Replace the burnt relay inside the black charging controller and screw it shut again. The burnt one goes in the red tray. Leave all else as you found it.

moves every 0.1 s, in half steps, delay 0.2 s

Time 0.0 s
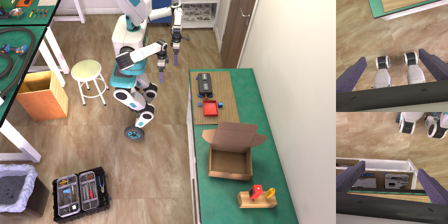C554 R483814561500600500508500600128e434729506 L508826618500600500491500400128e509767693

hold
R500496500 L500496500
R500482500e500482500 L500482500e500482500
R500466500e500464500 L500466500e500464500
R500454500e500456500 L500454500e500456500
R500448500e497456500 L500448500e500454500
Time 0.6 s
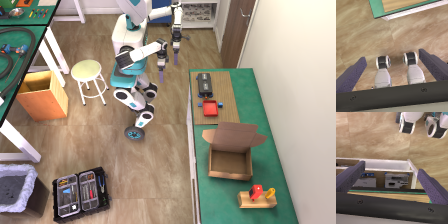C554 R483811561500600500508500600128e434728506 L508823618500600500491500400128e509765693

R500450500e497458500 L500450500e500454500
R500458500e500458500 L500458500e500458500
R500460500e500458500 L500460500e500460500
R500462500e502458501 L500462500e500460500
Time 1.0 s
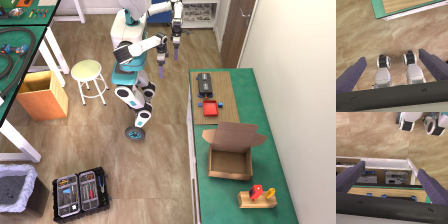C554 R483800561500600500508500600128e434718506 L508812618500600500491500400128e508755693

R500472500e506460499 L500472500e502466501
Le502484501
L500500500
hold
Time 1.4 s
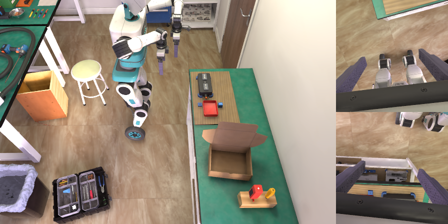C554 R483793561500600500508500600128e434709506 L508805618500600500491500400128e509747693

hold
hold
hold
R501498498500502500500
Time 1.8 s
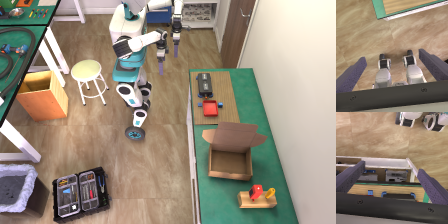C554 R483793561500600500508500600128e435708506 L508806618500600500491500400128e509746693

R505500497500508497500
R512500492499514494500
R517500488501522493500
R526498485500530490500
R532498480500536487500e481490508
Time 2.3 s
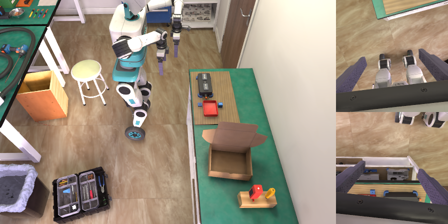C554 R484793560502600500514500599128e434708506 L508805618500600500491500400128e509746693

R537496474500542484500e475488508
R539492468502550481500e473492504
R545490462505556478500e472492503
R547490456506560477500e469492503
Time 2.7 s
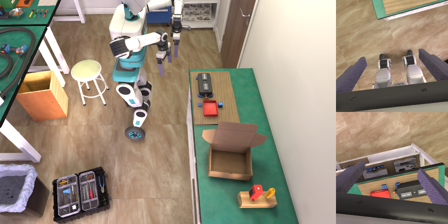C554 R491793556511599499540496592128e430707507 L508806618500600500491500400128e509747693

R548486451510564475500e465494505
R549480444513566472500e461494504
R548476438514568470500e461496504
R545474433518572468500e458496507
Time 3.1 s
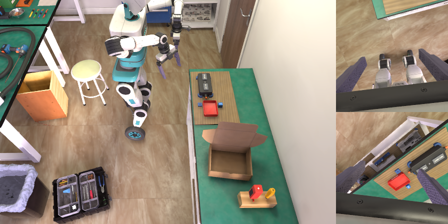C554 R501791546527596496575482564128e423706507 L508806618500600500491500400128e509747693

R541470428522572467500e455498507
R537466427526570465500e454500506
R531464425530570463500
R525464422533568463500
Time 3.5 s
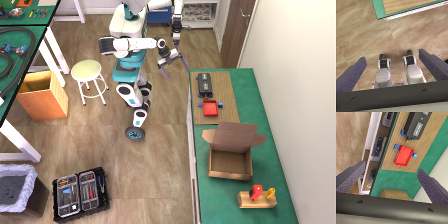C554 R511785532545589490589456514128e414705508 L508805618500600500491500400128e509746693

R518464422533566463500
R512464422536562462500
R507464425539558462500
R502466429540554463500
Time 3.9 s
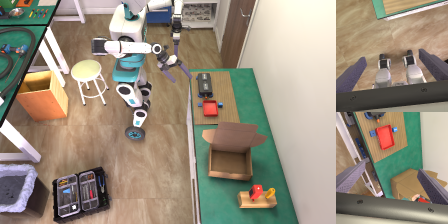C554 R517777515562577483566438458128e404707509 L508805618500600500491500400128e509746693

R495470434540550463500
R491474438539546465500
R489478444539540468500e465514508
R488480449538536469500e468514507
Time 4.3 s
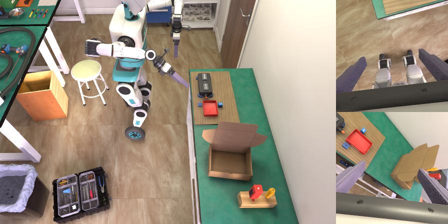C554 R517770499574564477523444420128e394710510 L508805618500600500491500400128e509746693

R484484453536532472500e469516506
R483488460532526474500e472516506
R487490466529522477500e476516504
R487492471527520480500e480514502
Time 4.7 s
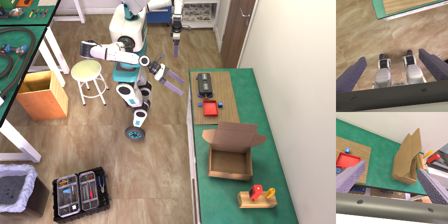C554 R514765488580553473488469406128e387714511 L508805618500600500491500400128e509746693

R488494477523516485500e483512502
R490496484517512488500e487510503
R493498486513508490500e490508502
R496498492508504494500e494506501
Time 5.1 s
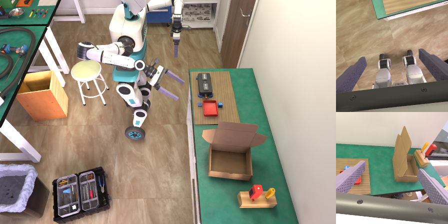C554 R511763481584546471471492405128e382717512 L508805618500600500491500400128e509746693

Re497502500
R500500500500502500500
hold
R500500500500500500500
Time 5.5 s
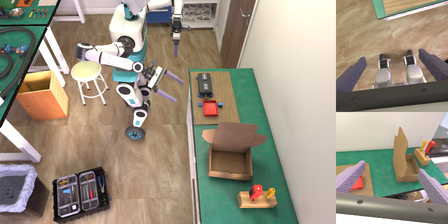C554 R510763479585544471467500406128e381718512 L508805618500600500491500400128e509746693

hold
R500500500 B500500498
B500500492
B500500482
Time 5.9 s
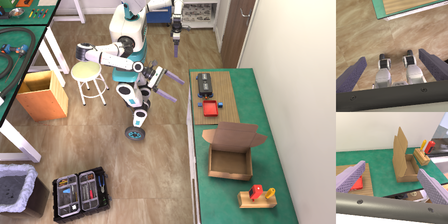C554 R510763479585544470467500406128e380719512 L508805618500600500491500400128e509746693

B500500472
R498500499 B500500464
R497500497 L498500499 B500500456
B500500448
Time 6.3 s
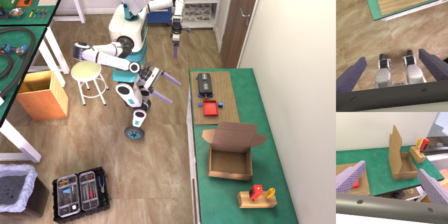C554 R503763475583544466462500407128e375719514 L508805614500600500486500401128e512746688

B500500441
B500500435
R497500500 L501500498 B500500430
B500500425
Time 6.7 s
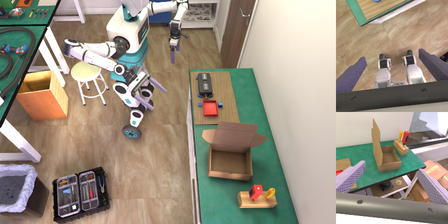C554 R478763463577544453448500414128e358719522 L505805599500600500471500404128e521746672

L498500499 B500500422
B500500421
B500500420
B500500420
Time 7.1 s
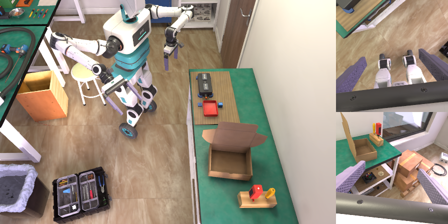C554 R440763453564544437430500428128e336718538 L497805580500600500450500413128e529746647

B500500422
B500500425
B500500428
B500500432
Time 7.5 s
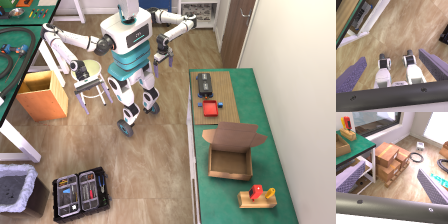C554 R397763452547544424415500447128e317718559 L483805561500600500431500428128e530746619

B500500438
R501500498 B500500445
L502500501 B500500452
B500500460
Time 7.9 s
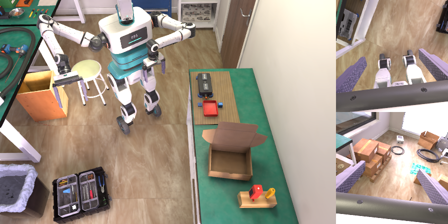C554 R361763459530544415406500466128e306718581 L468805548500600500417500444128e527746595

R502500501 B500500469
R503500500 B500500478
B500500487
R501500498 L503500500 B501500495
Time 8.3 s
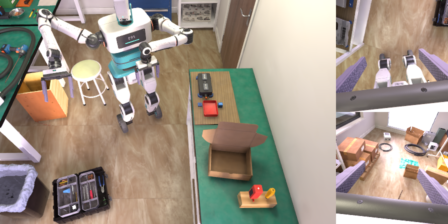C554 R341763467519544412402500478128e301719595 L458805542500600500411500455128e522746581

B506500500
B514500501
B524500500
B533500500
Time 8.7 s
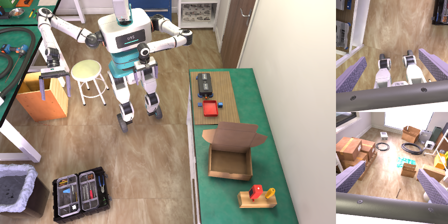C554 R338763468517544412402500481128e301719597 L457805541500600500410500457128e522746578

B541500500
B548500500
B554500500
B559500501
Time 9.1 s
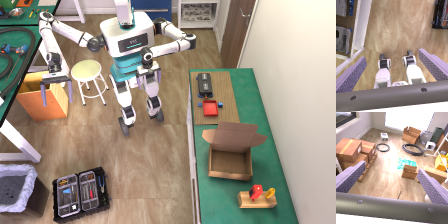C554 R344763456517544412402500481128e306719584 L463805529500600500410500457128e528746566

B563500501
R501500498 B566500500
B567500500
B568500501
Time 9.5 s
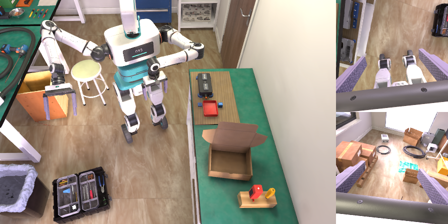C554 R356763433517544412402500481128e318719561 L474805505500600500410500457128e539746543

B568500501
B566500500
B562500500
B558500501
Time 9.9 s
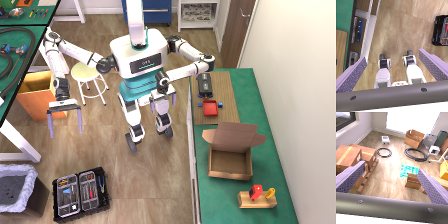C554 R369763405518544412402500480128e331719534 L487805478500600500410500456128e552746516

B553500501
B547500500
B540500500
B532500500
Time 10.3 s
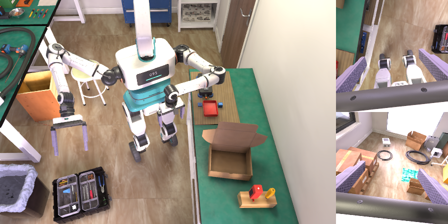C554 R381763381518544412402500480128e342719510 L499805455500600500410500456128e563746493

B523500500
B514500500
hold
B500500503
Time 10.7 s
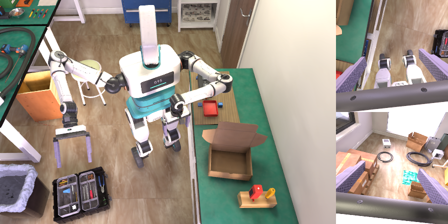C554 R387763368518544412402500480128e348719497 L505806441500600500410500456128e570746479

B499500509
B500500516
B501500522
R503500500 B501500527
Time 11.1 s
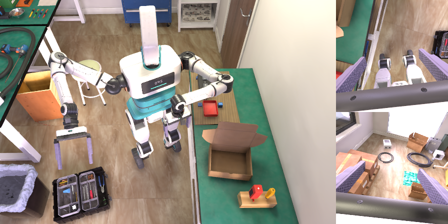C554 R389763367519544412402500479128e349719494 L506805441500600500411500455128e571746480

L502500501 B501500533
B500500539
R501500498 B500500544
B500500549
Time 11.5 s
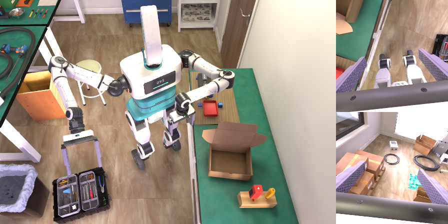C554 R403763361526544414404500471128e352719485 L513805445500600500414500448128e574746488

B500500554
R503500500 B500500559
B500500563
B500500567
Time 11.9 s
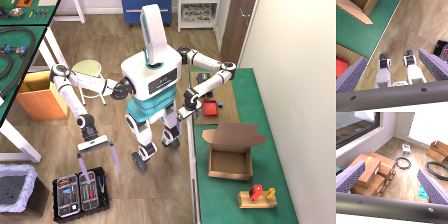C554 R428763353538544419410500457128e359719468 L525805453500600500423500436128e578746505

B500500571
B500500574
L502500501 B500500577
B500500579
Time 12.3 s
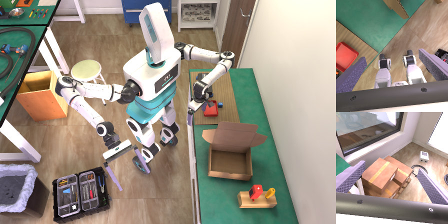C554 R463763350554544428420500440128e373719448 L538805467500600500438500422128e580747529

B500500581
B500500583
B500500584
B500500584
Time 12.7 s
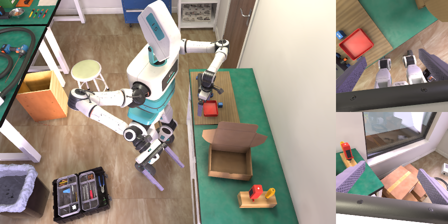C554 R505763355570544443437500422128e394719428 L549805487500600500458500409128e575747557

B500500584
B500500583
B500500582
B500500581
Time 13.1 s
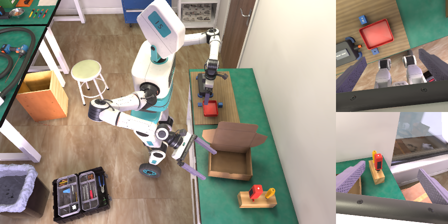C554 R547763371582544463459500409128e420719413 L556805510500600500483500401128e563747584

B500500580
B500500578
B500500575
B500500571
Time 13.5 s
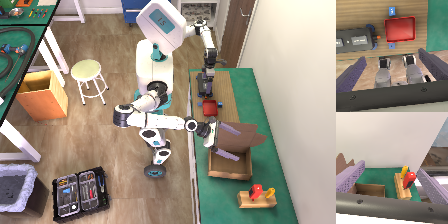C554 R583763397588544485483500401128e449719406 L557805533500600500508500400128e545747607

B500500568
B500500565
B500500560
B500500555
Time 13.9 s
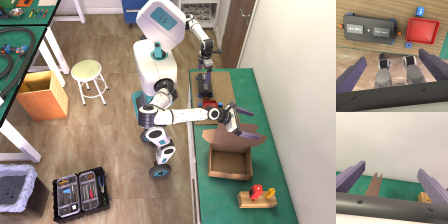C554 R608763426590544505505500400128e476719406 L552805553500600500530500405128e524747623

R498500499 B500500551
B500500546
B500500540
L500500497 B500500534
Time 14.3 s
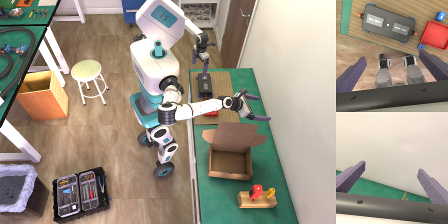C554 R623763452588544520522500403128e496719410 L546805568500600500546500411128e506747632

R500500497 B500500529
B500500523
B500500517
R498500499 B500500510
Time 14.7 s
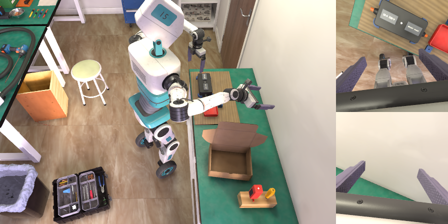C554 R629763470585544530533500406128e508719414 L540805577500600500556500417128e494747636

B500500504
L501500498
hold
hold
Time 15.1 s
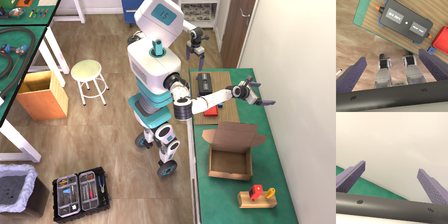C554 R631763476584544533536500407128e511719415 L538805579500600500559500419128e490747637

hold
R503502484499502502460e497506495
R506504464499506504460e493518489
R508506437498510509460e490530484
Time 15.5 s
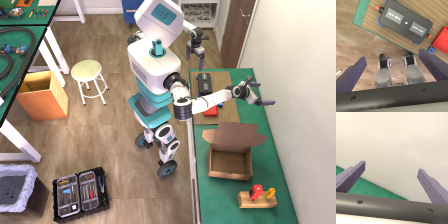C554 R631763475584544532536500407128e511719415 L539805579500600500558500419128e490746636

R513510412498514512500e486526486
R514510398497518513500e491516492
R514510392496520515462
R508514393495518512500
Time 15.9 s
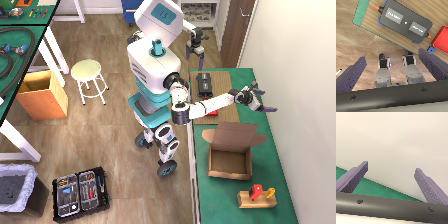C554 R633765460583550525528501404103e509724413 L539805579500600500558500419128e490747636

R502518393497514510500
R488524395498512509500
R476530400498508506500
R469534402498506506500
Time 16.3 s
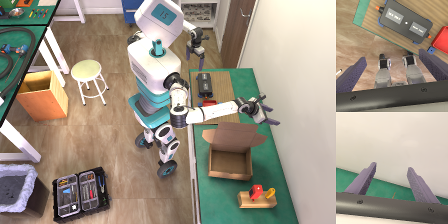C554 R635768436580558514517501401076e507728411 L539805579500600500559500419128e490747636

R468534401499506504500
R466536402499506504500
R466536402499506504500
R466536402499506504500
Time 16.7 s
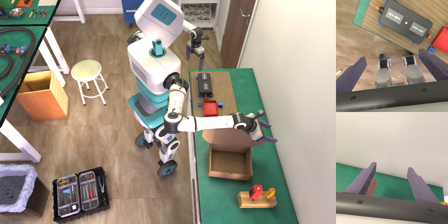C554 R628776414579561510512501401076e500736409 L539805579500600500558500419128e490747636

R465536404499506504500
R467536405499506504500
R466536402498506506500e497538495
R466536402498506506500
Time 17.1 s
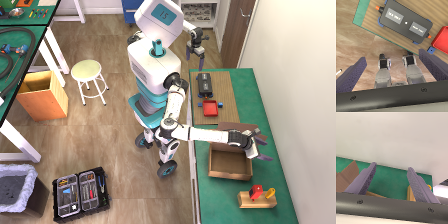C554 R620784393577563507508501400076e495744407 L539805579500600500558500419128e490747636

R468536404499506504500
R470534408499506504500
R471530416499506504500
R477524437
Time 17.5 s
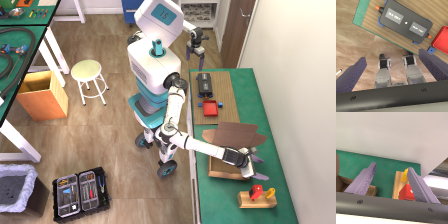C554 R613791372576565503504501400076e496753406 L539805579500600500558500419128e490746636

R486514460
R494506479499502502500
hold
hold
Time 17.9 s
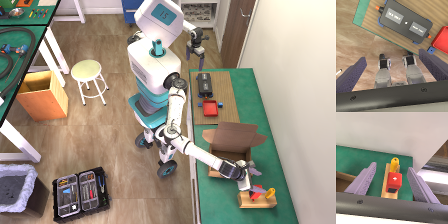C554 R608796359575567502502500400076e499756405 L539806579500600500558500419128e490746636

hold
R505510494
R510526488500502500500
R512548489
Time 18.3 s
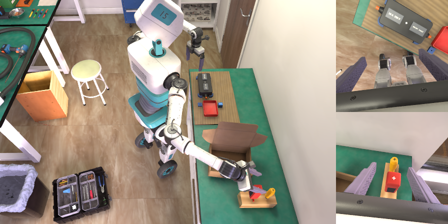C554 R609796359574567501502500400076e500756405 L539805579500600500558500419128e490746636

R508566491
R505576494
R503580497
R500572500
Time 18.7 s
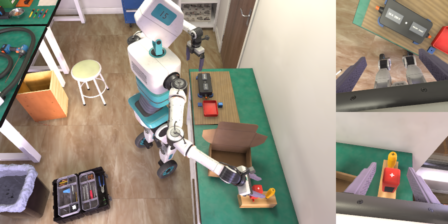C554 R611808357574567501501500400076e503761405 L539805579500600500558500419128e490746636

R499560502
R497542500
R500524500
hold
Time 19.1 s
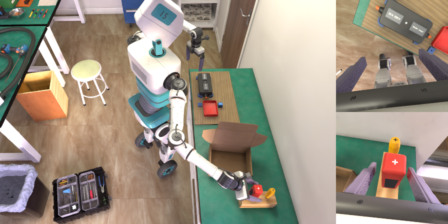C554 R611823357574567501501500400076e504769405 L539805579500600500558500419128e490746636

R500502500
R500500500500502500460
R500500500500500500460
R500500500500500500460
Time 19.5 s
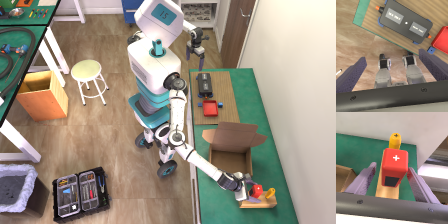C554 R611825357574567500501500400076e505770405 L539805579500600500559500419128e490746636

hold
R500500500500500500460
R497500500500500500490
R498500499500500500490
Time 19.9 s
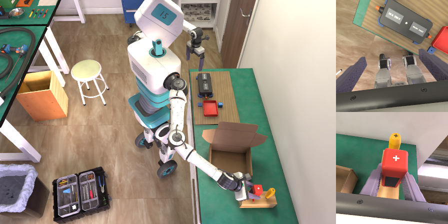C554 R611825357574567500500500400042e504770405 L539806579500600500559500419128e490746636

R500500500499500502490
hold
hold
R498500499500500500500
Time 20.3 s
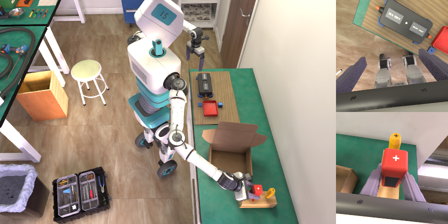C554 R611825357574567500500500400042e504770405 L539806579500600500558500419128e490746636

hold
hold
hold
R500488500
R500472500e496490499
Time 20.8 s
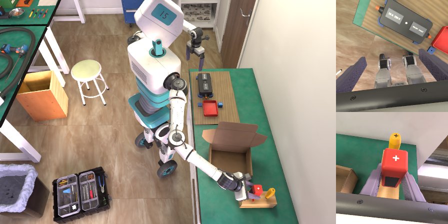C554 R611825357575567500500500400042e504770406 L539806579500600500558500419128e490746636

R498440499
R498414499
R499400502
R501394506500498497500
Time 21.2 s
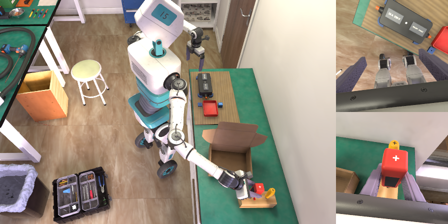C554 R611816357574567500500500400042e504768405 L539805579500600500559500419128e490747636

R503398521502494494500
R507410545502488491500
R511422571504480485500
R514430590507474482500
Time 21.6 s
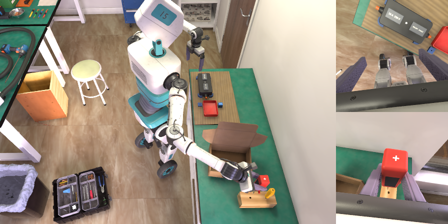C554 R611794360575566503503501400042e502757405 L539805579500600500559500419128e490747636

R516434596507472482500e490520500
R515436598508472484500
R512436598510472482500
R512434598508470481500
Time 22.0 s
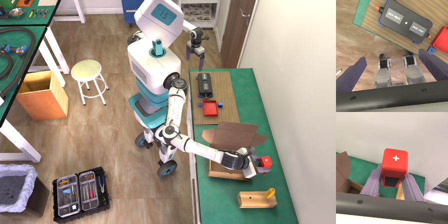C554 R615779379580556520522503403042e498757405 L539805579500600500558500419128e490746636

R512432598507472482500
R512434598507472482500
R512434598507472482500
R511434597507472482500
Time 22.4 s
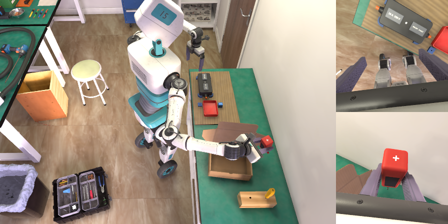C554 R617765401581544540543504410042e499760405 L539806579500600500558500419128e490746636

R509436596507472482500
R507440596508470484500
R498458591506468487500
R487480585502468491500
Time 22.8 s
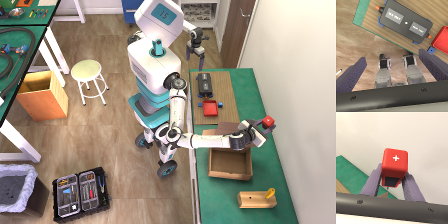C554 R620751422575531559562502421042e504762405 L539806579500600500558500419128e490746636

R477500582501466496500
R469512578498464499500
R466518576497462500500
R465520574497462500500e532510503
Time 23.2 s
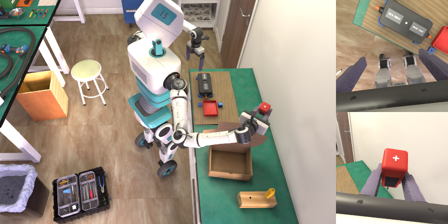C554 R616748441559526577580499440042e511765405 L539805579500600500558500419128e490746636

R465520574497462500500e533512504 L502500501497496500500
R465520574499462502500 L502500501495490503500
R466520573497462500500 L503502503489482507500
R464520572497464500500 L506504502487476510500
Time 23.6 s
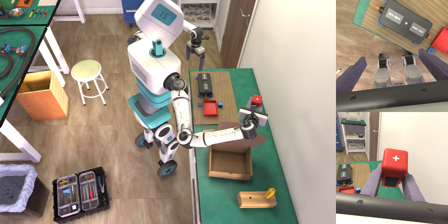C554 R609753458534528590594498465042e517767405 L539805579500600499560499420128e490747637

R464518572497464500500 L507504504484472510500
R466518570498464499500 L507504504483470512500
R464520569497462500500 L507502504483470512500
R464520569497462500500 L509502502483470512500
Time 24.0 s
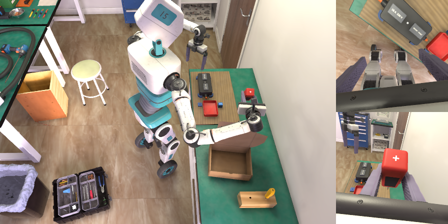C554 R601757474508530595600498492042e525766406 L540806580494599487574496433128e489750638

R464520569497464500500 L510504503483470512500
R465518567499464502500 L510504503482470509500
R464518566499462502500 L510502503482470509500
R464520566497464500500 L510500503483470512500
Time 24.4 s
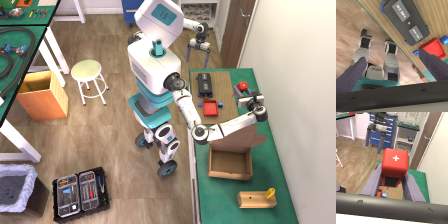C554 R593762489481532593598498521042e535764409 L542807581489596472588496453128e488754640

R467520566497464500500 L510502503483470512500
R467520566497464500500 L510502503482470509468
R468524570497472497500 L513502503482470503500
R466528576494480495500 L516502503480470499500
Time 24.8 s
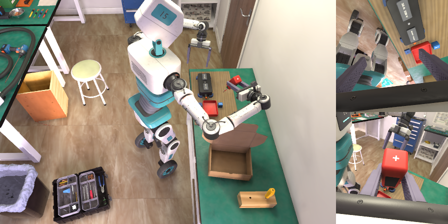C554 R585767504455533583588500548042e548760415 L545807581490590457597499475128e485758642

R468534583491492495500 L515500504478470498500
R470538590488500493500 L515500504480470496500
R471542592488504493500 L516500506480470496500
R471542592489506491500 L516500506480470496500
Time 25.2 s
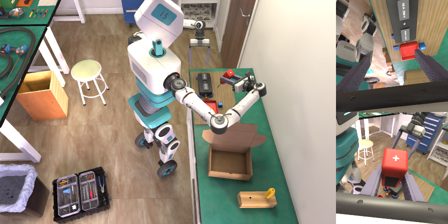C554 R578774522446539574581500559042e558758422 L548808582502582443600497498099e479763646

R472542594489506491500e533490535 L517500504480470496500
R472540594488506493500e541484544 L517500504480470496500e480510509
R472542594486506491500 L518500507480468496500e460518514
R472542594488506490500 L516500508480468496500
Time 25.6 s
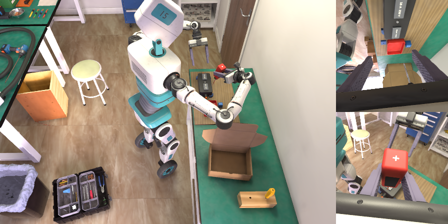C554 R571784542451549572583500556042e565757428 L552807583518573434598496522096e470769650

R472540594489506491500 L514498509480470496500
R472540594489506491500e545478578 L515500507483474496500
R473540592489504491500 L512500505487480497500
R476538589489504491500 L507500504491488498500
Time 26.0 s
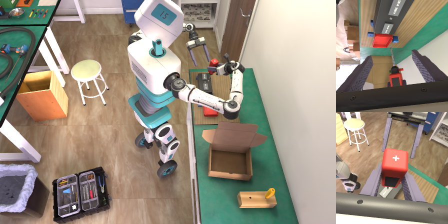C554 R565793563456559568584501554042e575755442 L555807585536562430590499544096e461773653

R481530570492506494500
R490518546495506496500
R498506522
hold
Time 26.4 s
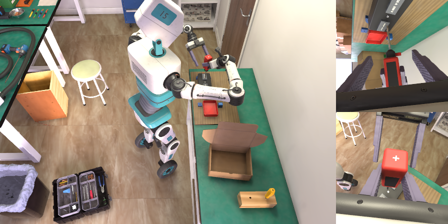C554 R559802580461566564585500552042e583750460 L557808586542557429586500551096e457775654

hold
hold
hold
hold
L503506490
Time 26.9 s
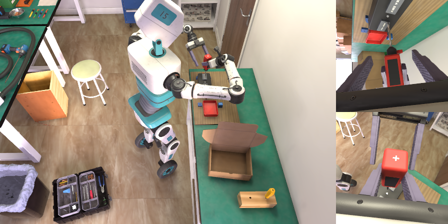C554 R559802582462567564586500551042e584750463 L557808585542557430586500551096e457775654

L509516476
L513526462
R500498500 L515532453
L513528459
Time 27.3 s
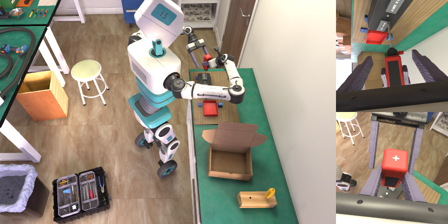C554 R559802582462567564586500551042e584750463 L558810582542557430586500551096e458776653

L509518471
L500508484
R500498500 L492502491
L488500493
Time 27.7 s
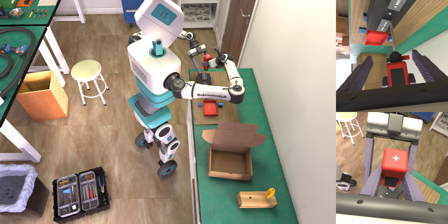C554 R559802582462567564586500551042e584750463 L561815574541558429586500551096e463779651

L487500494
L488500493
L488500493
hold
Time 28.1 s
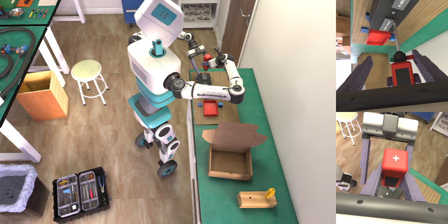C554 R559802582461567564586501551042e584750464 L558815573542558430586500551096e462779651

L497498500
L498494509
L496486520
L494478539
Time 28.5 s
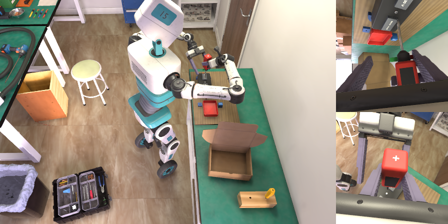C554 R559802582462567564586500551042e584750464 L557815572542557430586500551096e461779652

L492472550504502501528
R503506497 L495482556510506503500
R504514493 L500494554517510504500
R506520492 L503508549525512508500
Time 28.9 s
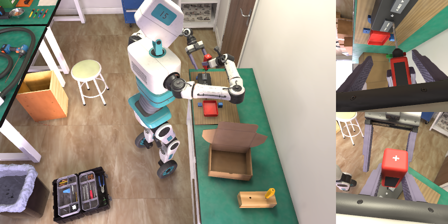C554 R559802582462567564586500551042e584750463 L556810581541559430587499550096e458776653

R505522491498500499500 L506518546529514509500
R504520493 L506522546532516508500
R501518496 L507520548532516508500
R500514500 L507520548532516508500
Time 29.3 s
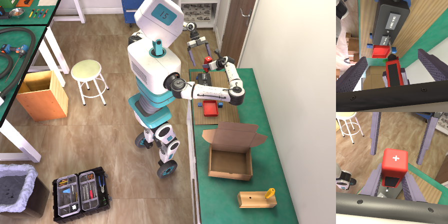C554 R560807580463567564586500551042e584752462 L557812592531573439591495541124e462771653

R500508500 L506520549531516510500e537466486
R500502500 L508520550531514510500
L508518550532514508500
L506518549532516508500
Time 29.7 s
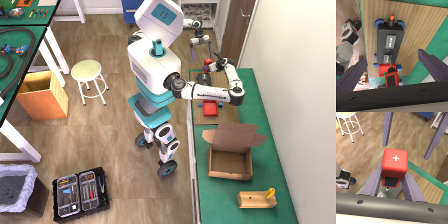C554 R560810580463567564586500551042e584753462 L558817603518588455596494528124e471764650

L508516550532516508500
L508516550531516507500
L508516550531516507500
L507514548529514509500
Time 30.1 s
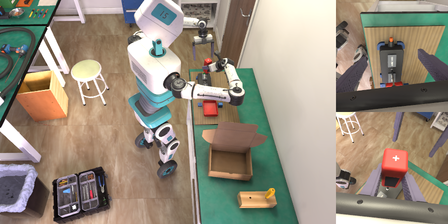C554 R560810580463568564586500551042e584753462 L560821614508597476599495514124e480759646

L508512543528512507500
L507510532522510505500
L503506521513506503500
hold
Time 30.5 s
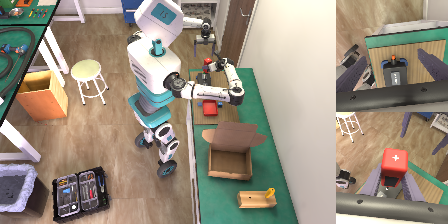C554 R560810580463567564586500551042e584753462 L562824624501600496600499503124e486756641

hold
hold
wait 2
R500504500
R500510500
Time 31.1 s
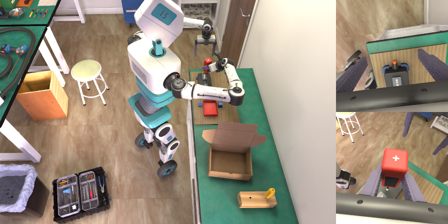C554 R560810580463567564586500551042e584753462 L562824626500600500600500502124e488755640

R500512500
R500514500
R500514500
R500516500
hold
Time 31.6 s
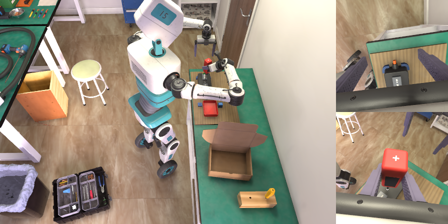C554 R560810580463568564586500551042e584753463 L562824626500600500600500502124e488755640

hold
L502502501
R500518500
hold
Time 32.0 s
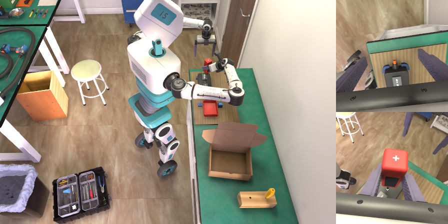C554 R560810580463567564586500551042e584753463 L562824626500600500600500502124e488755640

R500518500
hold
R500518500
hold
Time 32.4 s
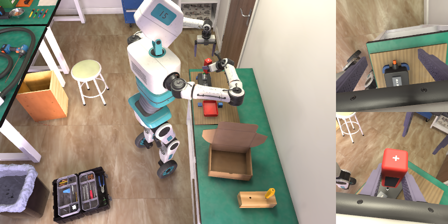C554 R560810580463567564586500551042e584753462 L562824626500600500600500502124e488755640

R499516502
hold
R500518500
R500518500
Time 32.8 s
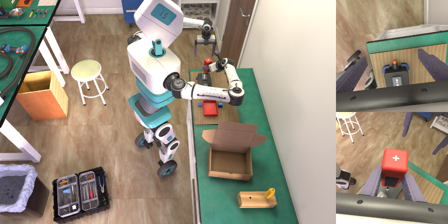C554 R560809580463567564586500551042e584753462 L562824626500600500600500502124e488755640

hold
hold
R500518500
hold
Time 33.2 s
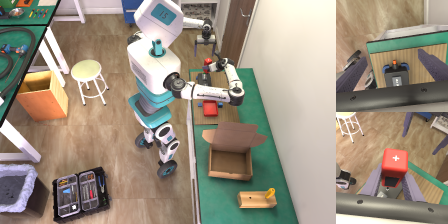C554 R560809580463567564586500551042e584753462 L562824626500600500600500502124e488755640

R500518500
hold
R500518500
hold
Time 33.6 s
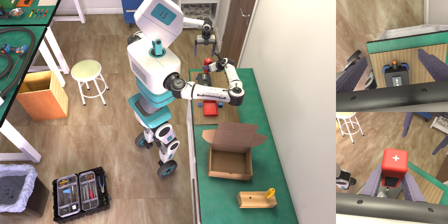C554 R560809580462567564586500551042e584753462 L562824626500600500600500502124e488755640

R499518502
hold
hold
hold
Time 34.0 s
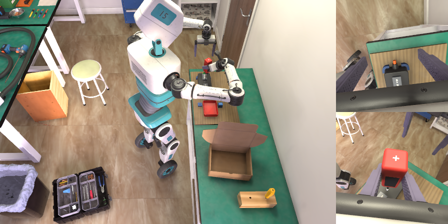C554 R560809580463567564586500551042e584753462 L562824626500600500600500502124e488755640

hold
hold
hold
hold
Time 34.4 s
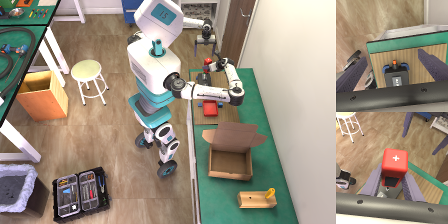C554 R560809580463567564586500551042e584753462 L562824626500600500600500502124e488755640

hold
hold
hold
hold
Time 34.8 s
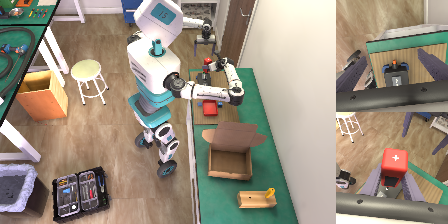C554 R560809580463567564586500551042e584753462 L562824626500600500600500502124e488755640

hold
hold
hold
hold
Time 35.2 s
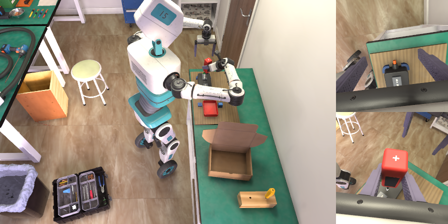C554 R560809580463567564586500551042e584753462 L562824626500600500600500502124e488755640

hold
hold
R500506500
R501492498
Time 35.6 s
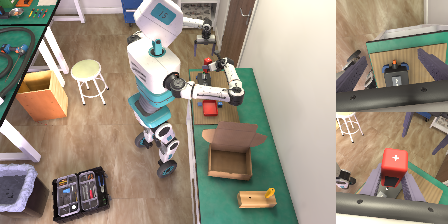C554 R560809580463567564586500551042e584753462 L562824626500600500600500502124e488755640

R505470491500504500500
R511446480503508500500
R521444458503518500500
R535450438503528500500
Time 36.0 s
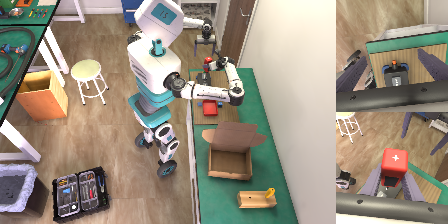C554 R561805579464567565587500549042e584752461 L562824626500600499600500502124e488755640

R544456425503532500500
R546458419502534501500
R547460414502538501500 L499502492
R547460414503538500500 L500504482
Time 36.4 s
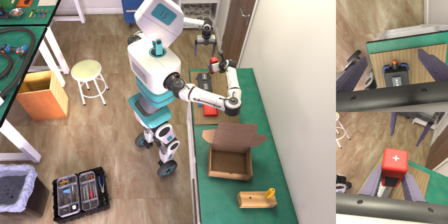C554 R569794564479566572596498530042e576750444 L562824626500600499600500502124e488755640

R548460413503536500500 L500506466
R551462413502536501500 L500510453
R551462413502538501500 L500512443
R550460411503538500500e435542457 L500512440
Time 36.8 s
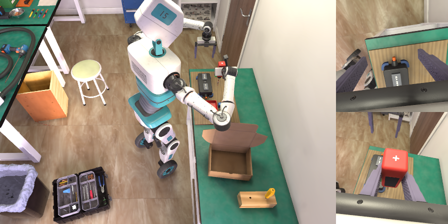C554 R580785545500564577600498501042e561756425 L562825620500600499600500502124e488756639

R550460411503538500500e443546466 L501510439
R550460411503538500500 L501510439500502500500
R551460410501538498500 L501510439
R551460410501538498500 L501512439
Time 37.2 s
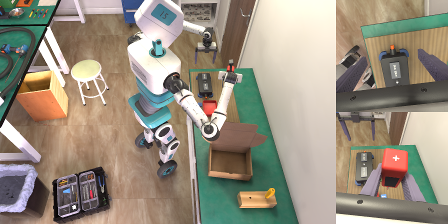C554 R590777526522563575596499473042e547765415 L562828607500600500600500502124e492757636

R549460409502536501500 L501512439
R549460406503536500500e477520494 L498512439
R548462404504536498500e480524496 L498510439
R544464402503536497500 L500510440500500500500
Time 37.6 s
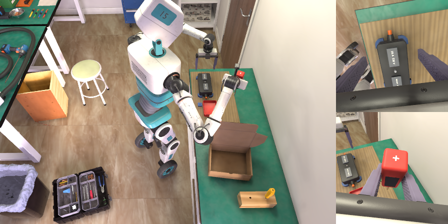C554 R601768506542562567585500447042e538770411 L562830594500600500600500501124e496758632

R540468398504534495500 L501510442
R537470396504532493500 L501510449
R534470393504530493500e473520496 L501506462
R534472393504530493500e480518499 L499504476
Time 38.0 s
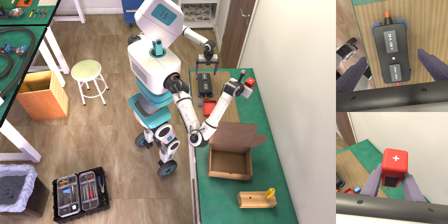C554 R610761484560558555568500427042e533774410 L562832581500600500600500501124e501759626

R534472393505530491500e480514499 L500502490
R532472395504532493500e486510499 L500500497
R531470393504532493500
R531472393505530491500
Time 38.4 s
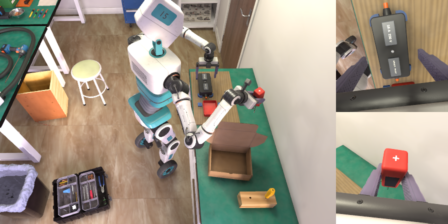C554 R618755460574553541549499413042e527778409 L562833576500600500600500501124e503760623

R527482395504528493500
R518492396503526497500e490506500 L500500500
R506514399502520501500e482514500
R496534404500514503500e473520501
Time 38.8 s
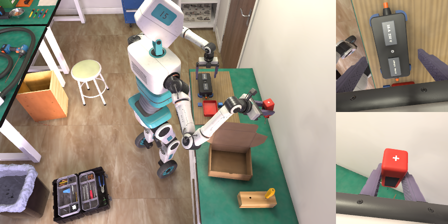C554 R624751437584548525529500404042e524779408 L562833576500600500600500501124e503760623

R488548405498510506500e466520500
R484554406498510509500e470518501
R483558408500510510500
R484558409500508510500
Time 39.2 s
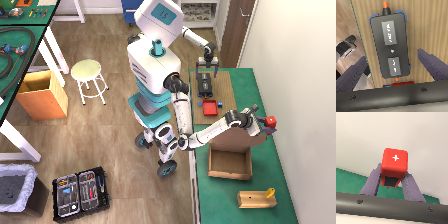C554 R623759415584551516519500402042e519782409 L562833576500600500600500501124e503760623

R483556408498508509500
R483556408498508509500e486506501
R483556408498510509500e493506502
R483556408498510509500
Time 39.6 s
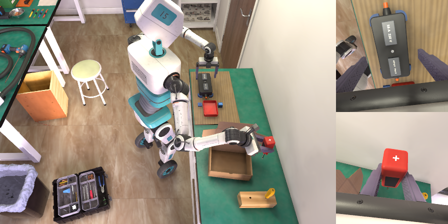C554 R619772394581557511513501401042e514784409 L562833576500600500600500501124e503760623

R483556408498510509500
R483556408498508509500
R483558411498508509500
R485558418498508509500e514490499
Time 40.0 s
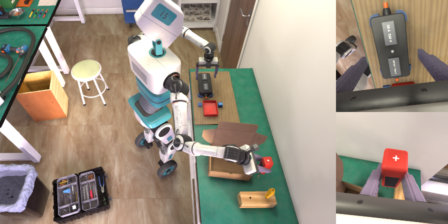C554 R616785374578563505506501400042e513784409 L562833576500600500600500501124e503760623

R489562441498508506500e513504500
R494562464e503516505
R497550482499502502500e501516506
R498532496
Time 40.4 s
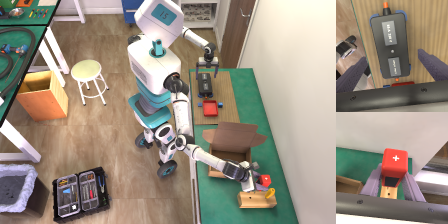C554 R613799358575567501501500400042e515782408 L562833576500600500600500501124e503760623

R500514503
hold
hold
hold
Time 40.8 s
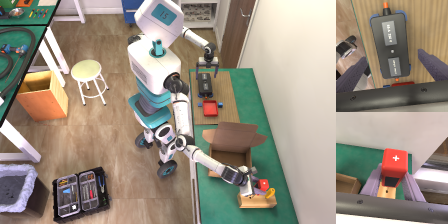C554 R613806357574567500501500400042e515785409 L562833576500600500600500501124e503760623

hold
hold
R499496502
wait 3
R493504499 L500512500
R490510500 L500526500
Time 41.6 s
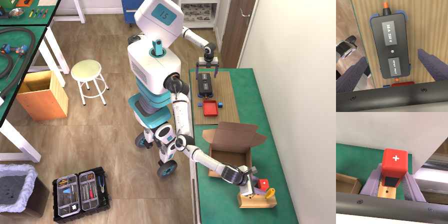C554 R613806357574567500501500400042e515785409 L562833576500600500600500501124e503760623

R492518501501500498500 L500544500
R496524502 L500556500
R498534499 L500558500
R498542499 L500552500
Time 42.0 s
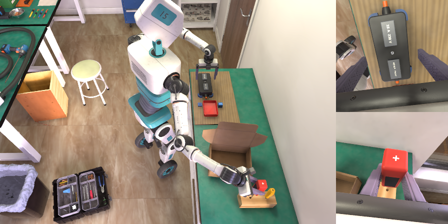C554 R611808357574567501501500400042e513787410 L562839576500600500600500501124e504762622

R497556500 L503538500
R500580497 L503526497
R504582495e506534515 L504514495
R503526500
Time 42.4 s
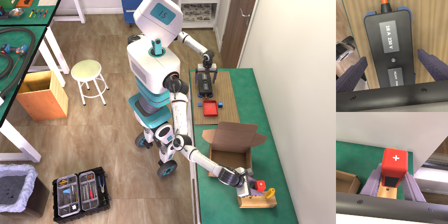C554 R610812357575566500501499400042e512789411 L562850577500600499600500501124e504768621

R500500503
hold
R503500500
R503498500500500497534 L500498500500500500460
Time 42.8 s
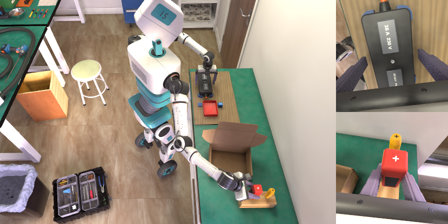C554 R610824357574567501501500400042e513793413 L562851576500600500600500501124e504769621

L500500500500500500460
L500500500500500500460
hold
R498502499500500500500 L500500500
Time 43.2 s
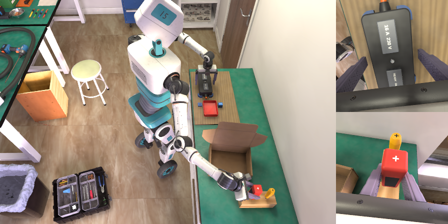C554 R611824357574567501501500400049e513793413 L562851576500600500600500501124e504769621

L500500500500500500460
L500500500500500500490
L500500500500500500490
L500500500500500500490
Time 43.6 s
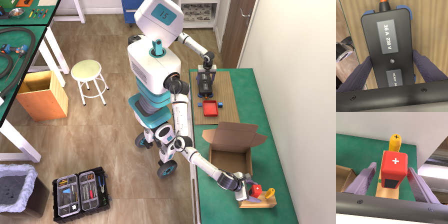C554 R611824357574567501501500400076e513794413 L562851576500600500600500501095e504769621

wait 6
R500502500
hold
hold
hold
R500484500
R500466500 L500498500
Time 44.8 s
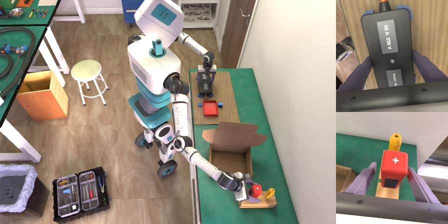C554 R611825357574567501501500400076e513794413 L562851576500600500600500501095e504769621

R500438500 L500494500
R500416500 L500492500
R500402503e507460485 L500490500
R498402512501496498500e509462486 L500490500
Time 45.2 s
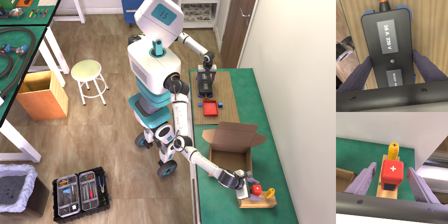C554 R611814357574567501501500400076e513790411 L563851576500600500600500501095e504769621

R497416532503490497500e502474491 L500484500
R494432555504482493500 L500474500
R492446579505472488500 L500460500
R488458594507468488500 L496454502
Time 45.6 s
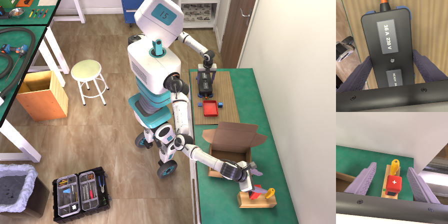C554 R610795362575565505506501400076e514783408 L562848576500600500600500501095e504768621

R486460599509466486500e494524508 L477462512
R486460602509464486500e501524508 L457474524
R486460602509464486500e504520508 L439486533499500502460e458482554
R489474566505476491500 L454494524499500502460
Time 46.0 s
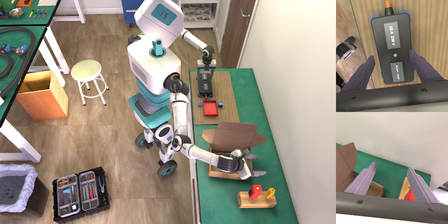C554 R608785382578557526530504405076e511786409 L559839578501600500600499501085e502763624

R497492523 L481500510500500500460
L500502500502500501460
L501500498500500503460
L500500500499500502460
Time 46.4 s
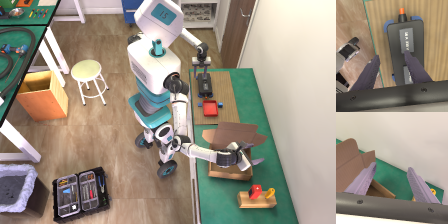C554 R606780393576553538542504410076e511788410 L552838582501600500600499501049e496760632

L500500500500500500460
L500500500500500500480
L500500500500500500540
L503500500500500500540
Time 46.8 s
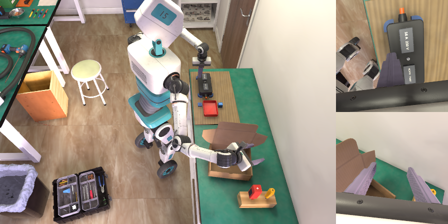C554 R606780393576553539543505410076e511788410 L552838582500600500600500501000e496760632

L505502497500500500540
L512504492500500500540
L517504488500500500540
L519504490500500500540
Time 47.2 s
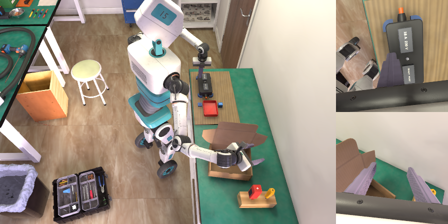C554 R606781393576553539543505410076e511788410 L553838581500600500600500501007e497761631

L520504491500500500540
L522504489500500500540
L520504488500500500540
L520504488501500498525
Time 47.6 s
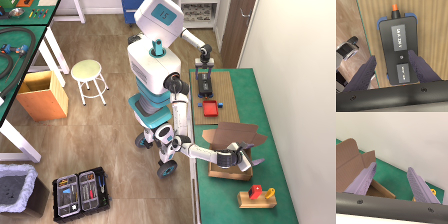C554 R606780393576553539543505410076e511788410 L557839579500600500600500501089e500761628

L519506490
L516514493
L512526495
L508536496
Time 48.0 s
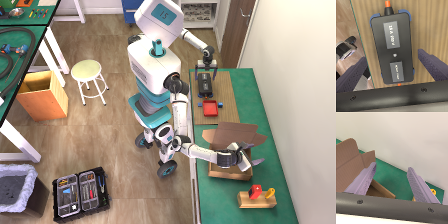C554 R606781393576553539543505410076e511788410 L561840577500600500600500501124e503762623

L504544498
L500538500
L500526500
L500514500
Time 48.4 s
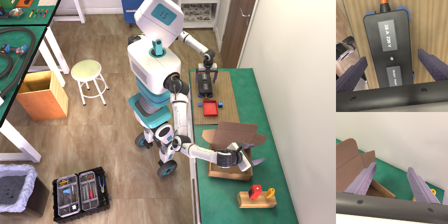C554 R606781393576553539543505410076e511788410 L563849576500600500600500501124e504766621

hold
hold
L500500500500500500460
L500500500500500500460
L500500500500500500460
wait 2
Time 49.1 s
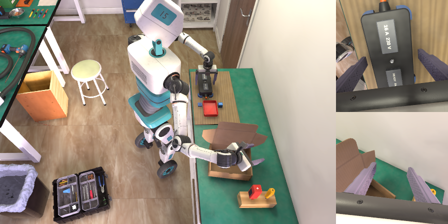C554 R606781393576553539543505410076e511788410 L563851576500600500600500501124e504768621

L500500500500500500460
L500500500500500500490
L500500500500500500490
L500500500500500500490
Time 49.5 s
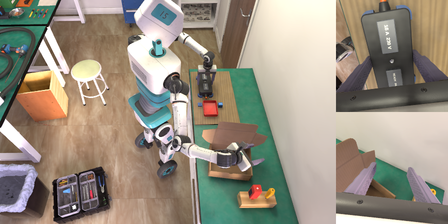C554 R606781393576553539543505410076e511788410 L563851576500600500600500501095e504768621

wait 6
L500498500
L498496499
L500492500
L500490500
L500488500
L500488500
L501484498
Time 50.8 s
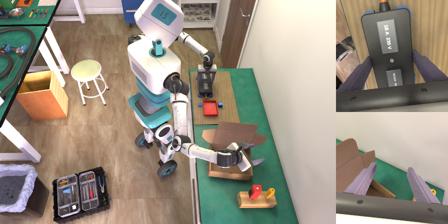C554 R606781393576553539543505410076e511788410 L562850576500600500600500501095e504768621

L501486498
L500490500
hold
hold
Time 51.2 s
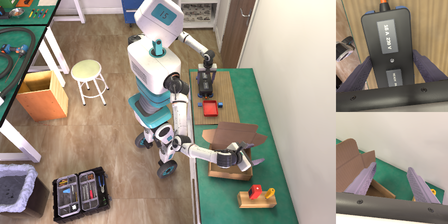C554 R606780393576553539543505410076e511788410 L563848576500600500600500501095e504767621

R499500502
R497494513501496498500 L500492500
R495486532503488497500 L500482500
R490476559504480493500 L500462500
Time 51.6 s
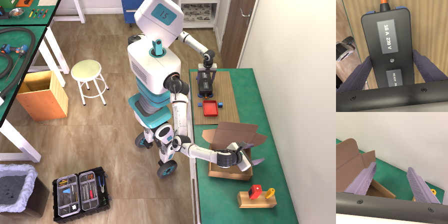C554 R606780394576552539543505410076e511788410 L563848576500600500600500501095e504766621

R487468582505472488500 L496450502
R483464593507468488500e514518509 L477456512
R481460598507466488500e521518509 L457472524
R481458601507464488500e522514508 L438486534
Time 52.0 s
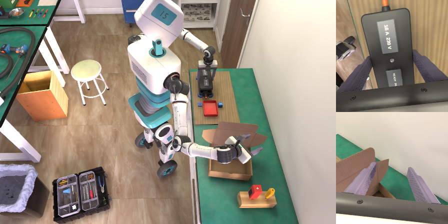C554 R604775408571546553558504418076e512790411 L562839576500600500600500501095e504763622

R480460600507464488470e522510508 L426496540
R481470596503466490500e521506507 L420500543
R480482590498466493500e507494498 L418502544
R480500584490468500500e496482489 L418502544
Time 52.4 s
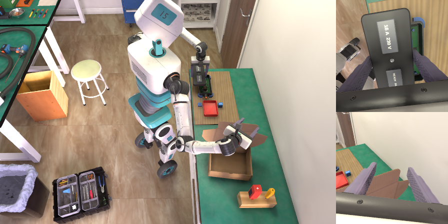C554 R600766430559537572577501436076e516793413 L548837584501600500600499501095e495760634

R481516577482472503500 L419500545
R480524574476474504500 L420500543
R480528572475474505500e501464486 L423500540
R480530572474474507500 L436500533
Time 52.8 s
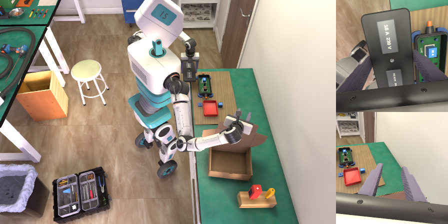C554 R595767448541545579590496456046e517791412 L530837594501600500600499501095e479759646

R480530572474474507500 L454500524
R481530570474474507500 L479500513
R483528568474474507500
R483528568475474505500
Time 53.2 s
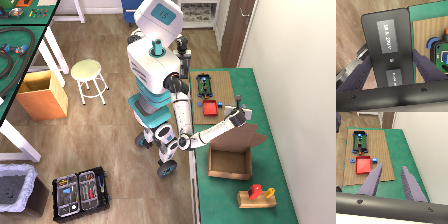C554 R591774464523562575597493475046e519783409 L517837600501600500600499501095e465759653

R483528568476474507500e553464505
R481528567475474508500e562464510
R481528567475476505500
R481532570476480504500
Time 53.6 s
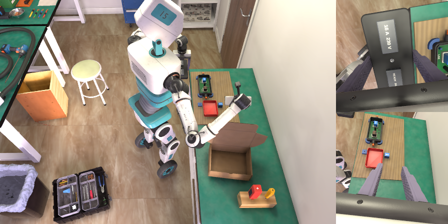C554 R587780480505577564600496497046e529775409 L517837600500600500600500501095e465759653

R480536574479486503500
R480542582480494502500
R479548586483500499500
R479550589486502499500
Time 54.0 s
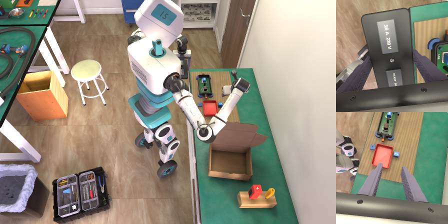C554 R582788496495587549599500510046e542766412 L517837600500600500600500501095e465759653

R479552589486504499500
R479552589486504499500
R480550590486504499500
R480550590486504499500e580460589
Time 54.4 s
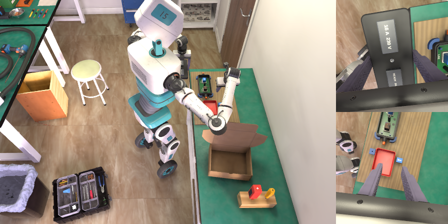C554 R577799515496593537600501509046e556758420 L517837600500600500600500501095e465759653

R480552590486504499500e575460601
R480550590484504497500
R480550590484504497500
R480550590487504497500
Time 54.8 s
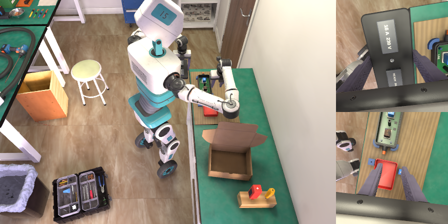C554 R573811535497597525600501507046e574750440 L517837600500600500600500501095e465758653

R480550590487504497500
R480550590486504499500
R480550590486504499500e508504638
R480548587486504499500e496508631
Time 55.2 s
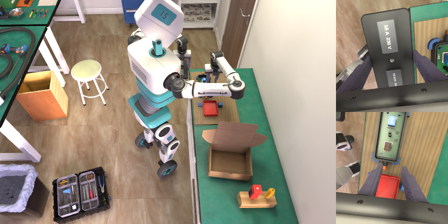C554 R567822554499599513600501504046e585747469 L517837600500600500600500501095e465759653

R484544580488504498500e486514618
R489532561491504498500
R494518539496502499500
R499508517
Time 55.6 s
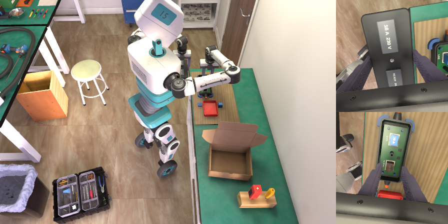C554 R563833572499600501600501502046e585749498 L517837600500600500600500501095e465758653

hold
hold
R502498501
R500500500
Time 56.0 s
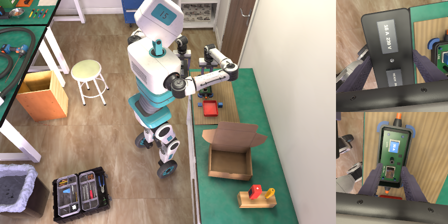C554 R562835576500600500600500501046e583751505 L517837600500600500600500501095e465759653

R500506490
R501516480
R501526467
R499536457498500499500
R501544462
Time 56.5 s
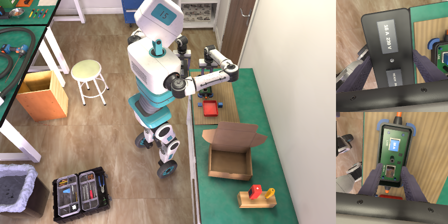C554 R562836574500600500600500501046e584752503 L517837600500600500600500501095e465759653

R500550472
R499552486
R499550494
R500536500
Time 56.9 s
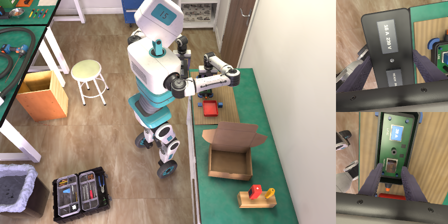C554 R562845566500600500600500501046e585756498 L517837600500600500600500501095e465759653

R500522500
hold
hold
R500500500500500500460
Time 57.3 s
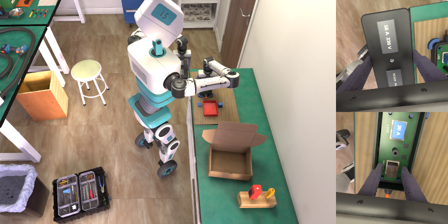C554 R562854565500600499600500501046e585760499 L517837600500600500600500501095e465759653

R500500500500500500460
R500500500500500500460
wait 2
R500500500500500500470
hold
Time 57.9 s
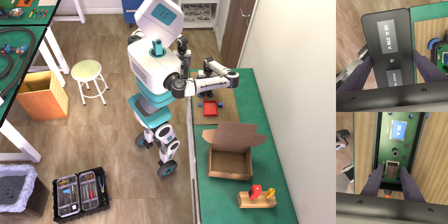C554 R562854565500600500600500501029e585760499 L517837600500600500600500501095e465759653

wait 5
R500494500
R500486500
R500472500
R500460500
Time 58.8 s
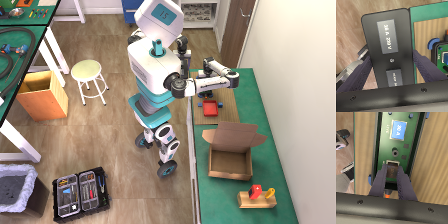C554 R562853565500600500600500501023e585760499 L517837600500600500600500501095e465759653

R500448497
R501446493500496500500e501466486
R503458477500488500500e502468476
R505476463500480500500e505482460
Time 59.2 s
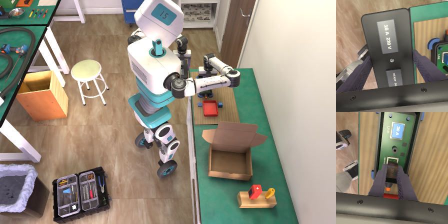C554 R562844565500600500600500502023e585756497 L517837600500600500600500501095e465759653

R508492447500472500500
R509502435499466502500
R509506430499464502500
R510506431500462500500
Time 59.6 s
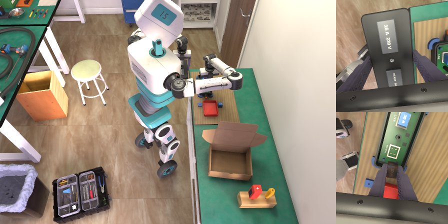C554 R564839556501600501598499519023e586751489 L517837600500600500600500501095e465759653

R509508432500462500500
R507508431497464500500
R510506431497464500500
R509506432500462500500
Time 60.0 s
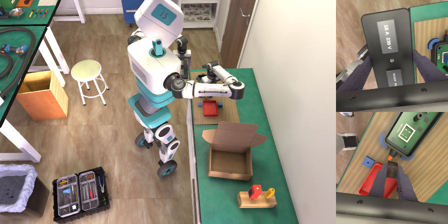C554 R566841540500600501589499546023e586753472 L517837600500600500600500501095e465759653

R508506434500464500500e479500428
R508506440497468500500
R506504455497476500500
R503502471500484500500
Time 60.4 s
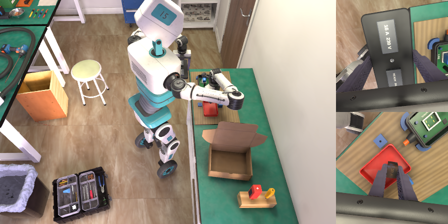C554 R568842526500600501573499569023e582754456 L517837600500600500600500501095e465759653

R501502486500492500500
hold
hold
hold
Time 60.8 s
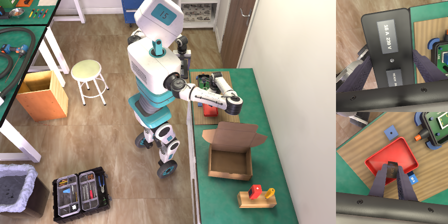C554 R568843520500600501565500576023e579754448 L517837600500600500600500501095e465759653

R499510502
R496524502
R496542502
R497552500
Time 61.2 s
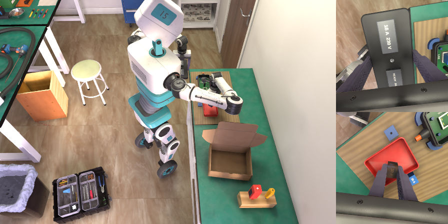C554 R568844520500600500565500576023e579755449 L517837600500600500600500501095e465759653

R498542499
R500526500500500500519
R500512500
hold
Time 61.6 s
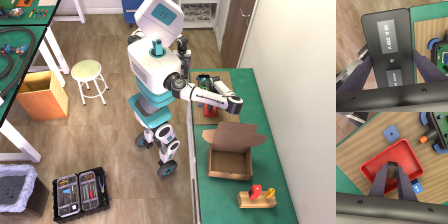C554 R567854520500600500565500576023e581758451 L517837600500600500600500501095e465759653

hold
R500500500
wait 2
R500492500
R500482500
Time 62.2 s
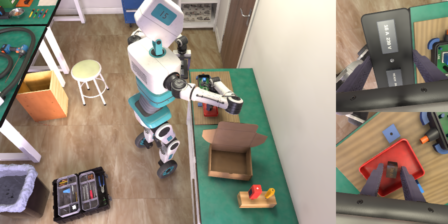C554 R567855520500600500565500576042e581759452 L517837600500600500600500501095e465759653

R500468500
R503458500500498500500e495480493
R512458505500488500500
R519466508500478500500
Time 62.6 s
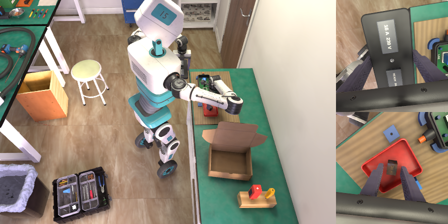C554 R568850520500600500565500576042e580758451 L517837600500600500600500501095e465759653

R532480511500468500500
R543494514500458500500
R547500518500452500500
R547502518498450499500
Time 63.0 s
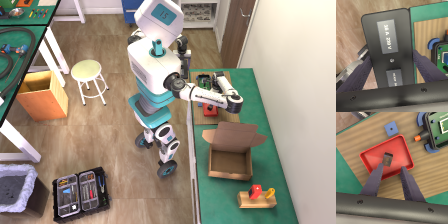C554 R573844522500600500549500587042e580754450 L517837600500600500600500501095e465759653

R546504517498454499500
R543502514500458500500e506492518
R531502510500468500500
R518500507501480498500
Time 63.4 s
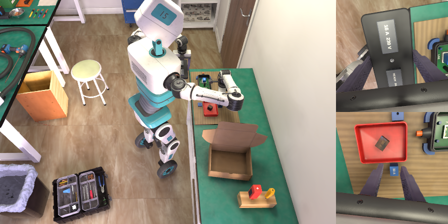C554 R583844526500600500516500599042e582754454 L517837600500600500600500501095e465759653

R507500504
hold
R500500500500500500500
hold
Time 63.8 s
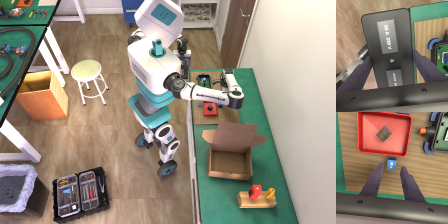C554 R587844528500600500503500600042e582753456 L517837600500600500600500501095e465759653

R498502499
R498512499500498500500
R500526497
R501540498500498500500
R500548500500498500500
R500540500
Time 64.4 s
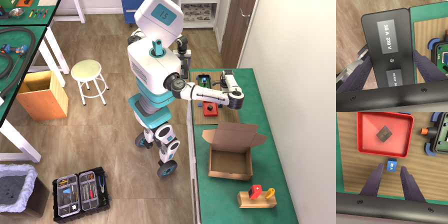C554 R587847527500600500502500600042e582754456 L517837600500600500600500501095e465759653

R500526500
R500512500
hold
hold
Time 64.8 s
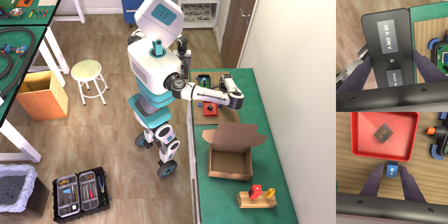C554 R587855527500600500501500600042e583757458 L517837600500600500600500501095e465759653

R500500500500500500460
R500500500500500500460
R500500500500500500460
hold
R500498500500500500463
hold
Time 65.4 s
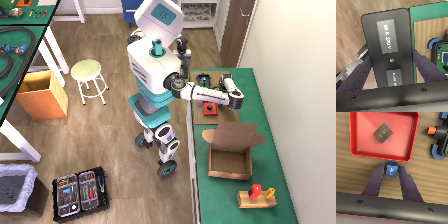C554 R587856527500600500501500600026e583758459 L517837600500600500600500501095e465759653

hold
R500500500
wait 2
R500492500
R500484500
R500470500500506500500
R500460500500514500500
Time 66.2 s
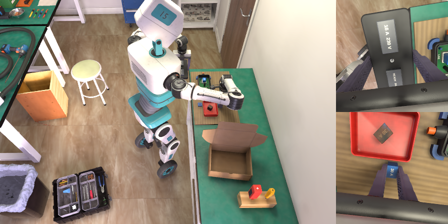C554 R587855527500600500501500600023e583757458 L517837600500600500600500501095e465759653

R498454499500522500500
R497452503500530500500
R493458512499538502500e501478508
R485468524499546502500
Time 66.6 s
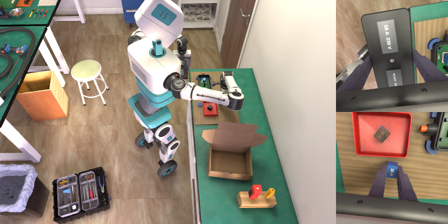C554 R587847527500600500511500599023e582755456 L517837600500600500600500501095e465759653

R474482541500554500500
R463492555500558500500
R458498564500562500500
R458500567501564498500
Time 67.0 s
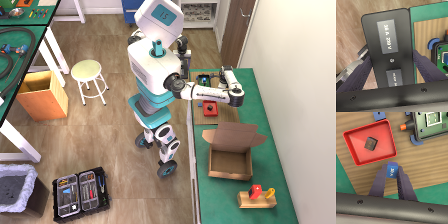C554 R583840533500600500544500590023e583751460 L517837600500600500600500501095e465759653

R458500567501564498500
R458500567503564500500
R458500567502566501500e501494574
R457500565502564501500
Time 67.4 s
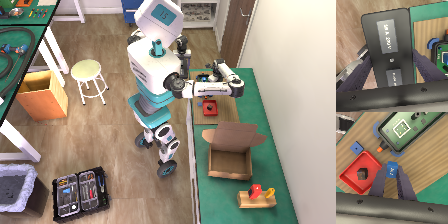C554 R574840547500600499580500560023e586751476 L517837600500600500600500501095e465759653

R462506559501558498500
R469514547501548498500
R480524530502532501500
R490532515502516501500
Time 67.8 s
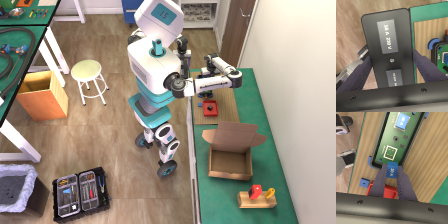C554 R565840561500600499599500517023e586751492 L517837600500600500600500501095e465758653

R495530506
R499520502
R500510500
hold
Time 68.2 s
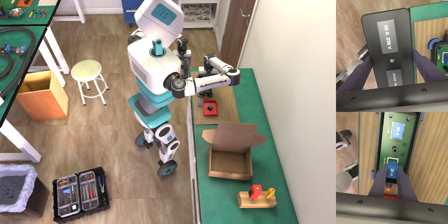C554 R562846565500600500600500501023e585754498 L517837600500600500600500501095e465758653

hold
hold
R502504501
R502508501500502500500
R500510500
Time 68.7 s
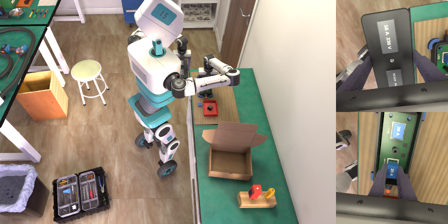C554 R562848565500600500600500502023e585755498 L517837600500600500600500501095e465758653

R500510500
R500510500
R500510500
R500510500
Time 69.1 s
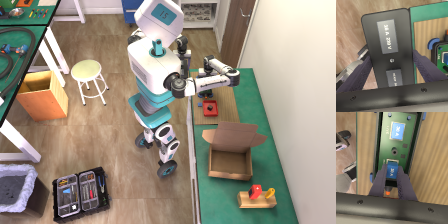C554 R562850566500600500600500501023e585756499 L517837600500600500600500501095e465758653

R500510500
R500510500
R500500500
hold
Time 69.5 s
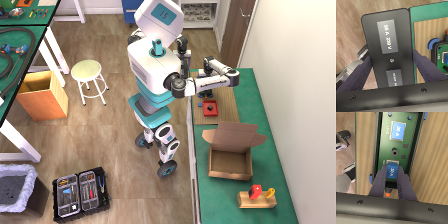C554 R562851566500600500600500501023e585757499 L517837600500600500600500501095e465758653

hold
hold
hold
hold
hold
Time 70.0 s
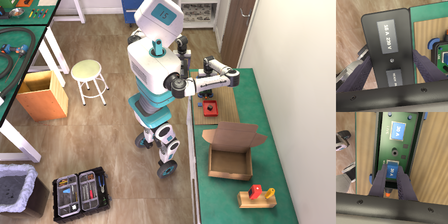C554 R562851566500600500600500501023e585757499 L517837600500600500600500501095e465758653

R501500498
hold
R501502498
hold
R500502500
R500504500
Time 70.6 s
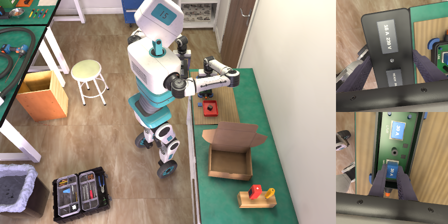C554 R562852565500600500600500501023e585757499 L517837600500600500600500501095e465758653

R500508500
R500510500
R500510500
R500508500
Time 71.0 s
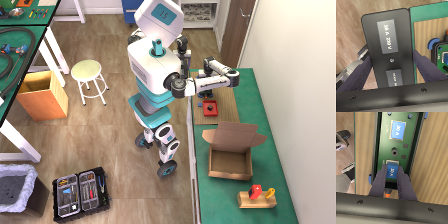C554 R562853565500600500600500501023e585758499 L517837600500600500600500501095e465758653

R500506500
hold
hold
R500500500
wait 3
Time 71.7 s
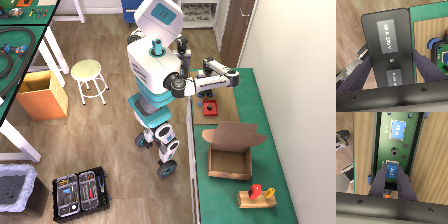C554 R562854565500600500600500501023e585759499 L517837600500600500600500501095e465758653

R500500500500500500519
hold
hold
hold
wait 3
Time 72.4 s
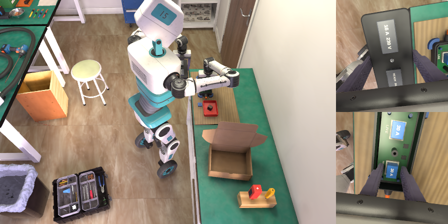C554 R562854565500600500600500501042e585759499 L517837600500600500600500501095e465758653

hold
R500492500
R500480500
R501456498
R502432494501500498534
R506422477503498500500
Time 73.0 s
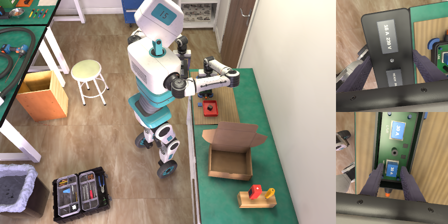C554 R562851565500600500600500501042e585757499 L517837600500600500600500501095e465758653

R514424455506498499500
R521430434510500500500 L508500496
R525438419512500502500 L518502491
R527444414513498503500 L531506481
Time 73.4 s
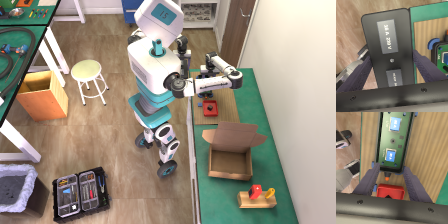C554 R565834558501600504600499502069e586750489 L518837600500600500600500501095e465758653

R527446414513498500500e470492367 L543508476
R527444414513498500500e456496368 L553510474
R526444412512498502500 L556510473
R527444411512498502500 L555510470
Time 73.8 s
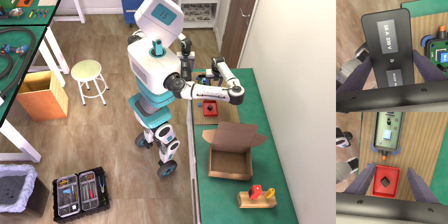C554 R570821540500599515600499503076e582747459 L525839596500600500600500501095e472760650

R528444412512498502500 L555510470
R528444412512498502500 L553510471
R528442412512498502500 L549510475
R528442412512498502500 L535508482
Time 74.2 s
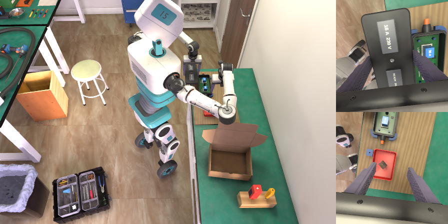C554 R576809520499597525600500504076e568752432 L537841590500600500600500501095e484762643

R528444412512498502500 L522504489
R528444412513500500500 L511500496
R529444415514502499500
R526452421518506497500e452540479
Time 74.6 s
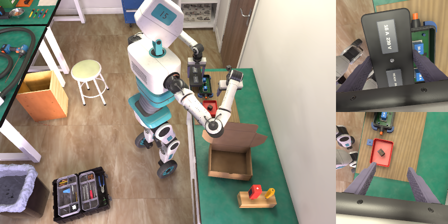C554 R582796501498593535600500505076e552761417 L544843586500600500600500501095e490763638

R525458425521514497500
R524464429525520495500 L498500499
R523468434526522493500
R522468435528522492500
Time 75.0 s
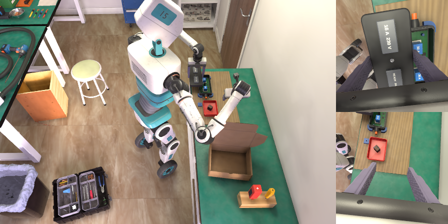C554 R588786484504587550600497498076e540770412 L545843586500600500600500501095e491763637

R523468434528524492500e447530492
R525466432528524492500e453524495
R523466431528524492500e462526499
R523466431528524492500e469528503
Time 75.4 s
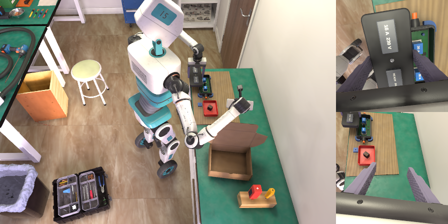C554 R593778469519573565598493479076e528779409 L544843586500600500600500501095e491763637

R525466432529524493500e473526504
R523466431529524493500e481522505
R523466431528524492500e488522505
R523468428526524493500e491518505
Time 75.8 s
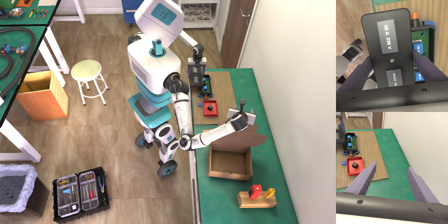C554 R598771454536556575592494460076e520784410 L544843586500600500600500501095e491763637

R523476425524524493500e489514504
R520494418514528499500e485508503
R517512410506532505500e482504500
R515530403499534507500
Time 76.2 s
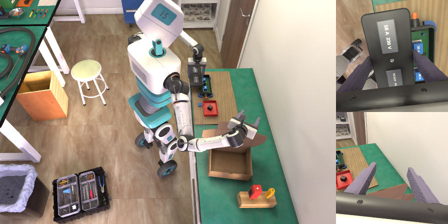C554 R603765437552540575582499443076e518788411 L544843586500600500600500501095e491763637

R513542399494536511500
R511544398493536512500
R511544398493536512500
R511544398493536512500e485490496
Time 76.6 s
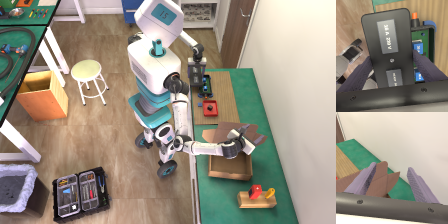C554 R606772416567544559565503424076e513788410 L544843586500600500600500501095e491763637

R510544397494536513500e493490496
R508544395494536513500e494488495
R508544395491536514500e494486495
R508544395491536514500e499484494
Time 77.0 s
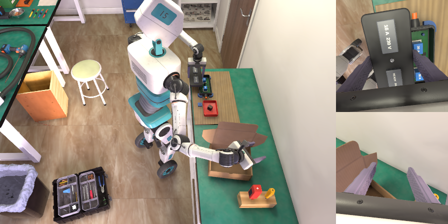C554 R608781393575553538542505409076e509786409 L544843586500600500600500501095e491763637

R509544398493536512500
R509542401493534512500
R507538407493532512500
R503528430494526508500
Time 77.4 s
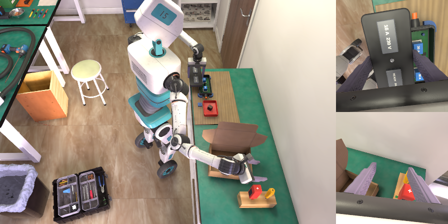C554 R610791370577562515516503401076e509782408 L544843586500600500600500501095e491763637

R504518457496516505500
R502508478497508503500
hold
hold
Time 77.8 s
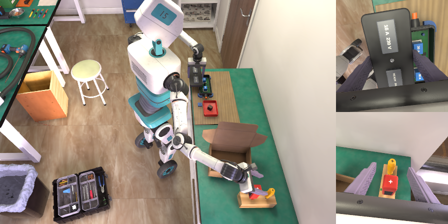C554 R611797357574567501501500400076e511778407 L544843586500600500600500501095e491763637

hold
L515500491
L531502484
L544502474
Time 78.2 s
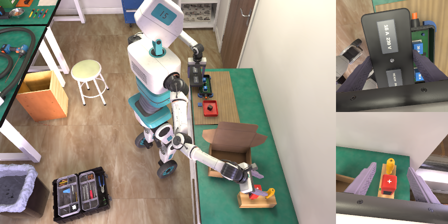C554 R611797356574567500500500400076e511778407 L545843586500600500600500501095e491763637

L555502468
L556504466
L553504471
L538504479
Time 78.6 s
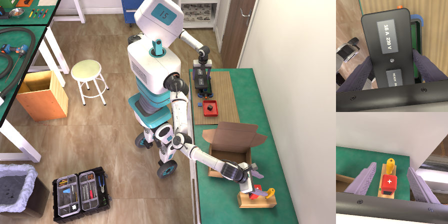C554 R611797357574567500500500400076e511778407 L555844580499600500600501501095e498764630

L524506486
L511508493
L504510498
L500510500
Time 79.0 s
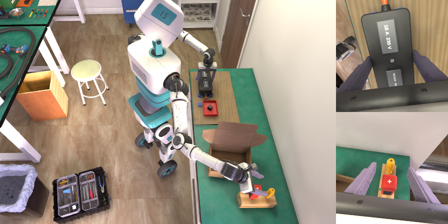C554 R611797356574567500500500400076e511778407 L562845576500600500600500501095e504766622

L500510500
L500508500
L500506500
hold
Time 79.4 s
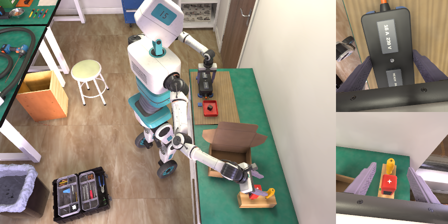C554 R611797357574567500500500400076e511778407 L563847576500600500600500501095e504767621

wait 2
L500500500
L500502500
L500506500
L500508500
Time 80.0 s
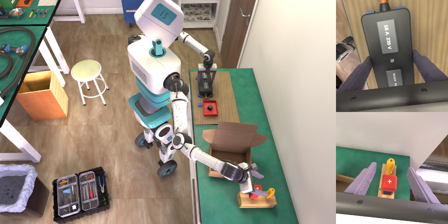C554 R611797357574567500500500400076e511778407 L563848576500600500600500501095e504768621

L500508500
L500508500
L500508500
L500510500
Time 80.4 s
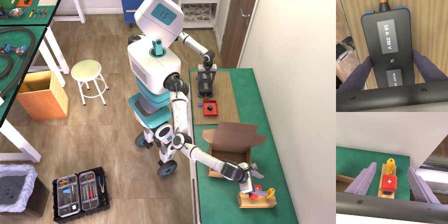C554 R611797357574567500500500400076e511778407 L563850576500600500600500501095e504768621

L500506500
hold
hold
L500500500
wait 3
R499522502 L500500500500500500521
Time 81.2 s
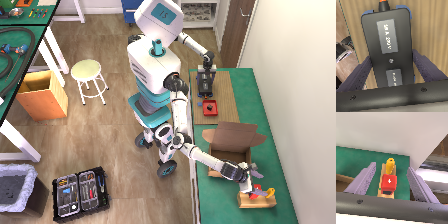C554 R611797357574567500500500400076e511778407 L563851576500600500600500501095e504769621

R497546500
R496570499500498500500
R497586500
R499592502e497544516
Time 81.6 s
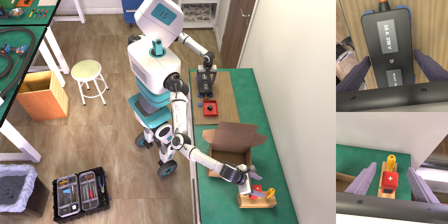C554 R610803356574567500500500400076e510780408 L563851576500600500600500501116e504769620

R500582500e502540517
R500558500e500526513
R500534500e501512506 L500498500
R499514502500500500500e500506503 L500486500
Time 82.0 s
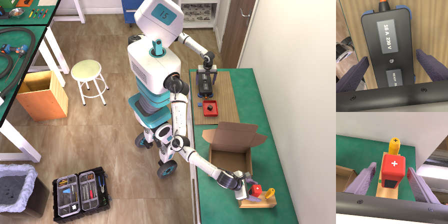C554 R610822357574567500501500400076e510789411 L563851576500600500600500501116e504769621

L500468500
L500446500
L500430500
L500436500
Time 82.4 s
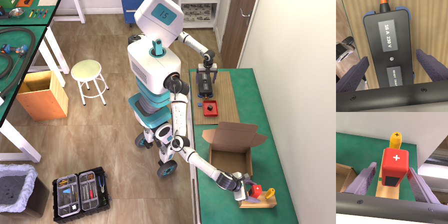C554 R610825357574567500501500400076e510791412 L563846576500600500600500501116e504767621

L500456500
L500478500
hold
hold
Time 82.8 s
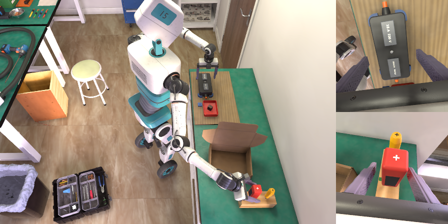C554 R610825357574567500501500400076e510791412 L563834576500600500600500501116e504761622

R500500500500500500460
R500500500500500500460
R500500500500500500460
hold
R500500500500500500460
R500500500500500500460
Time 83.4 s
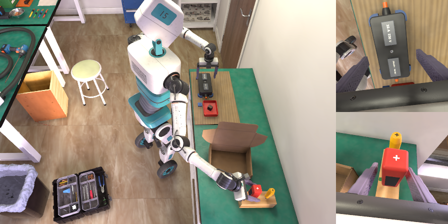C554 R610825357574567500501500400057e510791412 L563834576500600500600500501116e504760622

R500500500500500500490
R500500500500500500490
R500500500500500500490
hold
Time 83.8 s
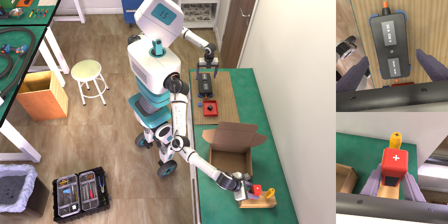C554 R610825357574567500501500400042e510791412 L563834576500600500600500501116e504760622

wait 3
R500490500
R500474500
R500442500
R500416500
R500398500e504460485
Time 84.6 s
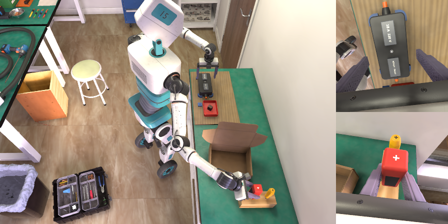C554 R610821357574567501501500400042e509790411 L563834576500600500600500501116e504760622

R499394504e507460485
R503402521501498498500
R507412542500494497500
R509422564500490497500
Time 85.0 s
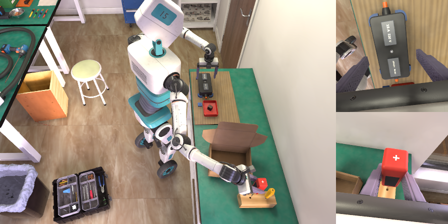C554 R610800357574567501501500400042e510781408 L563834576500600500600500501116e504760622

R508432582500486497500
R510438589500486497500e497498500
R512438590503486497500e506496499
R510438591503486497500e510492498
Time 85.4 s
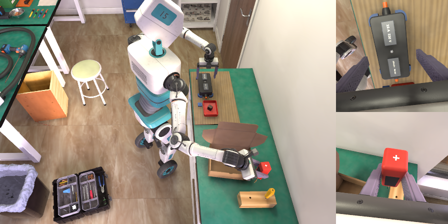C554 R612784373575566506509499400042e508776406 L563834576500600500600500501116e504760622

R510438591500486497500
R512436590500486497500
R512436590503486497500
R512438590503486497500
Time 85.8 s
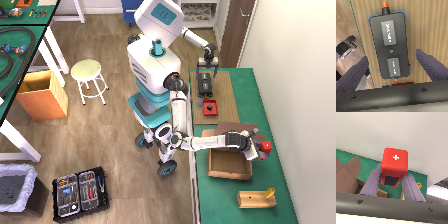C554 R614770393575565514519499402042e510775406 L563834576500600500600500501116e504761622

R514440590501488496500e534484500
R527450587501494496500e540488502
R541460586502500494500
R551470583501506493500
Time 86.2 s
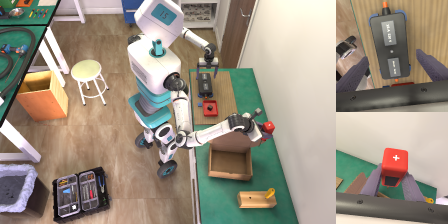C554 R617757412575563521528500404042e515770406 L563834576500600500600500501116e504760622

R552476584502506491500
R534486588502498494500
R510500591501490496500e522504505
R484516595500478497500
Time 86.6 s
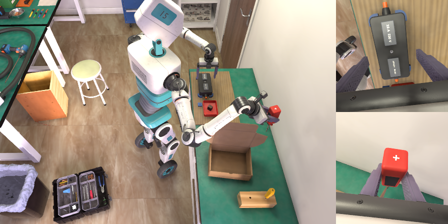C554 R628752431578559520525500403042e523766406 L563834576500600500600500501116e504760622

R466526599498468499500
R456532598499464502500
R453532598499464502500
R451532600499464502500e499514502
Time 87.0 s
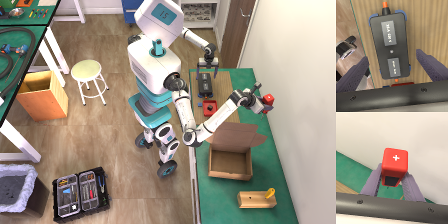C554 R624756453574559533542498409042e525767407 L563834576500600500600500501116e504760622

R453532598497464500500e503514503
R454532600497464500500e506506502
R453532598499464502500e509502502 L499498502500500500480
R451532597499462502500e517500504 L499498502496498499500
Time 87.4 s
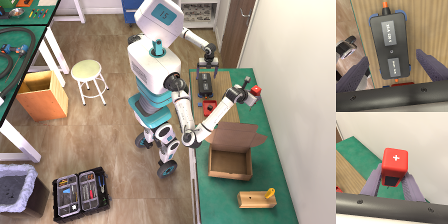C554 R614764475562560550564497424042e524770407 L563834576500600500600500501116e504760622

R451532597499464502500e522496505 L497492503490496497500
R453532598497464500500e529492506 L495484506481490495500
R451530597497464500500e535486508 L491476508472486493500
R452532596499464502500e542482512 L492472509468484492500
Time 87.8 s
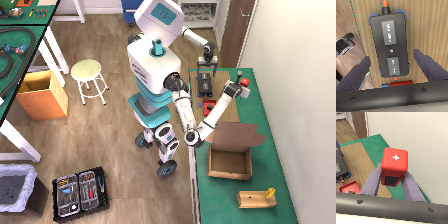C554 R603771496546561564583497444042e527770407 L562833576502600495600498503096e502761624

R452530596499464502500e550482515 L492470509468484492500
R451532594497466500500e556482517 L492472509468484492500
R451532594497466500500 L492470509466484490500
R451532594499464502500 L491468511466482490500
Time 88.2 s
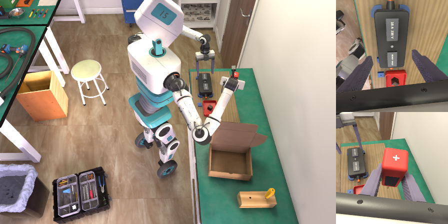C554 R593778518526563573595497469042e536766410 L561827578510596473598494517096e492763636

R452530593499464502500 L493466512468482492500
R452532590499466502500 L494468511468484492500
R452532590497466500500 L494468511466484490500
R451532591497464500500 L494468513466484490500
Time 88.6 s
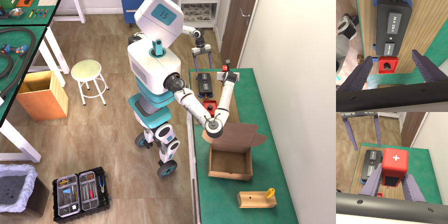C554 R582786539505565576600498496042e551760417 L559819581522585452595493531096e479769646

R453532591499464502500e576476581 L494466513468484492500
R453532591499466502500e571478587 L495468512468484492500
R455530590498466499500e566486599 L494470511471486491500
R453532588498466499500e559496605 L494478511477490494500
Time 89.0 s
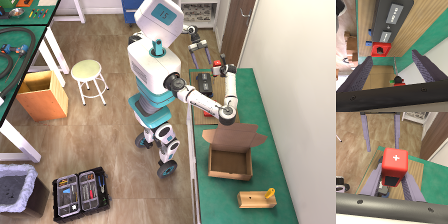C554 R571794559483566573597499523042e569755433 L558812584534569436590496544096e466775651

R457530584499468502500e547498606 L496484507485492496500
R468524564499476502500e532506584
R480512543500484500500e518506556 L500496500
R491504521501492498500
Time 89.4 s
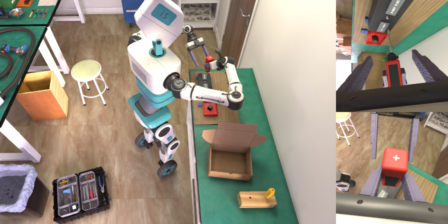C554 R561801578465567566589500546042e582753456 L557808586542558430586500551096e457779653

hold
hold
hold
hold
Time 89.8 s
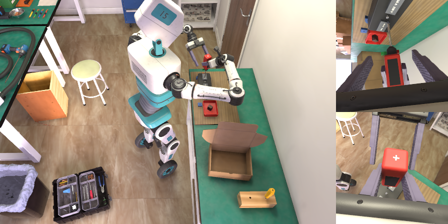C554 R559802582462567564586500551042e584754464 L557808586542558430586500551096e457779653

hold
L508508491
L515516481
L524526471
L531532466
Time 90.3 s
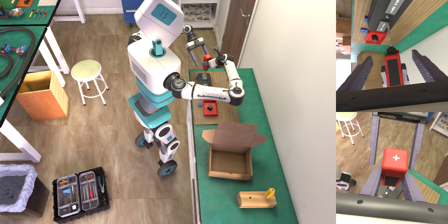C554 R559802582462567564586500551042e584754463 L558808585542558430586500551096e457779652

L528528469
L519518480
L512508492
R498498499 L510504503
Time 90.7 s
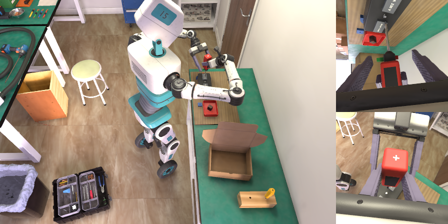C554 R559802582462567564586500551042e584754463 L564814578542558430586500551096e464782649

L512500507
L512498507
L512500507
L512500507
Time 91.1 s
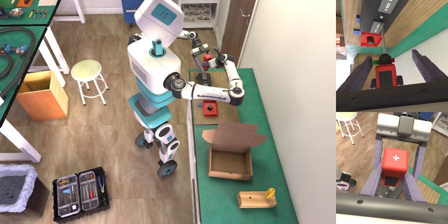C554 R559802582462567564586500551042e584754463 L566816578542558430586500551096e467783648

hold
L499498502
L492492506
L484486513
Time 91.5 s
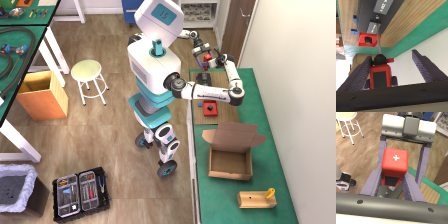C554 R559802582462567564586500551042e584754463 L568816579542558430586500551096e468783647

L472478524
L465472536504502501528
R503504497 L470480540510506503500
R504512493 L480494540518510507500
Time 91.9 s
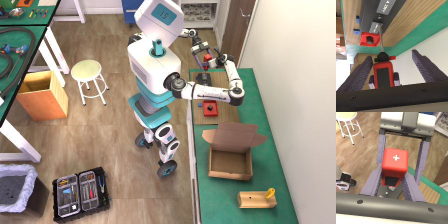C554 R559802582462567564586500551042e584754463 L565813582542558430586500551096e464782649

R506518489 L491510542525514508500
R506520489497500500500 L498518543529516509500
R504518493 L501522543529516509500
R503514497 L503520544531516510500
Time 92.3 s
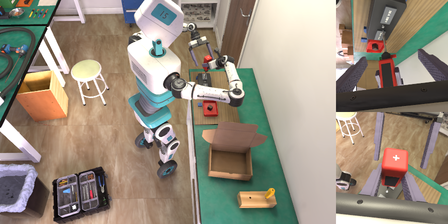C554 R560805580462567564586500551042e584755462 L560811591535568435589497545124e464776651

R501512498 L503520544532516508500
R501508498 L503518544532516508500
L502520545531516510500
L502520545532514508500
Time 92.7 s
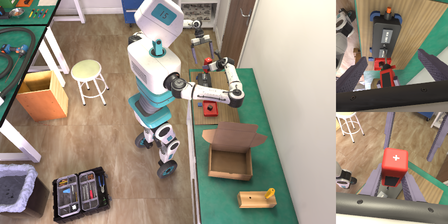C554 R560809579462568563586500551042e584756462 L561815601523583449594494532124e472770649

L502518545532514508500
L502516548532516508500
L503516547529516509500
L503516547529516509500
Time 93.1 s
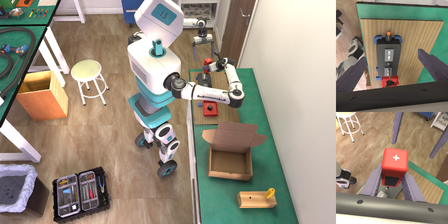C554 R560809579463568563586500551042e584757462 L561820611512594468598494520124e479764646

L503514544529514509500
L503512541528512507500
L501510530522510505500
L500506518513506503500
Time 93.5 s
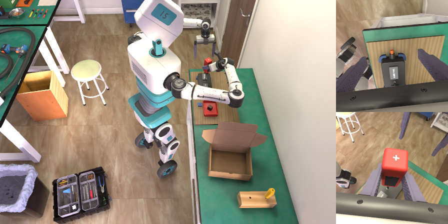C554 R560809579463568563586500551042e584757462 L562823621503599489600498507124e486760642

L501502508
hold
hold
R499500502 L500500500
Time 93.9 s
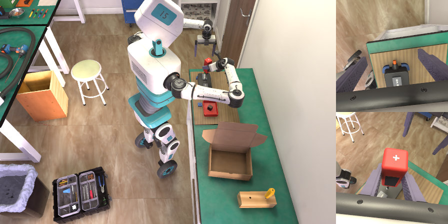C554 R560809579463568563586500551042e584757462 L562825626500600500600500502124e488759640

R499506502
R500510500
R498512499
R498514499
R499516502 L500502500500502500500
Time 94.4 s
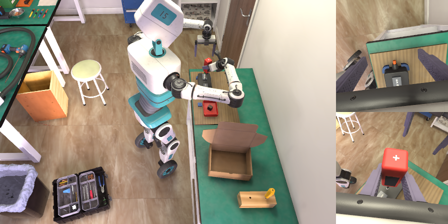C554 R560809579463568563586500551042e584757462 L562824626500600500600500502124e488759640

L500500500
L502500501
hold
R498516499
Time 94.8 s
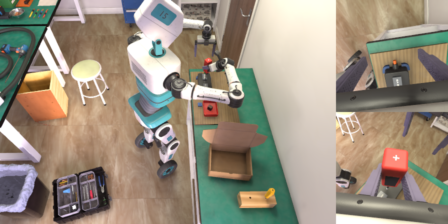C554 R561809579463568563586500551042e584757462 L562825626500600500600500501124e488759640

hold
hold
R499516502
hold
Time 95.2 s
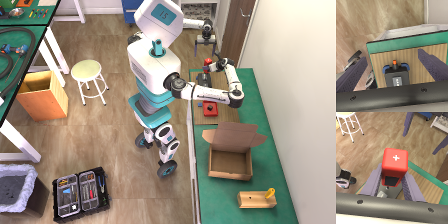C554 R561809579463568563586500551042e584757462 L562824626500600500600500501124e488759640

R499518502
hold
hold
hold
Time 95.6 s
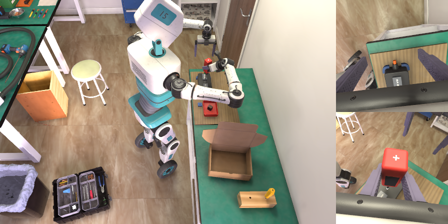C554 R561810579463568563586500551042e584757462 L562824626500600500600500501124e488759640

R497518500
hold
hold
R500518500
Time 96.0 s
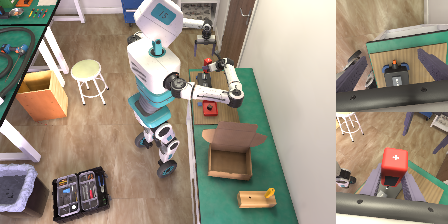C554 R560810579463568563586500551042e584757462 L562824626500600500600500501124e488759640

hold
R499518502
R497520500
hold
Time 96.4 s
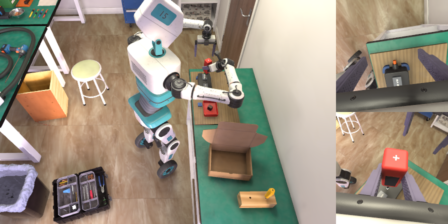C554 R561810579463568563586500551042e584757462 L562824626500600500600500501124e488759640

hold
hold
hold
hold
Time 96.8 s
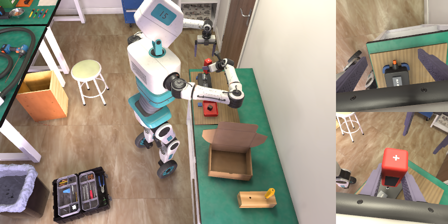C554 R560810579463568563586500551042e584757462 L562824626500600500600500501124e488759640

hold
hold
hold
hold
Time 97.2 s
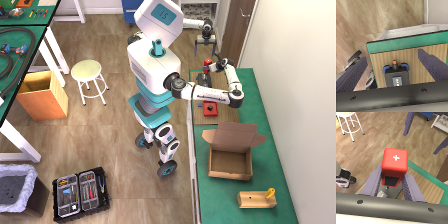C554 R560810579462568563586500552042e584757462 L562824626500600500600500501124e488759640

R500518500
hold
hold
hold
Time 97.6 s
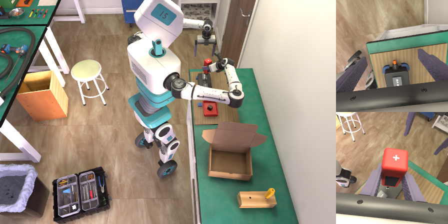C554 R560810579462568562585499553042e584757462 L562824626500600500600500501124e488759640

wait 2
R500514500500500500500
R499508502500496500500
R499504502499494502500
R497500500502492501500
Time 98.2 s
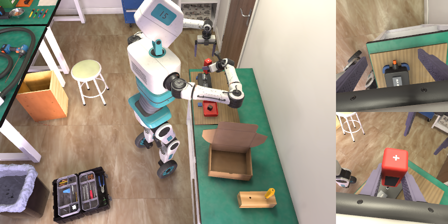C554 R560810579462568563585499553042e584758462 L562824626500600500600500501124e488759640

R498498499502494501500
R500494500
R499488502
R497482500500500500500
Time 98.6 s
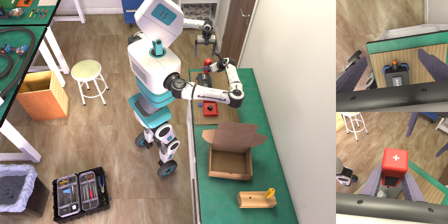C554 R560810579459568561583500556042e585758463 L562824626500600500600500501124e488759640

hold
R503494500
R503498500
hold
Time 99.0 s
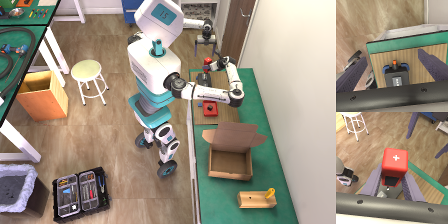C554 R560808579459568561582500557042e585757463 L562824626500600500600500501124e488759640

R500498500
R500488500
R501476496500502500500
R509464479500508500500
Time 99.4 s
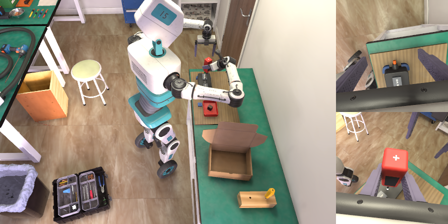C554 R560808579459568561583500556042e585757463 L562824626500600500600500501124e488759640

R522456461503514500500
R532456439503522500500
R542460421502530501500
R548464413502534501500
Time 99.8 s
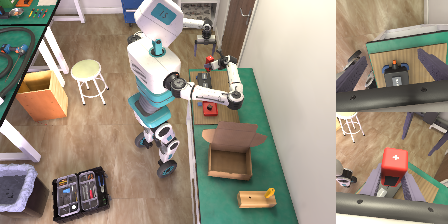C554 R563800573464567565587499550042e583755457 L562825626500600499600500501124e488759640

R550466411501534498500
R548466410501534498500
R549464409502534501500
R551464407502534501500
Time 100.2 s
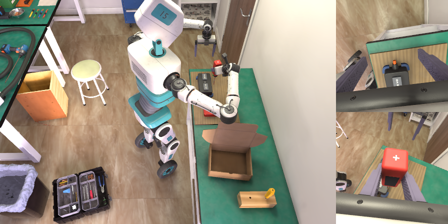C554 R574792554482567572597498526042e571755435 L562825626500600499600500501124e488759640

R551466407500534500500
R549466409500534500500
R551464407501534498500e432526460
R552464405501534498500e439530468 Le502492501
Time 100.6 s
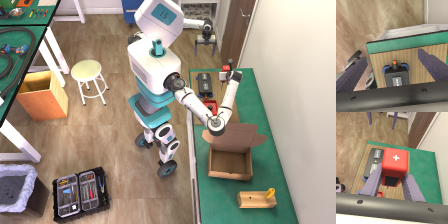C554 R585784534501566575600498499042e554759419 L562825626500600499600500501124e488759640

R552464405503534500500e443528474
R551464407503534500500
R552466405500536500500
R552464405500536500500
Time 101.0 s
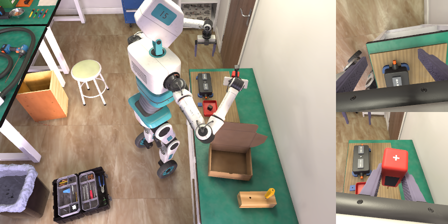C554 R596777513521564574596498474042e540764411 L562824626500600500600500501124e488758640

R550464404501534498500e472512493
R549464403501534498500e477512494
R549464403503536500500e483506496
R550464404503536500500e485500496
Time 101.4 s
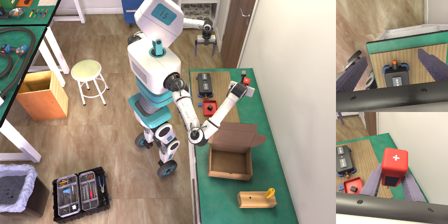C554 R607769492540564566586498449042e532767408 L562824626500600500600500501124e488758640

R550462404501534498500e494496498
R549464403500534500500e503496500
R547464402501536498500
R547464402501536498500
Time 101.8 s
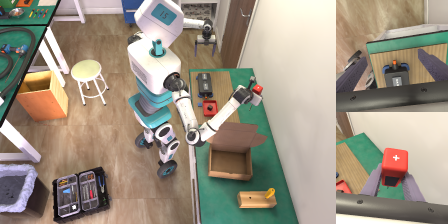C554 R618761470556563554570499429042e529768407 L562825626500600500600500501124e488758640

R546464400501534498500
R540468404501532498500e513490503
R529474405501528498500e504496501
R502488406500520497500e487506497
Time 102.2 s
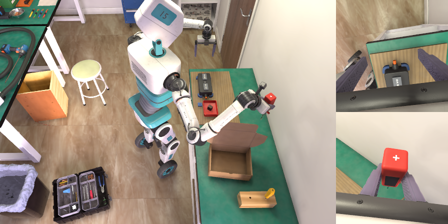C554 R628754448568562538549500413042e530765407 L562824626500600500600500501124e488758640

R475502407498514499500
R457512410
R450520412500504500500
R456528412500504500500e457522496
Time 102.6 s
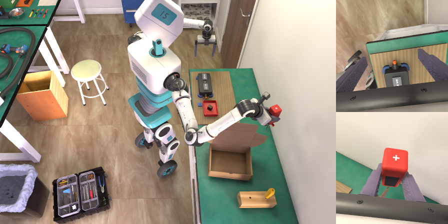C554 R626753428573562529536500407042e527766407 L562825626500600500600500501124e488758640

R464538411500508503500e463520498
R477550411500512503500e467518499
R486556410499516504500e470520501
R490560411499516504500
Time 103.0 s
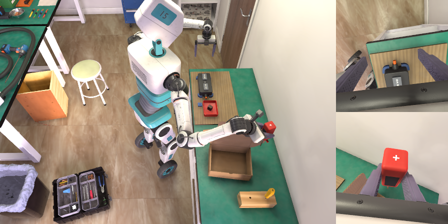C554 R618760408574562525532501405042e517771406 L562825626500600500600500501124e488758640

R491562410499516504500
R490562409497518503500
R488560410497518503500
R490560411499518504500e497512503
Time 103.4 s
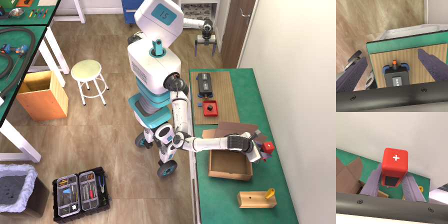C554 R616774388575564516520501402042e512774406 L562825626500600500600500501124e488758640

R490562411499518504500
R490562414497516503500
R490562421497514503500
R493564442500510503500
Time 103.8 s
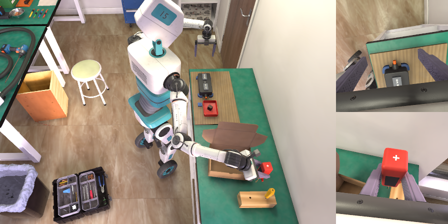C554 R613788368574567506507500400042e511776407 L562825626500600500600500501124e488758640

R497564466499508502500
R499550486
R498532496e501520506
R499512502
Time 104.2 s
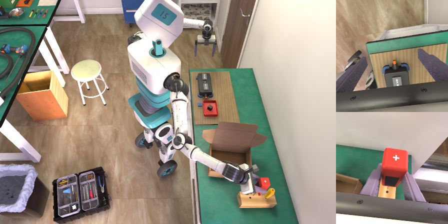C554 R612803357573568500500500400042e511779407 L562825626500600500600500501124e488758640

R500502503
hold
hold
hold
hold
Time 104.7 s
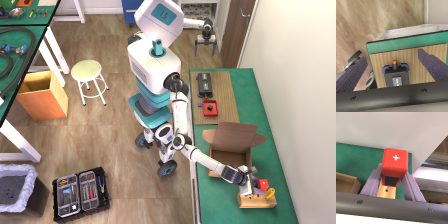C554 R612806357573568500500500400042e511781408 L562825626500600500600500501124e488758640

R500496500
R500494500
R499496502
hold
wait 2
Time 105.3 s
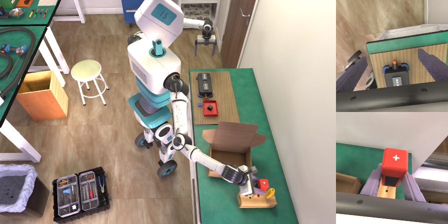C554 R612805357573568500500499400042e511781408 L562825626500600500600500501124e488758640

R494504501
R492512501
R492520501501500498500
R494526501
R497534500
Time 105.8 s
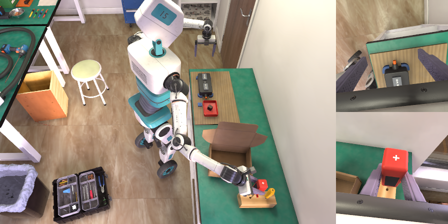C554 R611807357574568500500499400042e510782408 L562825626500600500600500501124e488758640

R499540502
R499550502
R500552500
R500542500e505522509
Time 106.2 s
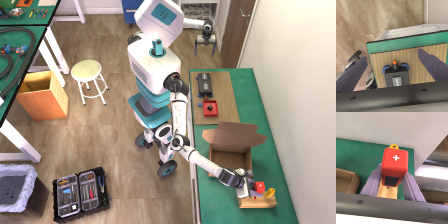C554 R610816357574568500500500400042e509786409 L562825626500600500600500501124e488758640

R502526501500500500534
R502512501
R500502500
hold
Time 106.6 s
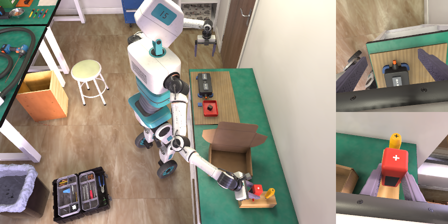C554 R610825357573568500500500400042e510790411 L562824626500600500600500501124e488758640

hold
hold
hold
hold
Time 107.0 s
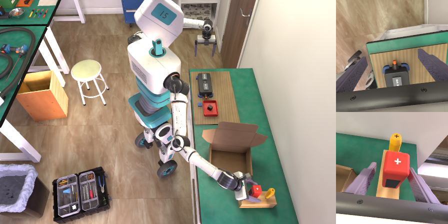C554 R611824357574568500500500400076e510790411 L562825626500600500600500501124e488758640

hold
hold
R498502499
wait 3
R500488500
R500472500
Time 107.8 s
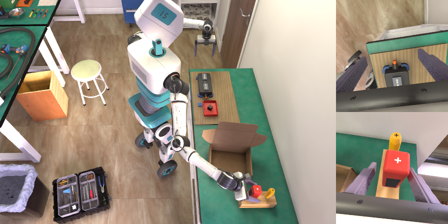C554 R610825357574568500500500400076e510790411 L562825626500600500600500501124e488758640

R502448501
R500430500
R499416502e503466487
R494410501e505466488
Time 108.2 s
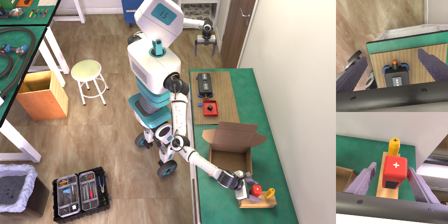C554 R610819357574568500500500400076e509787410 L562825626500600500600500501124e488758640

R482416500
R464428499
R447444498
R442460499
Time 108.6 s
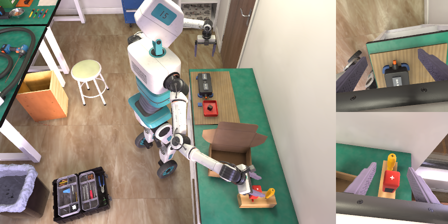C554 R608800357574568500500500400076e509780407 L562825626500600500600500501124e488758640

R453474500
R470484501
R484494500
hold
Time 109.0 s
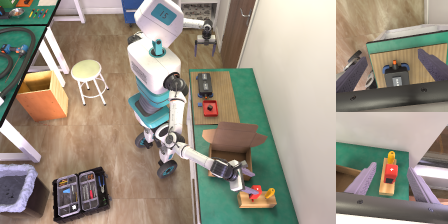C554 R597790357574567500500500400076e502777407 L562824626500600500600500501124e488758640

hold
hold
hold
hold
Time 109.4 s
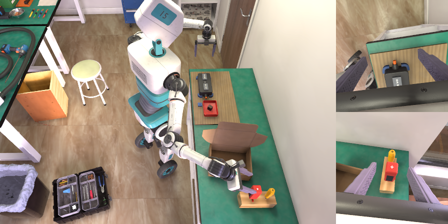C554 R595789357574568500500500400076e500776407 L562825626500600500600500501124e488758640

hold
hold
hold
hold
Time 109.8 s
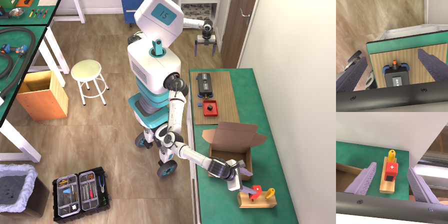C554 R595789357574568500500500400076e500776407 L562825626500600500600500501124e488758640

hold
hold
hold
hold
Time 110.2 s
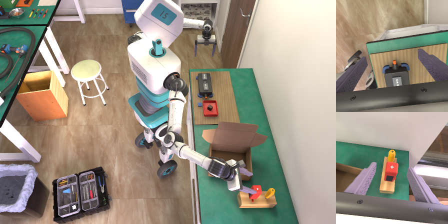C554 R595789357574568500500500400076e500776407 L562825626500600500600500501124e488758640

done
